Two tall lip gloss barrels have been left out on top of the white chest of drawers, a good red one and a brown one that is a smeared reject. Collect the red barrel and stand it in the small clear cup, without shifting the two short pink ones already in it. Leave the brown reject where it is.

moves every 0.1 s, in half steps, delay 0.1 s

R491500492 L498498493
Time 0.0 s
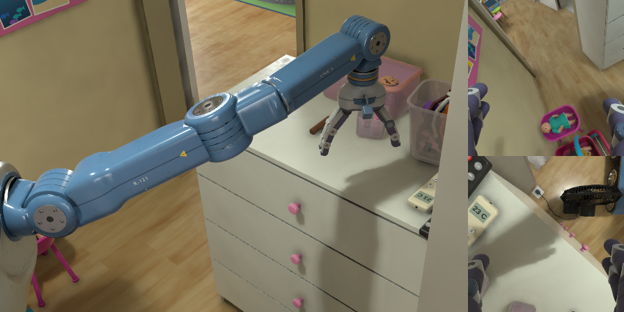C537 R548685497499600496400499499126t500425646i512574647m488574647e480645458 L272663578558560555536542417126t500575645i512426647m488426647e238612461

hold
hold
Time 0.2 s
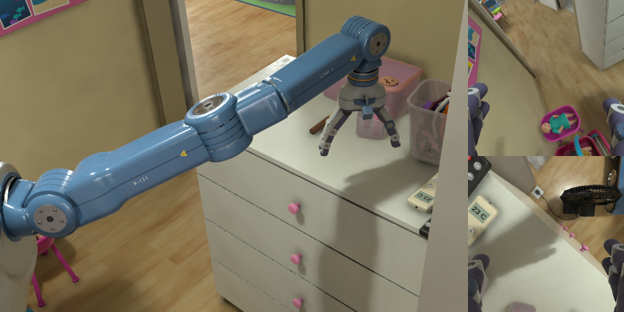C537 R548685496499600495400499499126t500425646i512574647m488574647e480645458 L271663577558560555536541416126t500575645i512426647m488426647e238612461

hold
hold
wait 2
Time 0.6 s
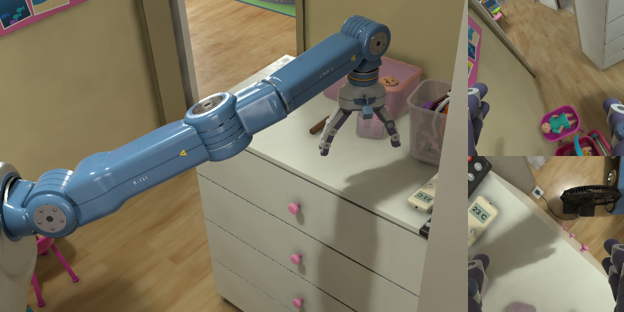C537 R548685496499600495400499499126t500425646i512574647m488574647e480645459 L271663577558560555536541416126t500575645i512426647m488426647e238612461

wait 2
R489498498501502499500t500501500i500499500m500499500
R480490522503508497500t500512500i500488500m500488500
R470482551504516496500
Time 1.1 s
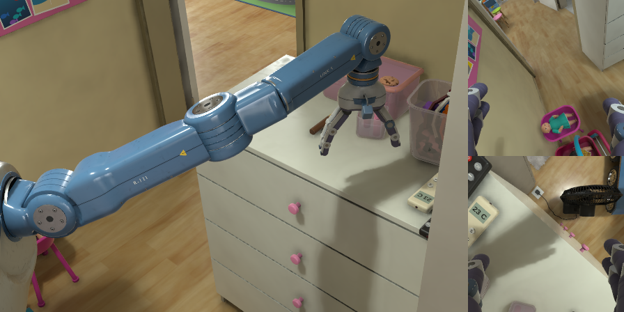C537 R548685497499600496400499499126t500425646i512573647m488573647e480645458 L271663578558560555536541416126t500575645i512426647m488426647e238612461

R461478575505522494500t500510499i500490499m500490499
R460482588508524491500t500507499i500490499m500490499
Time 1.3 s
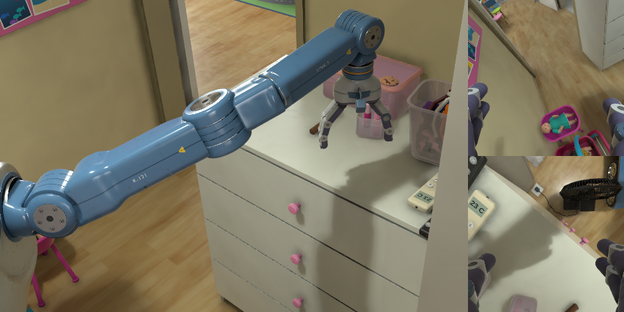C537 R546683502501600497400501505112t500435646i512564647m488564647e479643460 L271663577558560555536541417126t500575645i512426647m488426647e238612461

R460492591511524491500t500506500i500489500m500489500
R461498592512524492500t500506500i500488500m500488500
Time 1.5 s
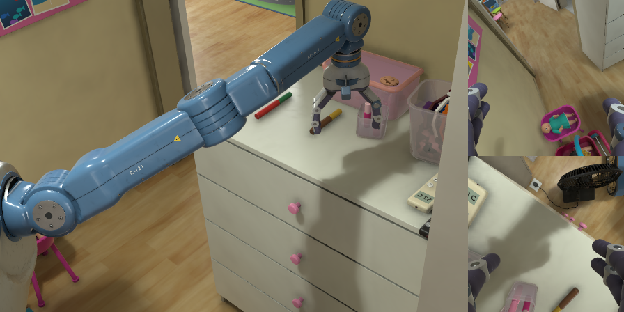C537 R543681512503600499401504513102t500439645i512559647m488559647e477640464 L271663578558560555536541416126t500575645i512426647m488426647e238612461

R463504591514522494500t500506500i500488498m500488498
R463510594514522491500t500507500i500488494m500488494
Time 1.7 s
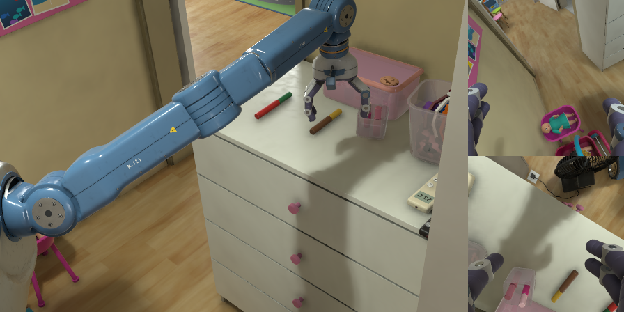C537 R539680523506600502403506522091t500443646i512551647m488551647e474638469 L271663578558560555536541417126t500575645i512426647m488426647e238612461

R463518594514522491500t500508500i500487488m500487488
R464522589515520492500t500509499i500487486m500487486
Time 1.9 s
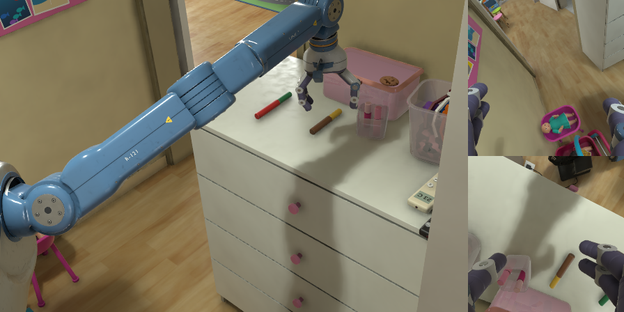C537 R536681534510599505405508530079t500447646i512543644m488543644e472636474 L271663578558560555536541417126t500575645i512426647m488426647e238612461

R464526589517520494500t500509495i500489490m500489490
R464530586517520494500t500509492i500490495m500490495
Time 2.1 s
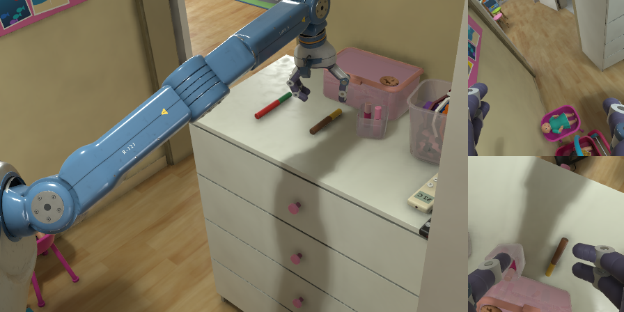C537 R533684545513599509408509538065t500452645i512534635m488534635e469636479 L271663578558560555536541417126t500575645i512426647m488426647e238612461

R464534586518520492500t500510489i500498499m500498499
R464538584518520492500t500512488i500496500m500496500
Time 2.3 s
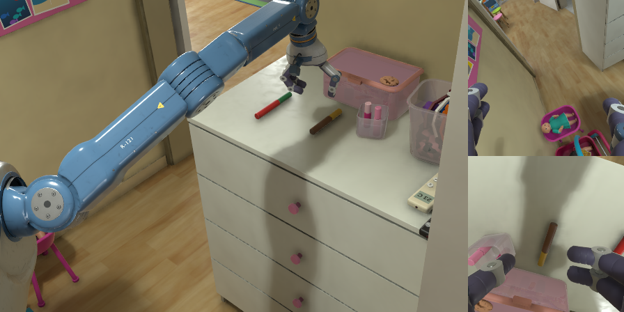C537 R530687555516598513411509545052t500458641i512528631m488528631e467637485 L271663578558560555536541417126t500575645i512426647m488426647e238612461

R462542579518518492500t500510492
R461546575518518492500t500508496
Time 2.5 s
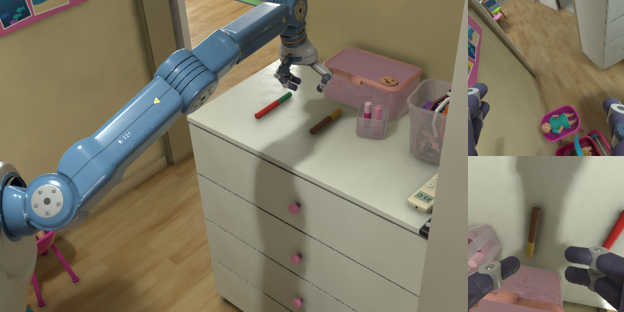C537 R527691565520597517415509552043t500466634i512527631m488527631e464638490 L271663578558560555536541417126t500575645i512426647m488426647e238612461

R459550574520518494500t500506499
R460550570520518494500t500496503i500497499m500497499
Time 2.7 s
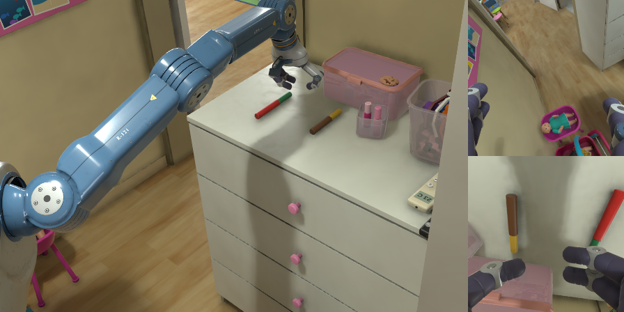C537 R524695575524595521418508557036t500471630i512524631m488524631e461640495 L271663578558560555536541417126t500575645i512426647m488426647e238612461

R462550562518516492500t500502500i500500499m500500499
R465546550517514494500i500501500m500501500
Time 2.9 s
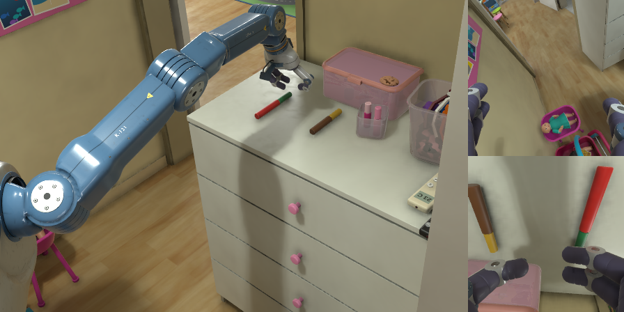C537 R521701584527593525423506563034t500473630i512524631m488524631e458643499 L271663578558560555536541417126t500575645i512426647m488426647e238612461

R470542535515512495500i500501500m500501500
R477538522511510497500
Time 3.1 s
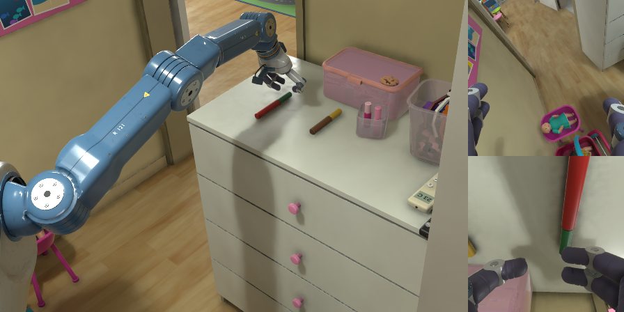C537 R518706591531591529426504567033t500473630i512524630m488524630e455645503 L271663578558560555536541416126t500575645i512426647m488426647e238612461

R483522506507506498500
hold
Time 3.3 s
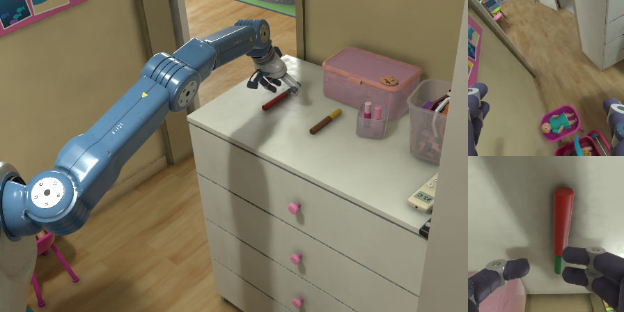C537 R516710595533589531429502570032t500475630i512524630m488524630e454647505 L271663578558560555536541416126t500575645i512426647m488426647e238612461

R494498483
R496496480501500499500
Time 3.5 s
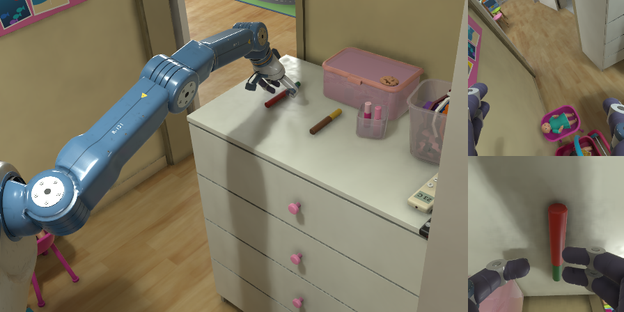C537 R515711597533589532429501570032t500475630i512524630m488524630e453648506 L271663578558560555536541416126t500575645i512426647m488426647e238612461

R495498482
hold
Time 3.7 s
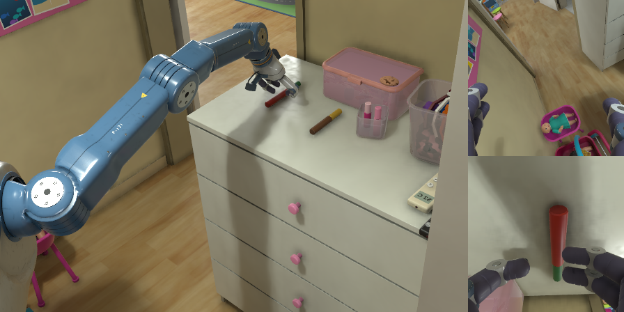C537 R515711596533589532429501570032t500475630i512524630m488524630e453647506 L271663578558560555536541416126t500575645i512426647m488426647e238612461

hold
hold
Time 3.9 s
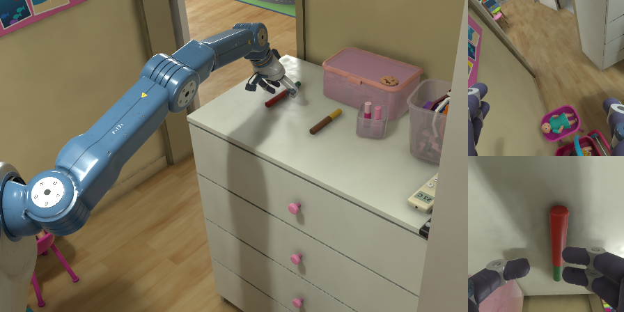C537 R515711596533589532429501570032t500475630i512524630m488524630e454647505 L271663578558560555536541416126t500575645i512426647m488426647e238612461

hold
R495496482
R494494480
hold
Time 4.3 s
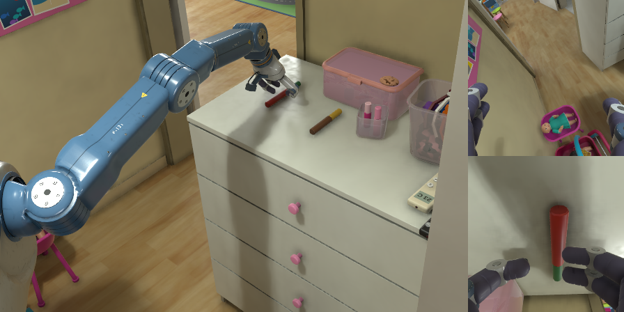C537 R515711596533589532429501570032t500475630i512524630m488524630e454647505 L271663578558560555536541416126t500575645i512426647m488426647e238612461

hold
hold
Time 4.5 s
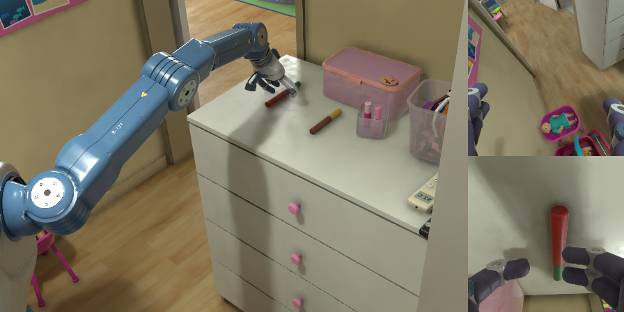C537 R515711596533589532429501570032t500475630i512524630m488524630e454646505 L271663578558560555536541416126t500575645i512426647m488426647e238612461

R488488489501500499500
R481482494503500497500
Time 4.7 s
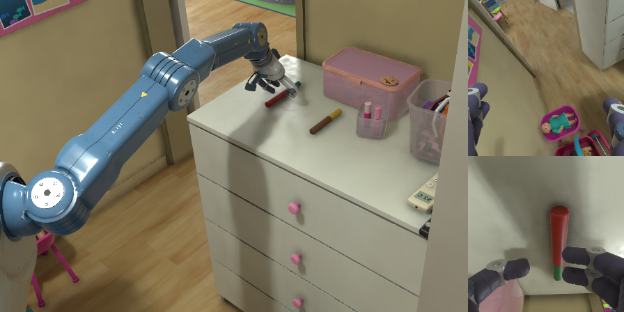C537 R515711596533589532429501570032t500475630i512524630m488524630e454646505 L271663578558560555536541416126t500575645i512426647m488426647e238612461

R479492494503500497500
R481508494503500497500
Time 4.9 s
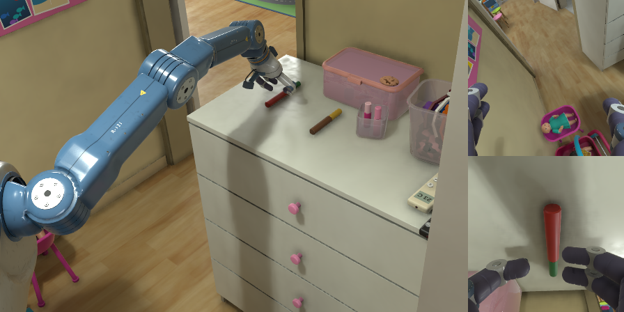C537 R513709597534588534428501570032t500475630i512524630m488524630e453644504 L271663578558560555536541416126t500575645i512426647m488426647e238612461

R490512491
hold
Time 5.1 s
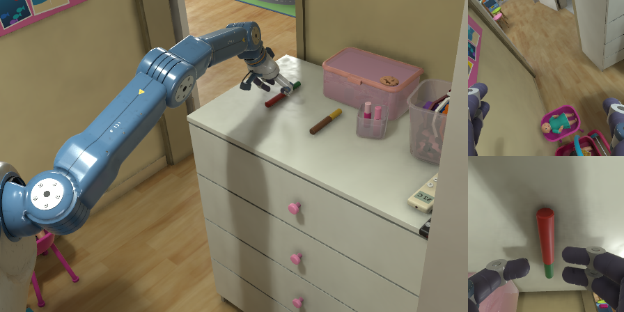C537 R512711598535587534428501570032t500475630i512524630m488524630e453643504 L271663578558560555536541416126t500575645i512426647m488426647e238612461

R497498486
hold
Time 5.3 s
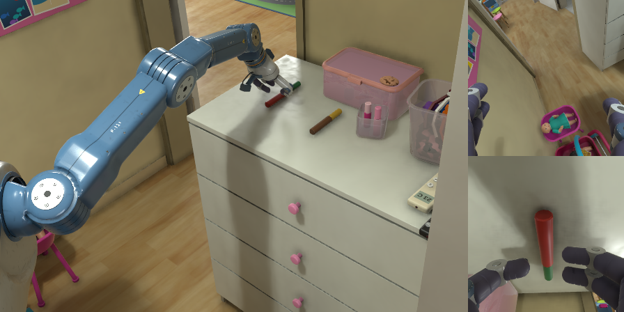C537 R512711598535587535428501569032t500475630i512524630m488524630e453643504 L271663578558560555536541416126t500575645i512426647m488426647e238612461

hold
R497502486t500503499i500498500m500498500
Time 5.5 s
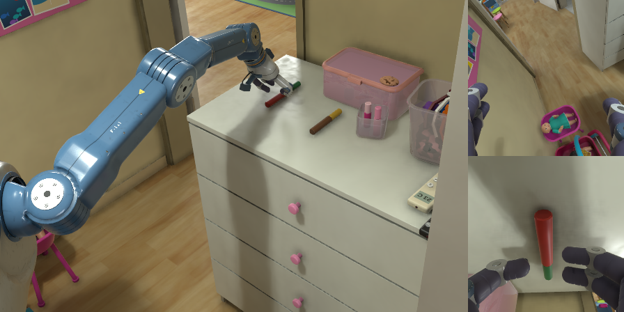C537 R512711598535587535428501569032t500475630i512524630m488524630e453643504 L271663578558560555536541416126t500575645i512426647m488426647e238612461

R498508485t500503500i500497500m500497500
R498510485t500503498i500497499m500497499
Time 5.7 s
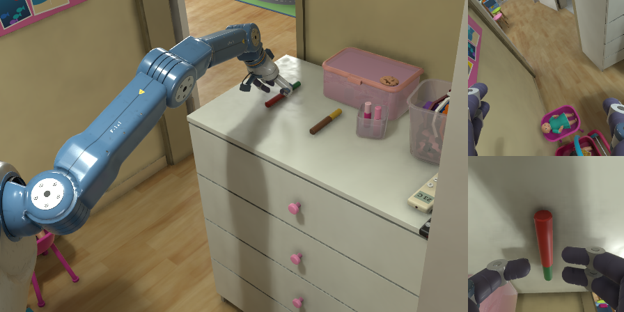C537 R511712598535587535428501569030t500476629i512523630m488523630e453643504 L271663578558560555536541416126t500575645i512426647m488426647e238612461

R498508485t500501500i500498500m500498500
R497508486t500502499i500498499m500498499
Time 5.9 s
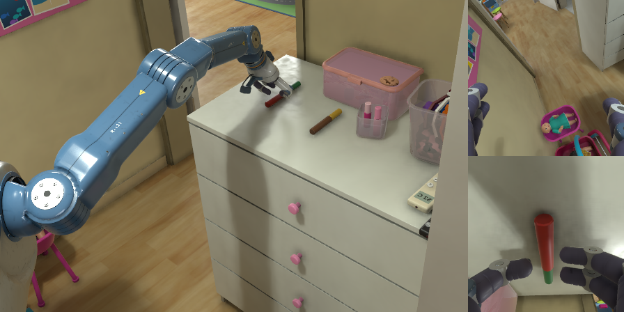C537 R512713598535587534428501569026t500478628i512521630m488521630e453644504 L271663578558560555536541416126t500575645i512426647m488426647e238612461

R497510486t500498501i500501501m500501501
R497510486t500502499i500497499m500497499
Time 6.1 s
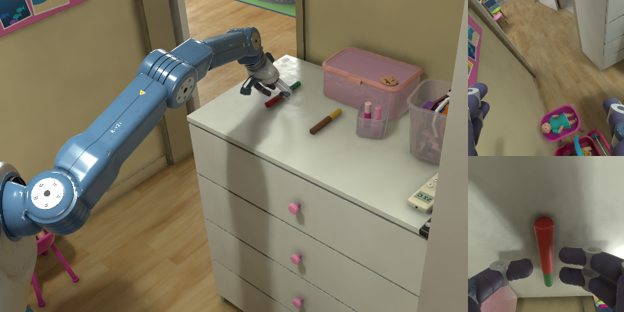C537 R512714598535587535428501569025t500479629i512520630m488520630e453644505 L271663578558560555536541416126t500575645i512426647m488426647e238612461

R497510486t500500501i500500501m500500501
R498508485t500500501
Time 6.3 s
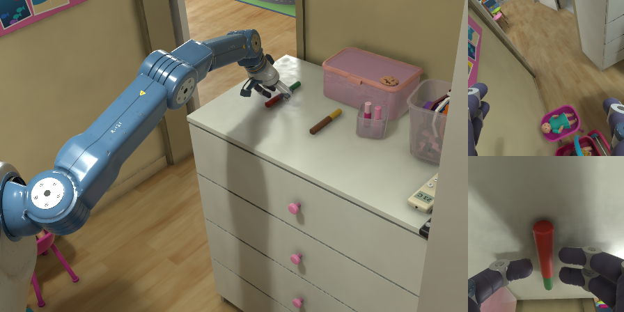C537 R512715598535587535428501569024t500478628i512520630m488520630e453645505 L271663578558560555536541416126t500575645i512426647m488426647e238612461

R498506485
R497506486i500501500m500501500
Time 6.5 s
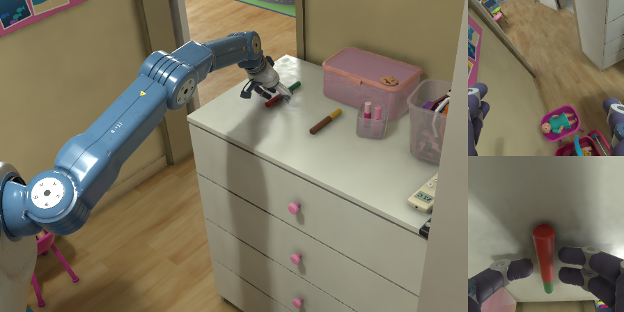C537 R512717598535587535428501569025t500478629i512520631m488520630e453645505 L271663578558560555536541416126t500575645i512426647m488426647e238612461

R497504486
R497496486
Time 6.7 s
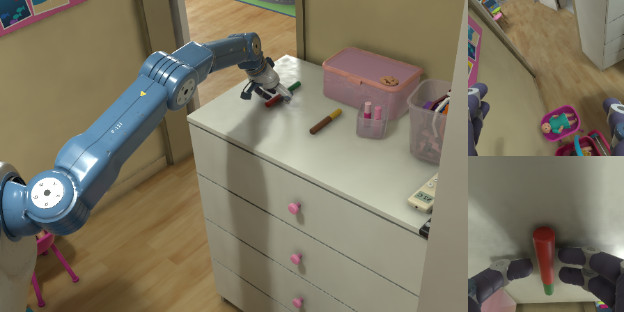C537 R512717598535587535428501569025t500478630i512520630m488521631e453646505 L271663578558560555536541416126t500575645i512426647m488426647e238612461

hold
Ri500501501
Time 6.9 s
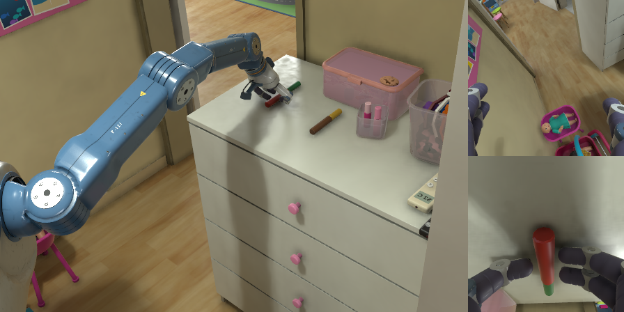C537 R511717598535587534428501570025t500478630i512520630m488521630e453646505 L271663578558560555536541416126t500575645i512426647m488426647e238612461

L498498493
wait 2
Rt500505500i500495500m500495500
R497498486
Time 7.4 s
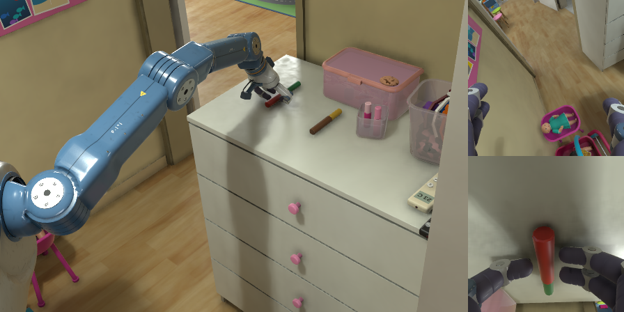C537 R511717598535587535428501569026t500478630i512521630m488521630e453646505 L271663578558560555536541416126t500575645i512426647m488426647e239612462

Rt500505500i500495500m500495500
Rt500503500i500495500m500495500
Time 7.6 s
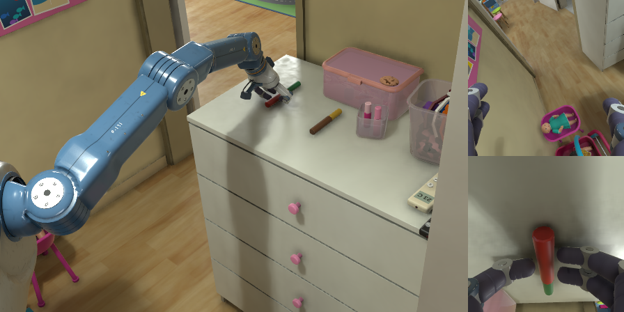C537 R511717598535587535428501569019t500481630i512518630m488518630e453646505 L271663578558560555536541416126t500575645i512426647m488426647e239612462

R499498486t500503500i500495500m500495500
Rt500500499i500495500m500495500
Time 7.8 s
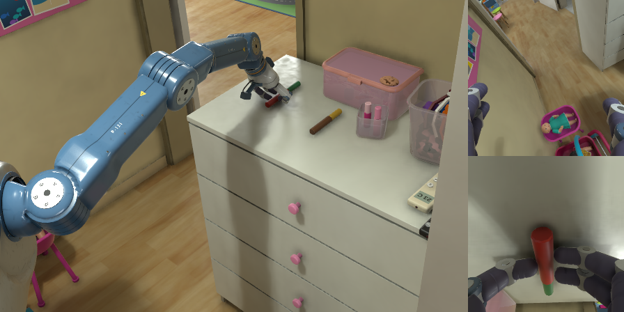C537 R511717598535587535428501569015t500483630i512515630m488515630e453646505 L271663578558560555536541416126t500575645i512426647m488426647e239612462

Rt500498499i500501500m500495500
Rt500500499i500499500m500500499
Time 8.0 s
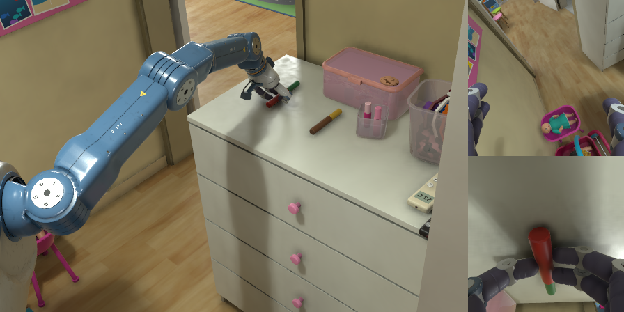C537 R512717598535587535428501569012t500484630i512514631m488513631e453646505 L271663578558560555536541416126t500575645i512426647m488426647e239612462

Rt500505498i500497499m500499499
Rt500509496i500494497m500496497
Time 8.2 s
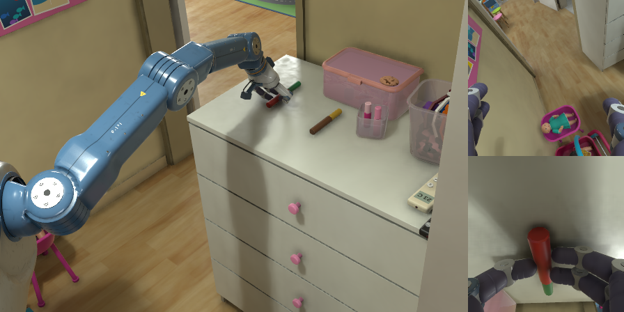C537 R512717598535587535428501569013t500482629i512514631m488511631e453646505 L271663578558560555536541416126t500575645i512426647m488426647e239612462

R497498486t500511495i500492496m500493496
Rm500492496
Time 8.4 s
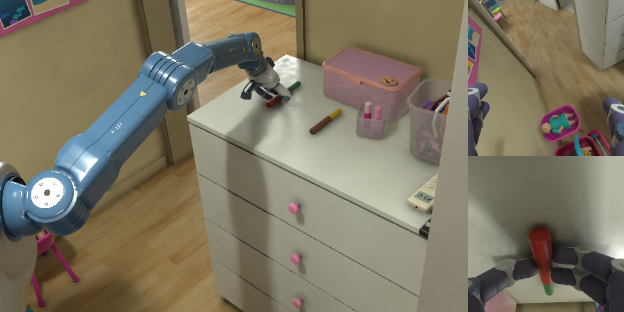C537 R512717598535587535428501569012t500484629i512513631m488512630e453646505 L271663578558560555536541416126t500575645i512426647m488426647e239612462

Rt500508496i500494497m500493497
Ri500495498
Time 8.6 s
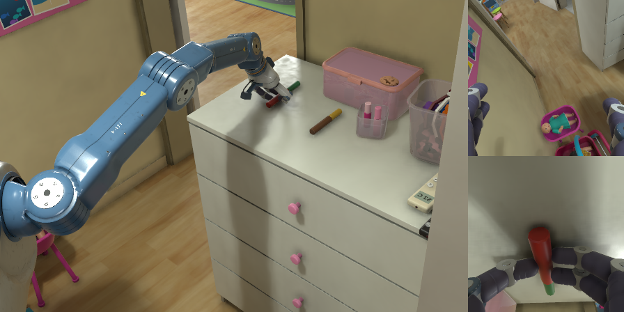C537 R512717598535587535428501569011t500484630i512513630m488512630e453646505 L271663578558560555536541416126t500575645i512426647m488426647e239612462

R497496486
R492484479500510500500
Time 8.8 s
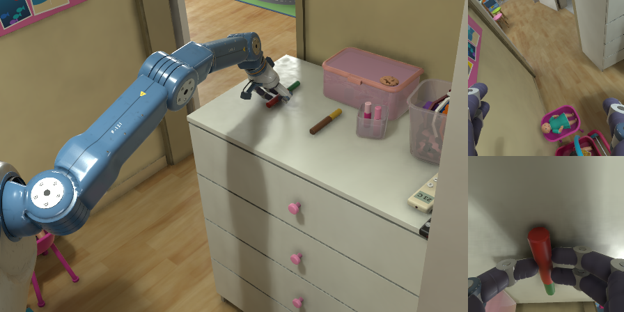C537 R512717598535587535428501569011t500484630i512513630m488512630e453646505 L271663578558560555536541416126t500575645i512426647m488426647e239612462

R486472474501520499500
R482470467500528497500
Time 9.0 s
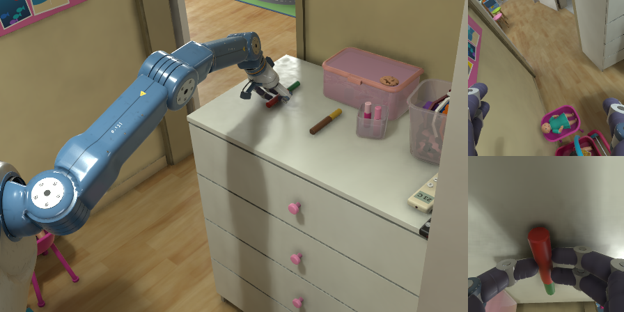C537 R511716598535587534430501571011t500484630i512513630m488512630e453645505 L272663578558560555536541416126t500575645i512426647m488426647e239612462

R479478464499534499500
R477488463500538500500
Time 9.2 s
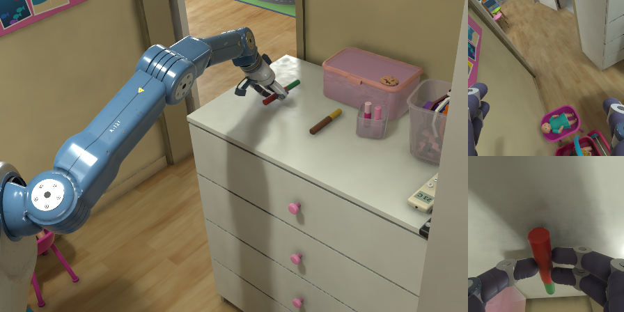C537 R510713595539587531437501577011t500484630i512513630m488512630e453640503 L271663578558560555536541416126t500575645i512426647m488426647e239612462

R477496463500538500500i500494497
R479498461500538500500i500495498
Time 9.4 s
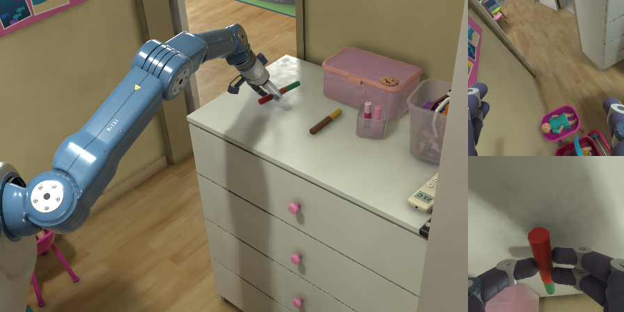C537 R507712593543587525448501585011t500484630i512513630m488512630e451637502 L271663578558560555536541416126t500575645i512426647m488426647e239612462

R476496461499538499500
R477496463499538499500
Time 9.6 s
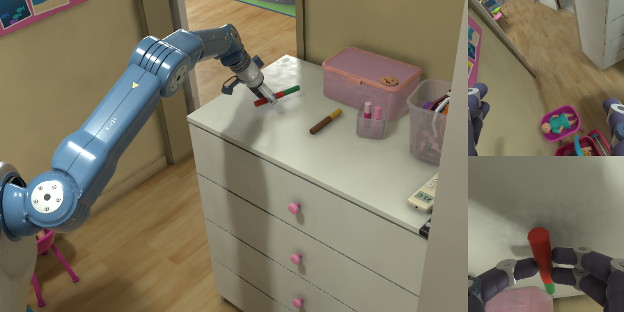C537 R505712590546587520459501591011t500484630i512513630m488512630e450635502 L271663578558560555536541416126t500575645i512426647m488426647e239612462

R477498463500538500500
R477498466500538500500
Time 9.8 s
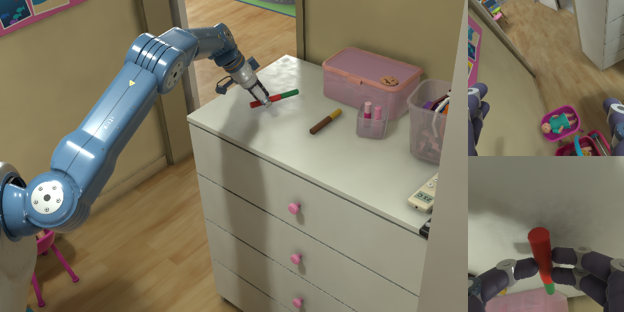C537 R503712586548587513472501596011t500484630i512513631m488512630e449634503 L271663578558560555536541416126t500575645i512426647m488426647e239612462

R477496466500536500500
R479498464500538500500
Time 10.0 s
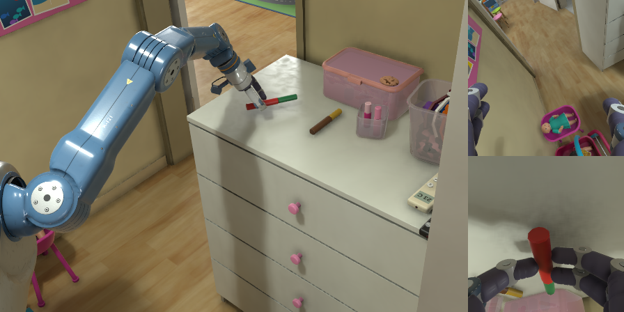C537 R500712584549587507485501599011t500484630i512513631m488512630e447633503 L271663578558560555536541416126t500575645i512426647m488426647e239612462

R479496464501538499500
R479496464499538499500
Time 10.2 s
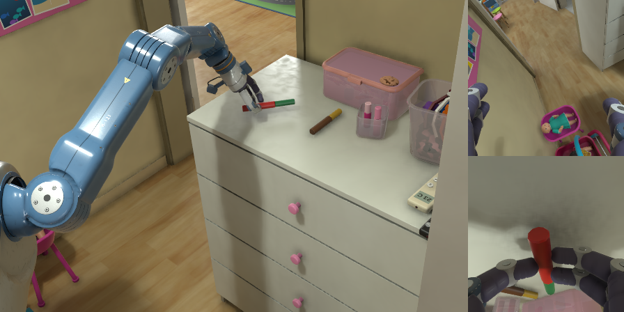C537 R498712581550587500499501600011t500484630i512513631m488512631e446632504 L271663578558560555536541416126t500575645i512426647m488426647e239612462

R479498464499536499500
R479500467500534500500
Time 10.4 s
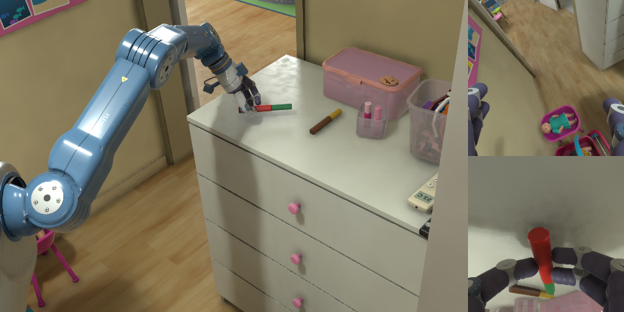C537 R495712578550586493512500599011t500484630i512513631m488512631e444632504 L271663578558560555536541416126t500575645i512426647m488426647e239612462

R480500468500532500500
R483504471500530500500
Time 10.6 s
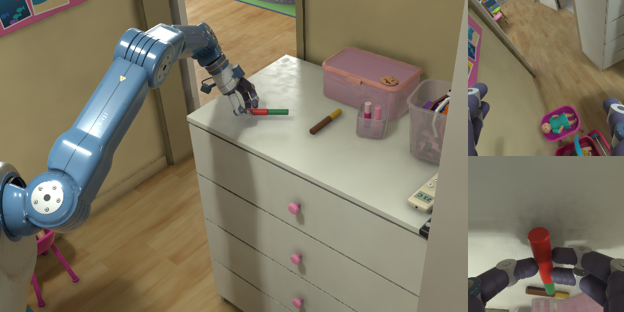C537 R493712575549586487525500597011t500484630i512513631m488512631e443632505 L271663578558560555536541416126t500575645i512426647m488426647e239612462

R486510474500526500500
R491516478500518500500
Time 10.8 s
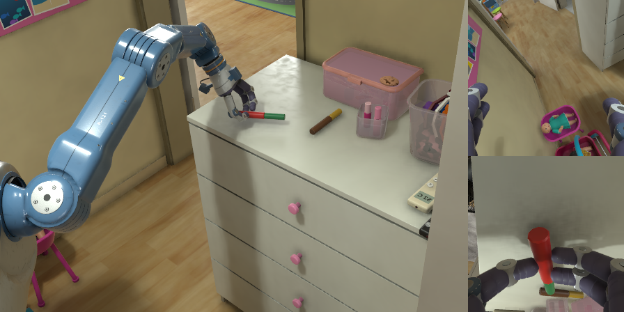C537 R491713572547586482535500594011t500484630i512513631m488512631e443632506 L271663578558560555536541416126t500575645i512426647m488426647e239612462

R494522483500514500500
R497516486
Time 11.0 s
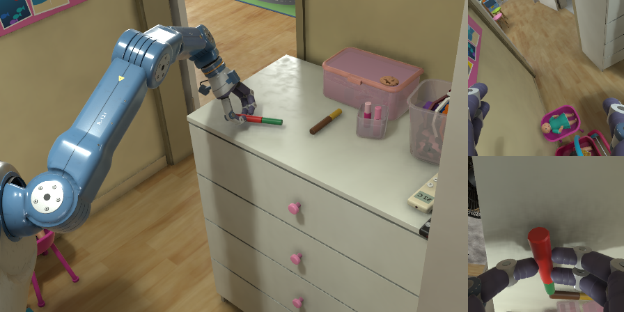C537 R490714571546586479542500591011t500484630i512513631m488512631e442633506 L271663578558560555536541416126t500575645i512426647m488426647e239612462

hold
hold
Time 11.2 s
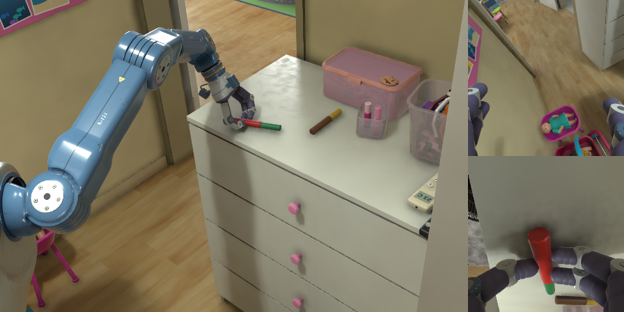C537 R489717570545586477545500590011t500484630i512513631m488512631e442634507 L271663578558560555536541416126t500575645i512426647m488426647e239612462

hold
hold
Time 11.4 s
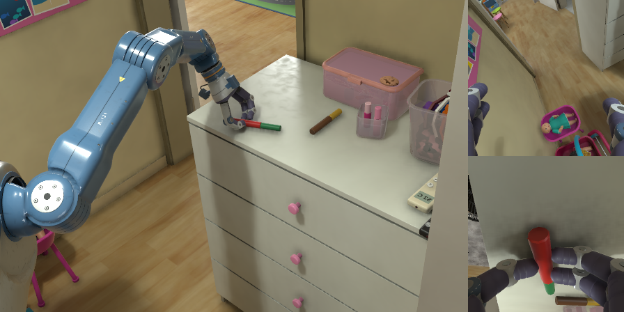C537 R489717570545587477544500590011t500484630i512513631m488512631e442634507 L271663578558560555536541416126t500575645i512426647m488426647e239612462

hold
R503498494
hold
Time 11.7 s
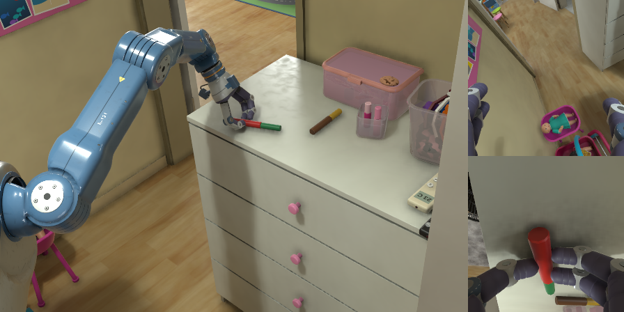C537 R489717570545587478544500590011t500484630i512513631m488512631e442634507 L271663578558560555536541416126t500575645i512426647m488426647e239612462

hold
hold
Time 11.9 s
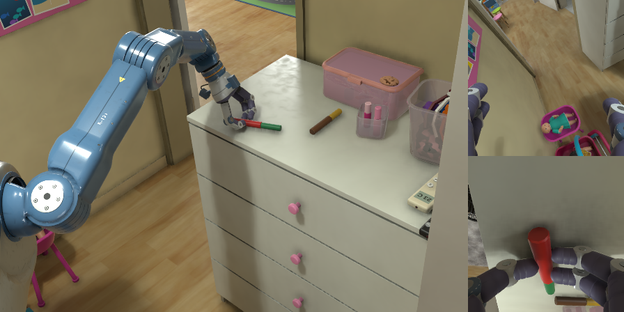C537 R489717570545587478544500590011t500484630i512513631m488512631e442634507 L271663578558560555536541416126t500575645i512426647m488426647e239612462

R502496491501500501500t500504498i500497499m500496498
R504494490502500504500t500499500i500499500m500499500
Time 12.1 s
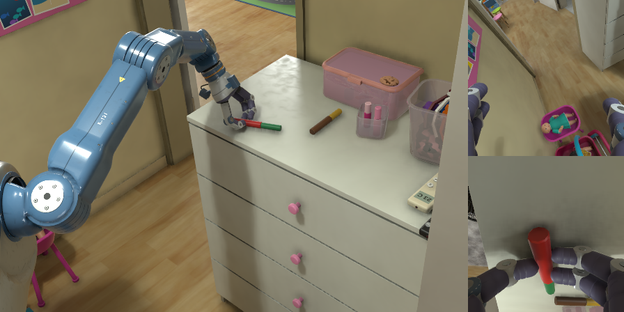C537 R489717570545587478544500590011t500484630i512513631m488512631e442634507 L271663578558560555536541416126t500575645i512426647m488426647e239612462

R508494488503500506500t500498500i500502500m500502500
R509496487505500510500t500496500i500504500m500505500
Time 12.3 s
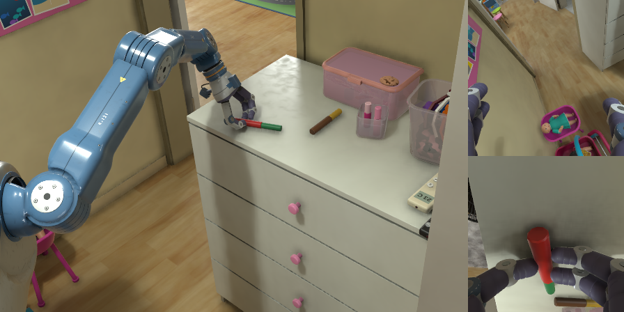C537 R490717570543588478544501590012t500483630i512513631m488512631e443634507 L271663578558560555536541416126t500575645i512426647m488426647e239612462

R518498484509498519500t500491500i500511500m500511500
R527498479512496528500t500493500i500509500
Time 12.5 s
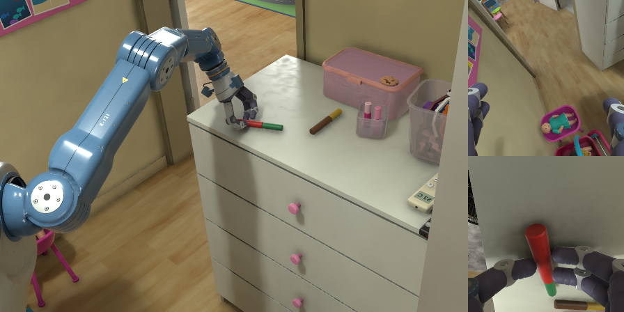C537 R491717570539590481543501590017t500481630i512515631m488515630e445634506 L271663578558560555536541416126t500575645i512426647m488426647e239612462

R533498476516496533500t500496500
R534500474516496533500
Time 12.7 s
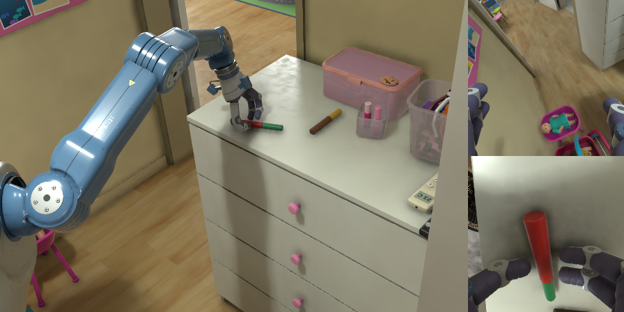C537 R494717569529595486542501591029t500476630i512522631m488521631e449634502 L271663578558560555536541416126t500575645i512426647m488426647e239612462

R530500476516496533500
R529500478514498535500t500501500
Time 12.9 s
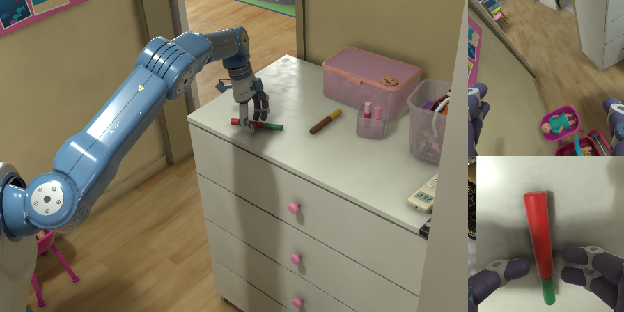C537 R497717567517598492540501592030t500475630i512523631m488523631e455635498 L271663578558560555536541416126t500575645i512426647m488426647e239612462

R527500476514502535500
R526500475514502535500
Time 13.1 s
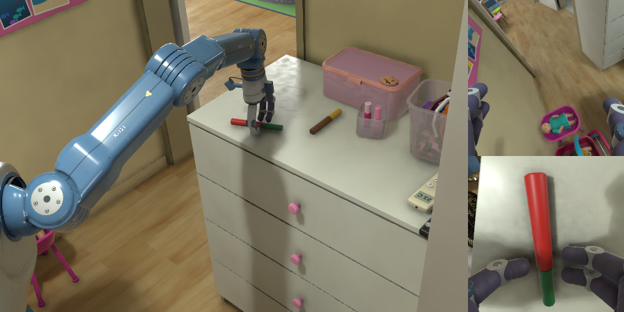C537 R500717566504600497539501592030t500476630i512523631m488523631e459638495 L271663578558560555536541416126t500575645i512426647m488426647e239612462

R523500475514502532500
R517502478512500528500
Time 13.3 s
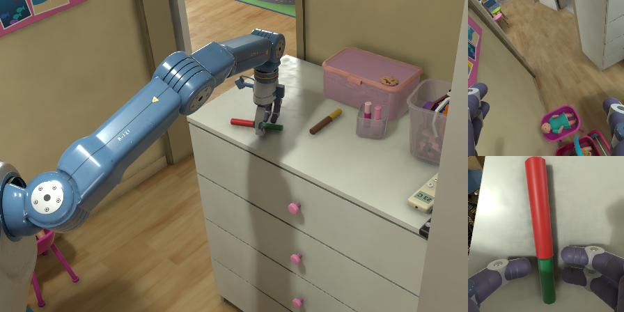C537 R502718565491600503540501592030t500476630i512523631m488523631e462642494 L271663578558560555536541416126t500575645i512426647m488426647e239612462

R508500483508500515500
hold
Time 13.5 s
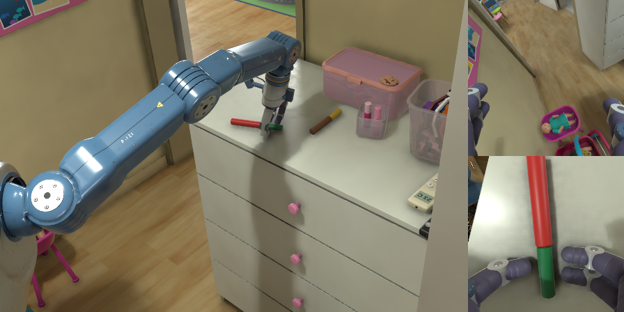C537 R505718564482598507539501592029t500476630i512523631m488522630e464647494 L271663578558560555536541416126t500575645i512426647m488426647e239612462

hold
hold
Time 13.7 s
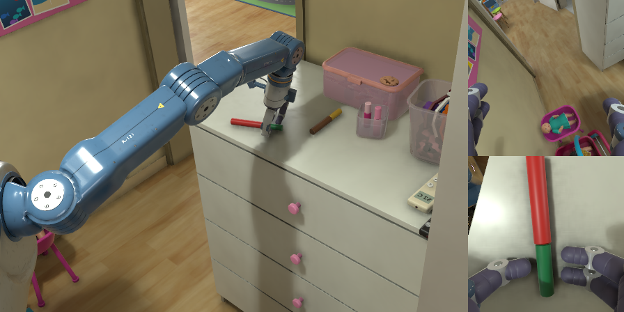C537 R505718564481598507539501592029t500476630i512523631m488522630e465648494 L271663578558560555536541416126t500575645i512426647m488426647e239612462

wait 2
R494498486
R492498485
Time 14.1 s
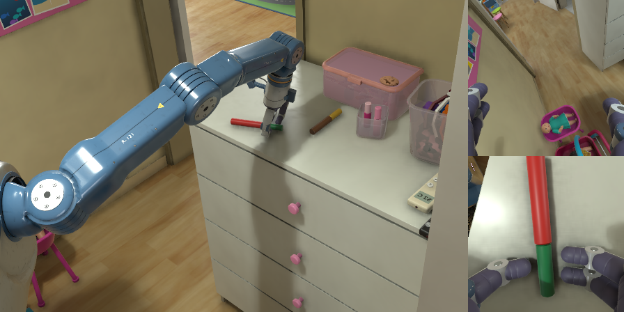C537 R505718564482598507539501592029t500476630i512523631m488522630e465648494 L271663578558560555536541416126t500575645i512426647m488426647e239612462

hold
R494498486
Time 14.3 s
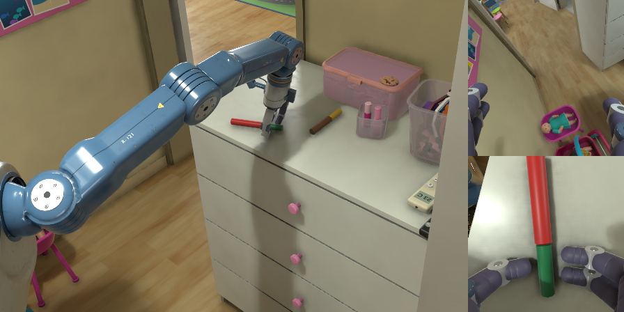C537 R504718564482598507539501592029t500476630i512523631m488523630e465648494 L271663578558560555536541416126t500575645i512426647m488426647e239612462

hold
hold
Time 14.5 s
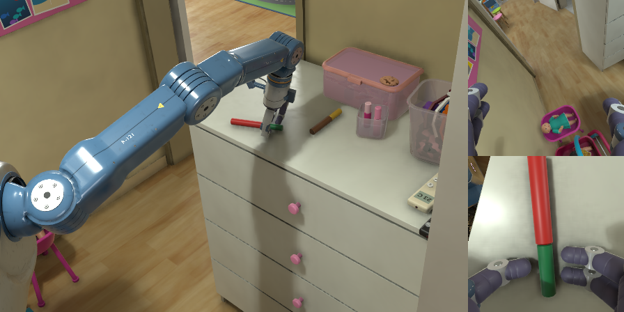C537 R504718564482598507539501592029t500476630i512523631m488522630e465647494 L271663578558560555536541416126t500575645i512426647m488426647e239612462

Rt500505500i500495500m500495501
hold
Ri500495500
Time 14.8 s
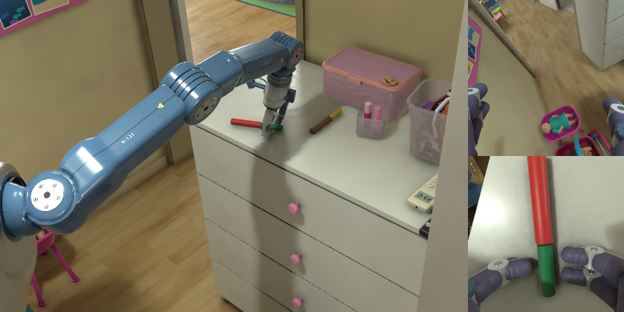C537 R504718564482598507539501592028t500477630i512522631m488522630e465648494 L271663578558560555536541416126t500575645i512426647m488426647e239612462

Rt500503500i500495500m500495500
Ri500495500m500495500
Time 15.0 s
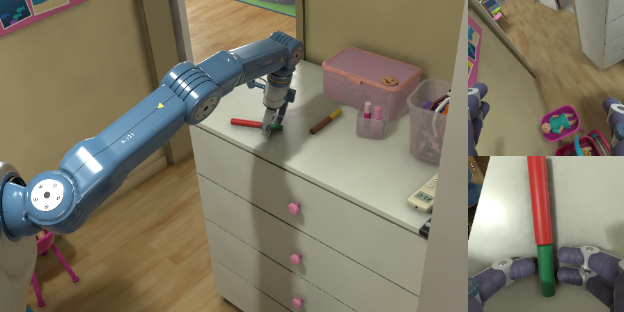C537 R504718564482598507539501592021t500481630i512519631m488518631e465648494 L271663578558560555536541416126t500575645i512426647m488426647e239612462

Rt500503500i500495500m500495500
Rt500504500i500495500m500495500
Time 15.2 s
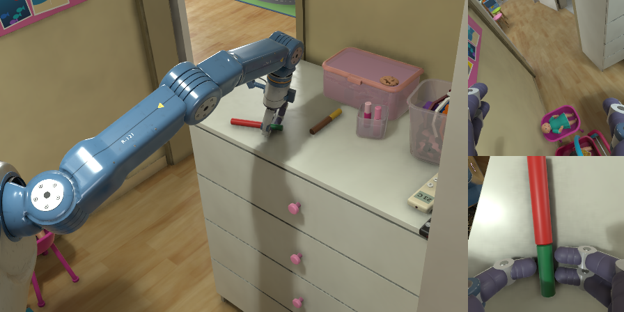C537 R504718564482598507539501592017t500482630i512516631m488515631e465648494 L271663578558560555536541416126t500575645i512426647m488426647e239612462

Rt500504499i500495500m500495500
Rt500500499i500499500m500499500
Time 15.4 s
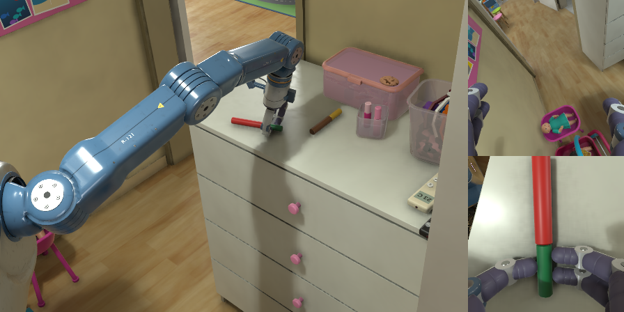C537 R504718564482598507539501592013t500483630i512513631m488513631e465648494 L271663578558560555536541416126t500575645i512426647m488426647e239612462

Rt500503497i500497498m500497498
Rt500507495i500494496m500495497
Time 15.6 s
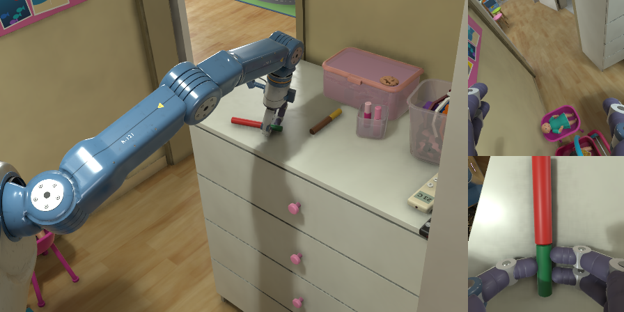C537 R504718564482598507539501592012t500483630i512512631m488512631e465648494 L271663578558560555536541416126t500575645i512426647m488426647e239612462

Rt500510494i500492495m500492496
Ri500493496m500493496
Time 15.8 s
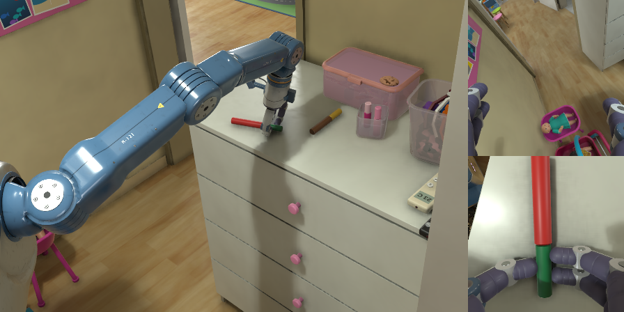C537 R504718564482598507539501592011t500484629i512512630m488512630e465648494 L271663578558560555536541416126t500575645i512426647m488426647e239612462

Rt500510495i500492496m500492496
hold
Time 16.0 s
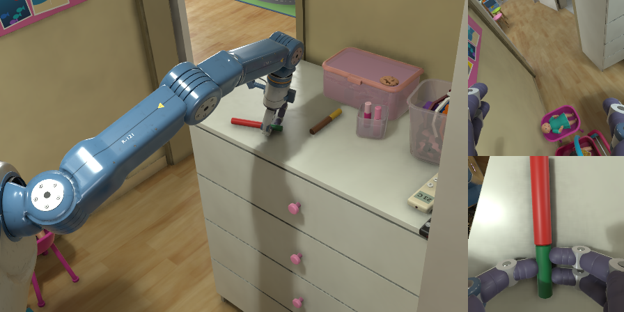C537 R504718564482598507539501592010t500484629i512511630m488512630e465648494 L271663578558560555536541416126t500575645i512426647m488426647e239612462

hold
R504468484498500493500
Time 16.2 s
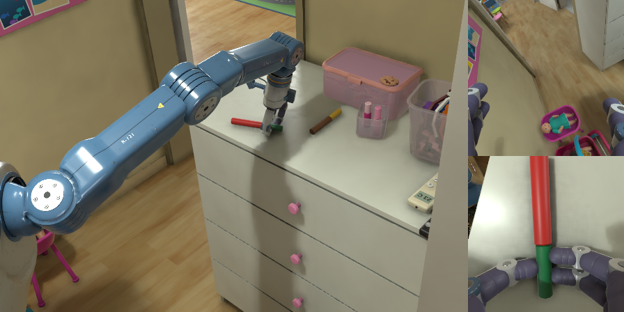C537 R504718564482598507539501592009t500485629i512511630m488512630e465648494 L271663578558560555536541416126t500575645i512426647m488426647e239612462

R515440481495498485500
R527428479492498473500
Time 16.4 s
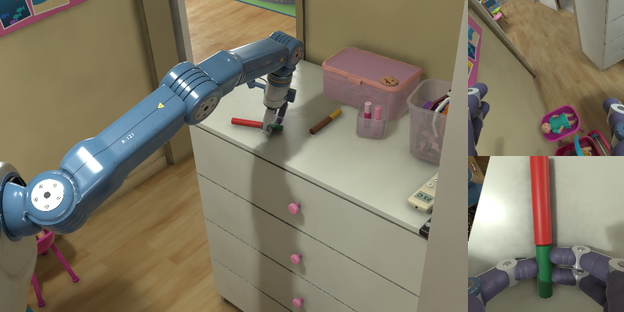C537 R505717564483598506539501592009t500485629i512511630m488512630e465647494 L272663578558560555536541416126t500575645i512426647m488426647e239612462

R534430477489496465500
R539432476489496462500
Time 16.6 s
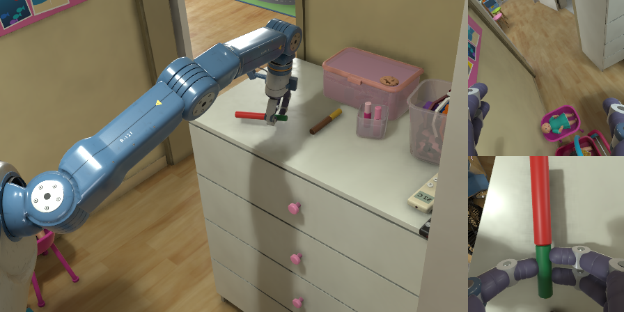C537 R509709563492600504538500593009t500485629i512511630m488512630e463644494 L271663578558560555536541416126t500575645i512426647m488426647e239612462

R540436474489496462500
R541438476490496461500
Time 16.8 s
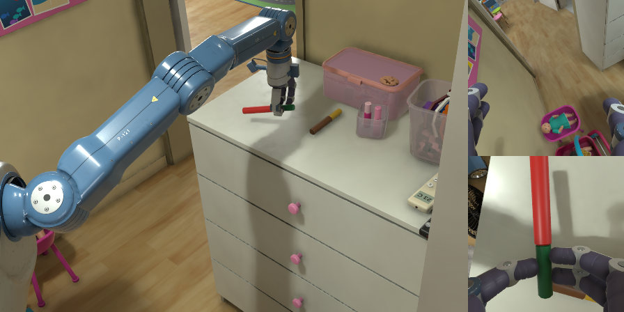C537 R514702562505600500536499593009t500485629i512511630m488512630e462641494 L271663578558560555536541416126t500575645i512426647m488426647e239612462

R541440476488496459500
R540444474489496462500
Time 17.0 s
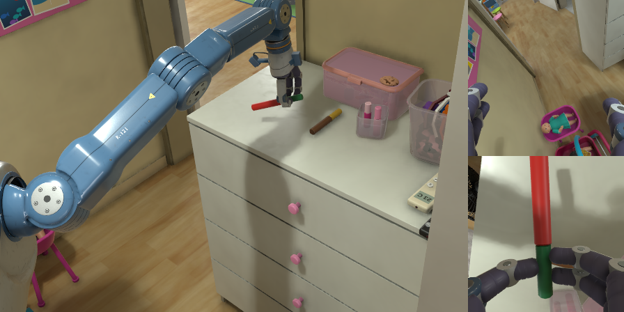C537 R520695560519598496534497594009t500485629i512511630m488512630e461638494 L271663578558560555536541416126t500575645i512426647m488426647e239612462

R541446476487496461500
R543452477487496461500
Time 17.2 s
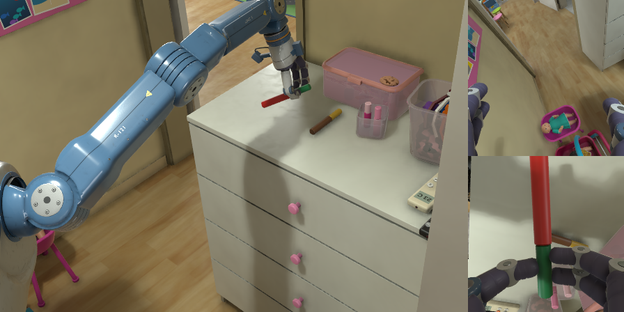C537 R525689559533594493532496595009t500485629i512511630m488512630e459636493 L271663578558560555536541416126t500575645i512426647m488426647e239612462

R543456477490496461500
R541458476490494461500
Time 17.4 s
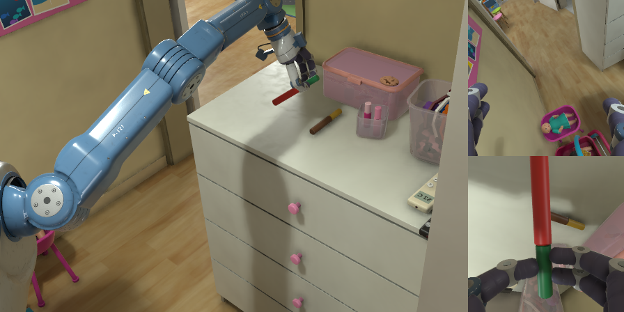C537 R530684558546588489530497595009t500485629i512511630m488512630e458635494 L271663578558560555536541416126t500575645i512426647m488426647e239612462

R544460473490494461500
R546466474489496462500
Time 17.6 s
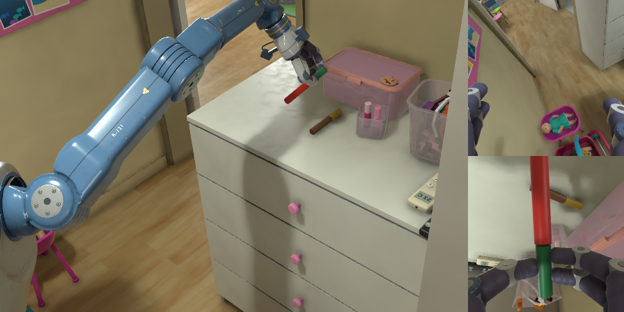C537 R536679557558581487527496596009t500485629i512511630m488512630e459633492 L271663578558560555536541416126t500575645i512426647m488426647e239612462

R546470477489496462500
R544478478487496461500
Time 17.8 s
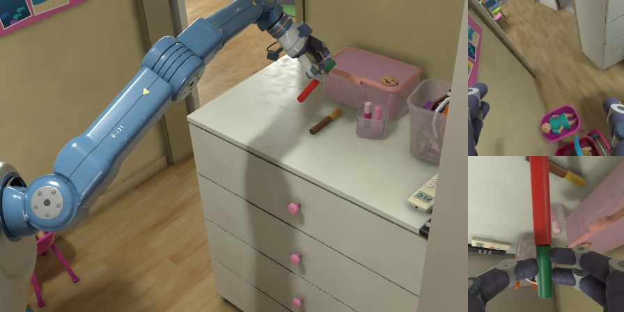C537 R541675555569571486525496597009t500485629i512511630m488512630e459632491 L271663578558560555536541416126t500575645i512426647m488426647e239612462

R546480477488496459500
R546484474489496462500
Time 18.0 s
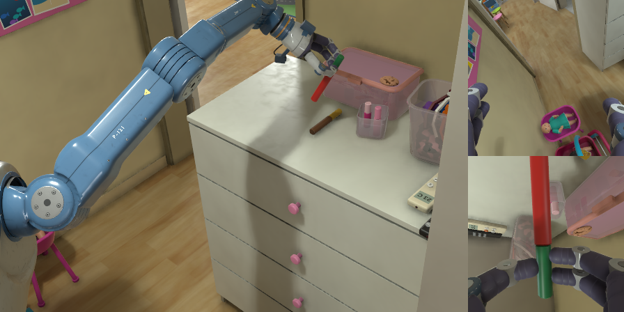C537 R547672554578560484522497597009t500485629i512511630m488512630e460632490 L271663578558560555536541416126t500575645i512426647m488426647e239612462

R546488474489496462500
R544492475490496464500
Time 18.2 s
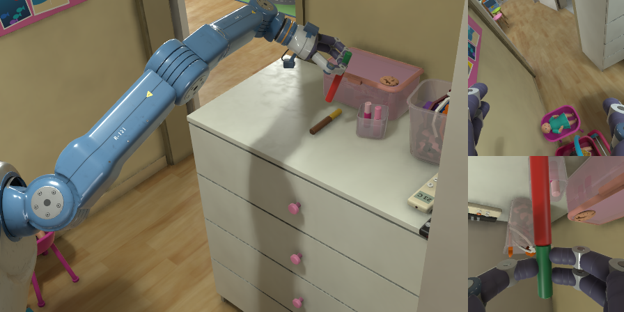C537 R552670553586548483520498598009t500485629i512511630m488512630e461633489 L271663578558560555536541416126t500575645i512426647m488426647e239612462

R540494480490496466500
R532494480490496472500
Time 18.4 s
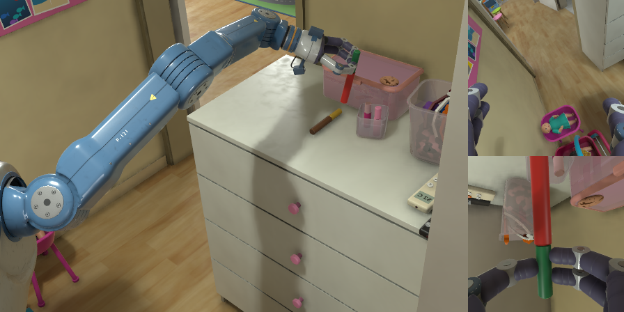C537 R557669552592536483519499598009t500485629i512511630m488512630e463636489 L271663578558560555536541416126t500575645i512426647m488426647e239612462

R525496482493496478500
R513496482497498486500
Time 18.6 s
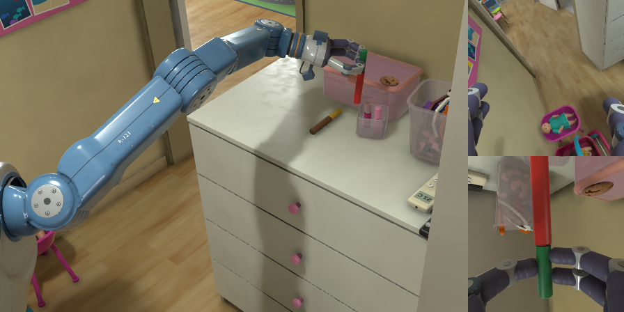C537 R561669551595525483517501599009t500485629i512511630m488512630e464638489 L271663578558560555536541416126t500575645i512426647m488426647e239612462

hold
hold
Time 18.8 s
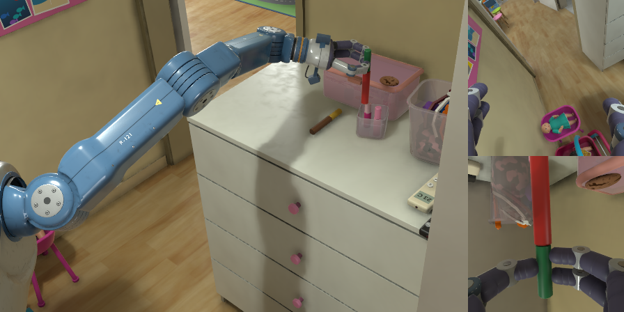C537 R564669550597520484516501599009t500485629i512511630m488512630e465639488 L271663578558560555536541416126t500575645i512426647m488426647e239612462

hold
R498510487t500509496m500491496
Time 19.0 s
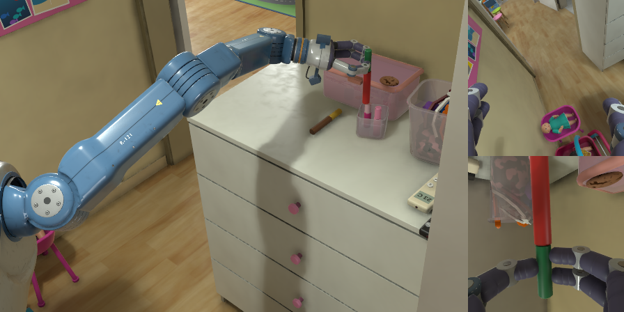C537 R564669550597519484516501599009t500485629i512511630m488512630e465639488 L271663578558560555536541416126t500575645i512426647m488426647e239612462

R498526487501502499500
R498540487
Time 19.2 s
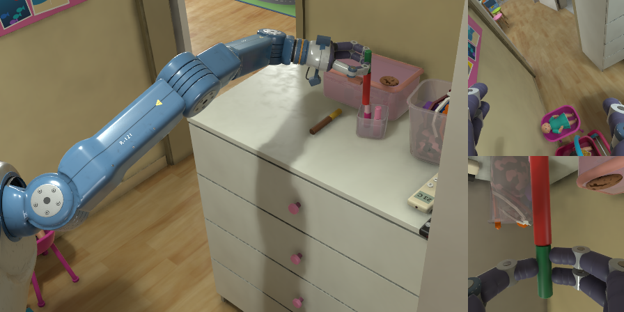C537 R564670550597519484516501599009t500485629i512511630m488512630e465640489 L271663578558560555536541416126t500575645i512426647m488426647e239612462

R497546489
R498548487
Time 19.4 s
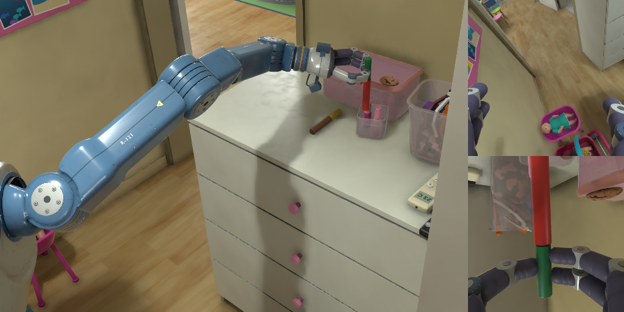C537 R564675550597519484516500599009t500485629i512511630m488511630e466642490 L271663578558560555536541416126t500575645i512426647m488426647e239612462

R497548486
R497542486
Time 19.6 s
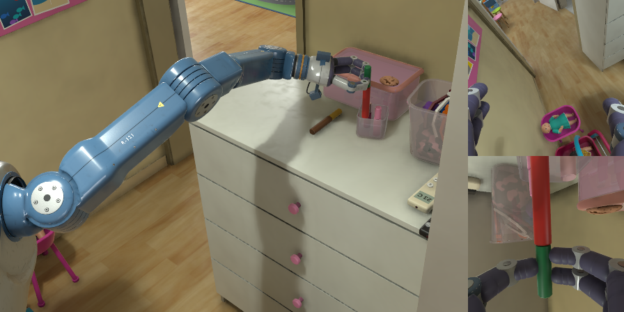C537 R564680550597519484517500599009t500485629i512511630m488511630e466644491 L271663578558560555536541416126t500575645i512426647m488426647e239612462

R497538489
R497530489
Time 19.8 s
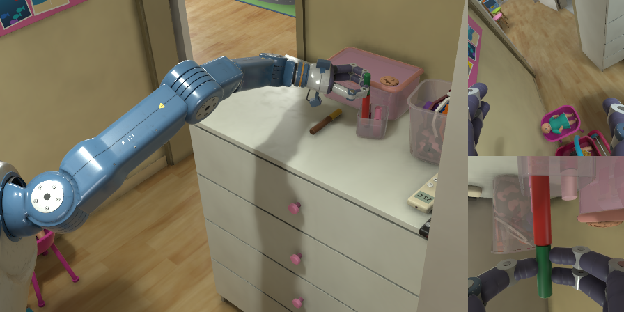C537 R564685550597519484517500599009t500485629i512511630m488511630e466646492 L271663578558560555536541416126t500575645i512426647m488426647e239612462

R495524487
R497516486
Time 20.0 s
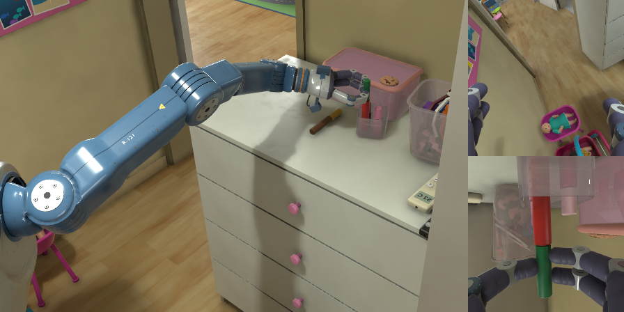C537 R564689551597519484516500599009t500485629i512511630m488511630e466647493 L271663578558560555536541416126t500575645i512426647m488426647e239612462

R498510487
R498502487
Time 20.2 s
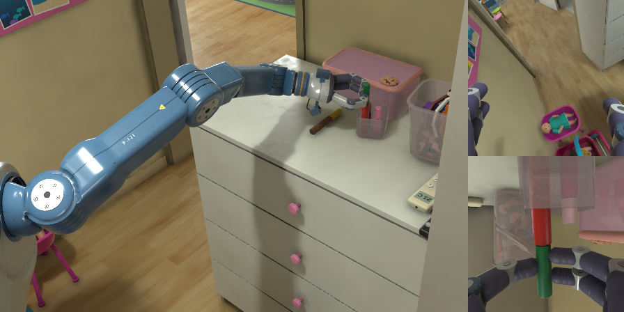C537 R564691550597519484516501599009t500485629i512511630m488511630e466648493 L271663578558560555536541416126t500575645i512426647m488426647e239612462

hold
hold
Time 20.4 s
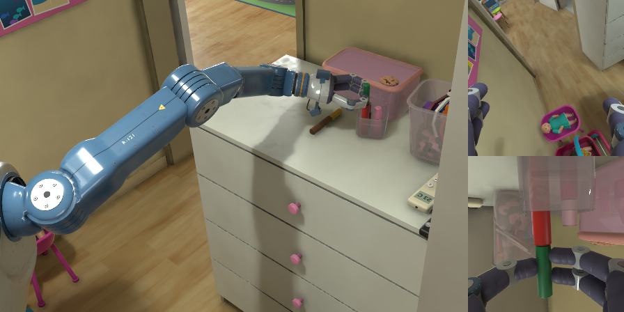C537 R564691550597519484516500599009t500485629i512511630m488511630e465649494 L271663578558560555536541416126t500575645i512426647m488426647e239612462

hold
Rt500505498i500496498m500495497
Rt500500501i500499500m500499500
Rt500498500i500502500m500502500
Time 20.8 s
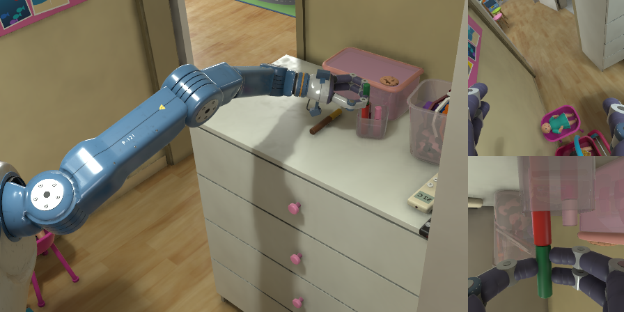C537 R564691550597519484516500599010t500484630i512511630m488511630e465649494 L271663578558560555536541416126t500575645i512426647m488426647e239612462

Rt500496499i500504500m500504500
Rt500491499i500511500m500511500
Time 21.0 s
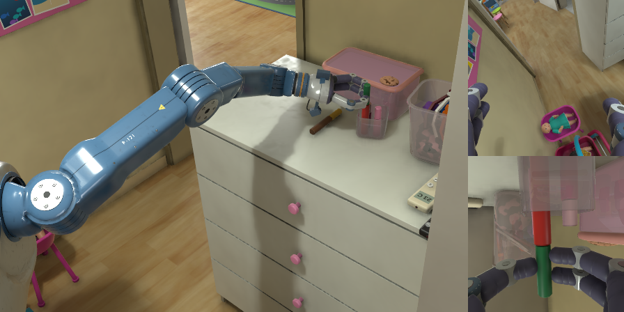C537 R564691550597519484516500599012t500483630i512512631m488513631e465649494 L271663578558560555536541416126t500575645i512426647m488426647e239612462

R497496489m500510500
Rt500496500m500507500
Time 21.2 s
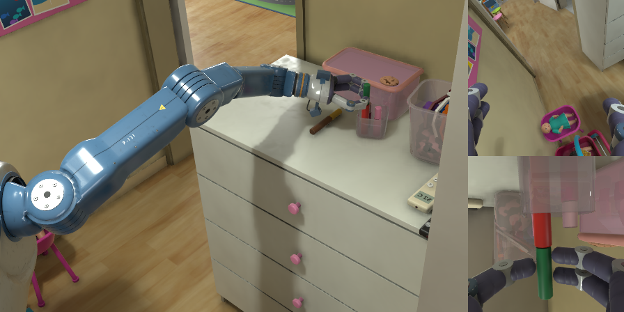C537 R564692550597519484516500599019t500479629i512516631m488516631e465649494 L271663578558560555536541416126t500575645i512426647m488426647e239612462

Rm500502500
Rt500501500
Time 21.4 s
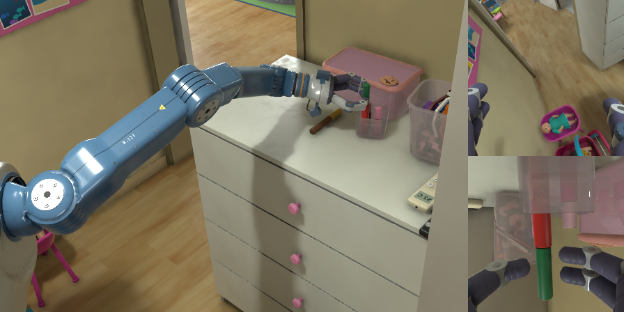C537 R564691550597519484516500599030t500475629i512522631m488522631e465649494 L271663578558560555536541416126t500575645i512426647m488426647e239612462

R498496487
R488492489
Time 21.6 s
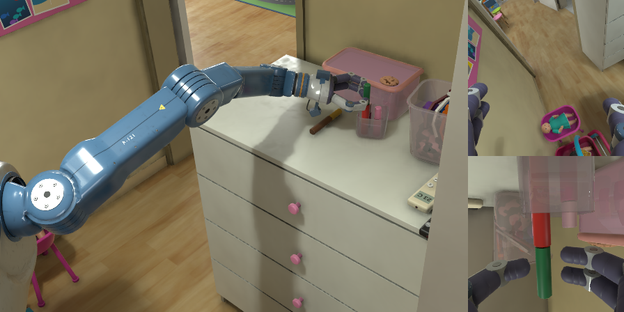C537 R564691550597519484516500599030t500475629i512523631m488523631e465649494 L271663578558560555536541416126t500575645i512426647m488426647e239612462

R473488491
R459478495
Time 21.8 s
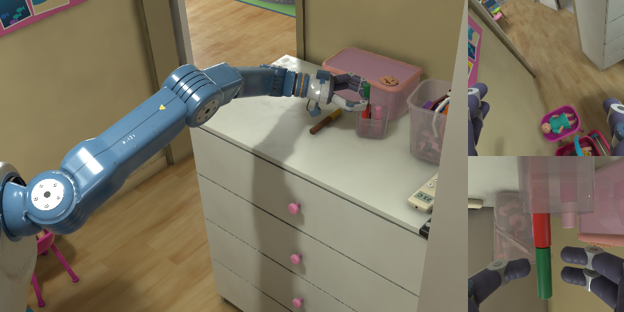C537 R563691551597519484516500599029t500476629i512523631m488523631e465648494 L271663578558560555536541416126t500575645i512426647m488426647e239612462

R449468496
R449460496
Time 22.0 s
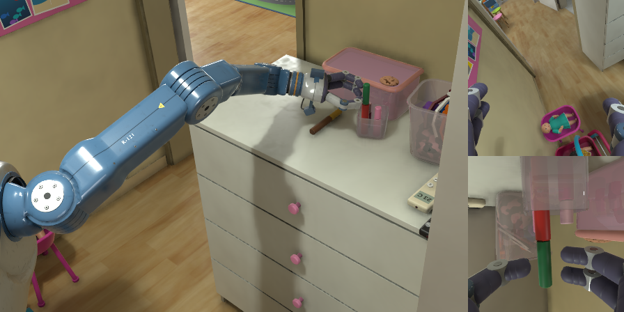C537 R559690551597519484516500599029t500476629i512523631m488523631e465646492 L271663578558560555536541416126t500575645i512426647m488426647e239612462

R452458496
R456460495
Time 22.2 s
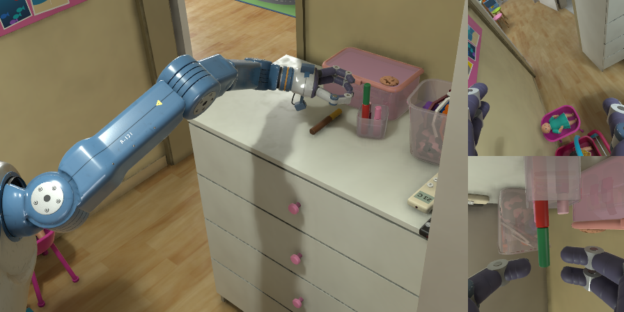C537 R553686552597519484516500599029t500476629i512523631m488523631e465641491 L271663578558560555536541416126t500575645i512426647m488426647e239612462

R462464495
R474472493
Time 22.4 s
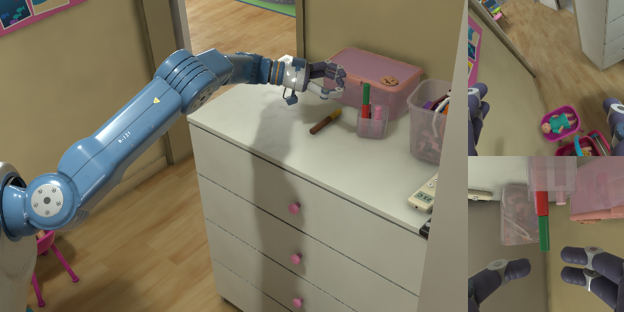C537 R549682553597519484516500599029t500476629i512523631m488523631e464638489 L271663578558560555536541416126t500575645i512426647m488426647e239612462

R488484492
hold
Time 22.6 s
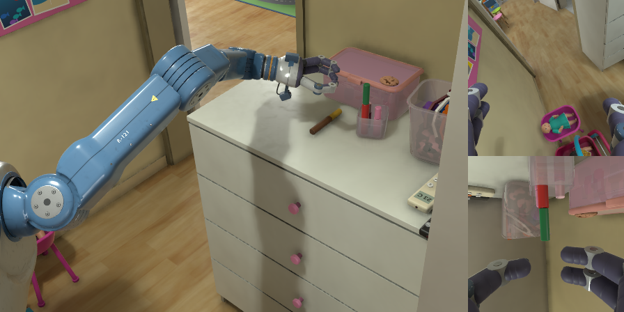C537 R545679553597519484516500599029t500476629i512523631m488523631e463636488 L271663578558560555536541416126t500575645i512426647m488426647e239612462

hold
hold
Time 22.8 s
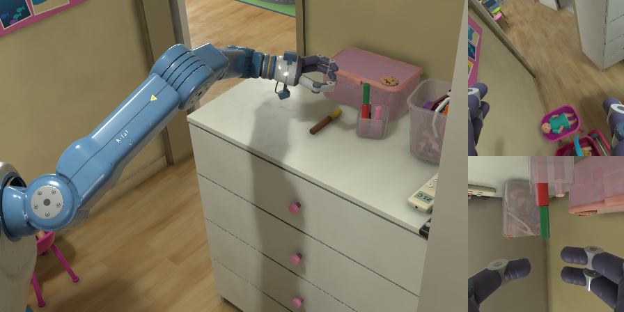C537 R545679553597519484516500599029t500476629i512523631m488523631e463635489 L271663578558560555536541416126t500575645i512426647m488426647e239612462

hold
hold
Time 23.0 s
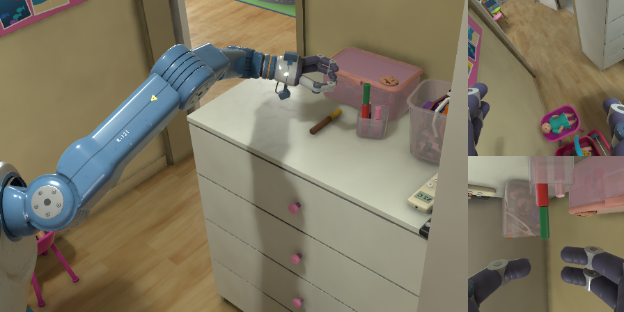C537 R545679553597519484516500599029t500476629i512523631m488523631e463635489 L271663578558560555536541416126t500575645i512426647m488426647e239612462

hold
hold
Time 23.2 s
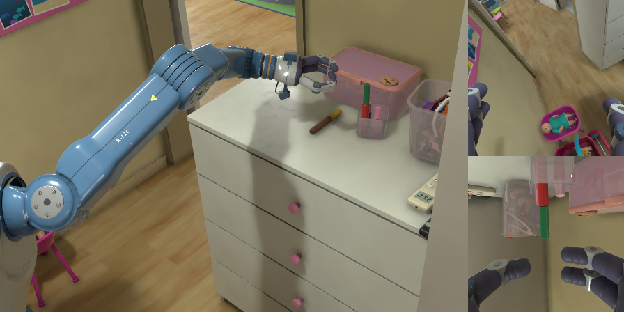C537 R545679553597519484516500599029t500476629i512523631m488523631e463635489 L271663578558560555536541416126t500575645i512426647m488426647e239612462

hold
hold
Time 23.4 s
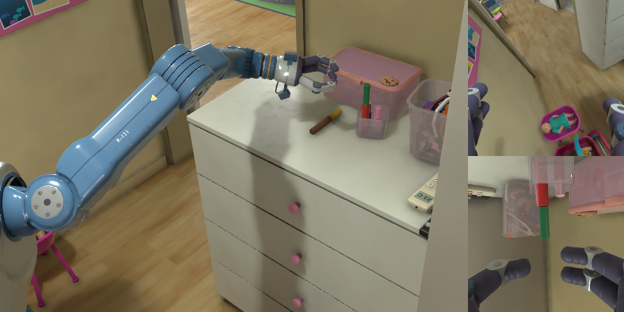C537 R545679553597519484516500599029t500476629i512523631m488523631e463635489 L271663578558560555536541416126t500575645i512426647m488426647e239612462

hold
hold
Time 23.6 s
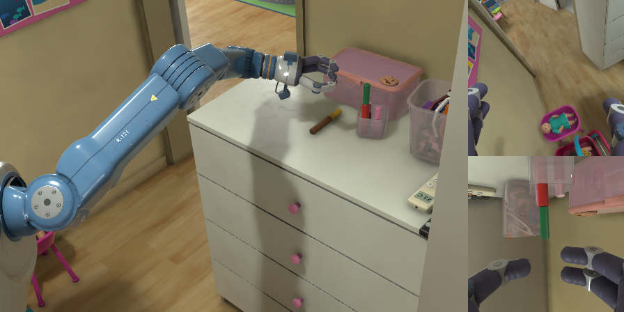C537 R545679553597519484516500599029t500476629i512523631m488523631e463635489 L271663578558560555536541416126t500575645i512426647m488426647e239612462

done
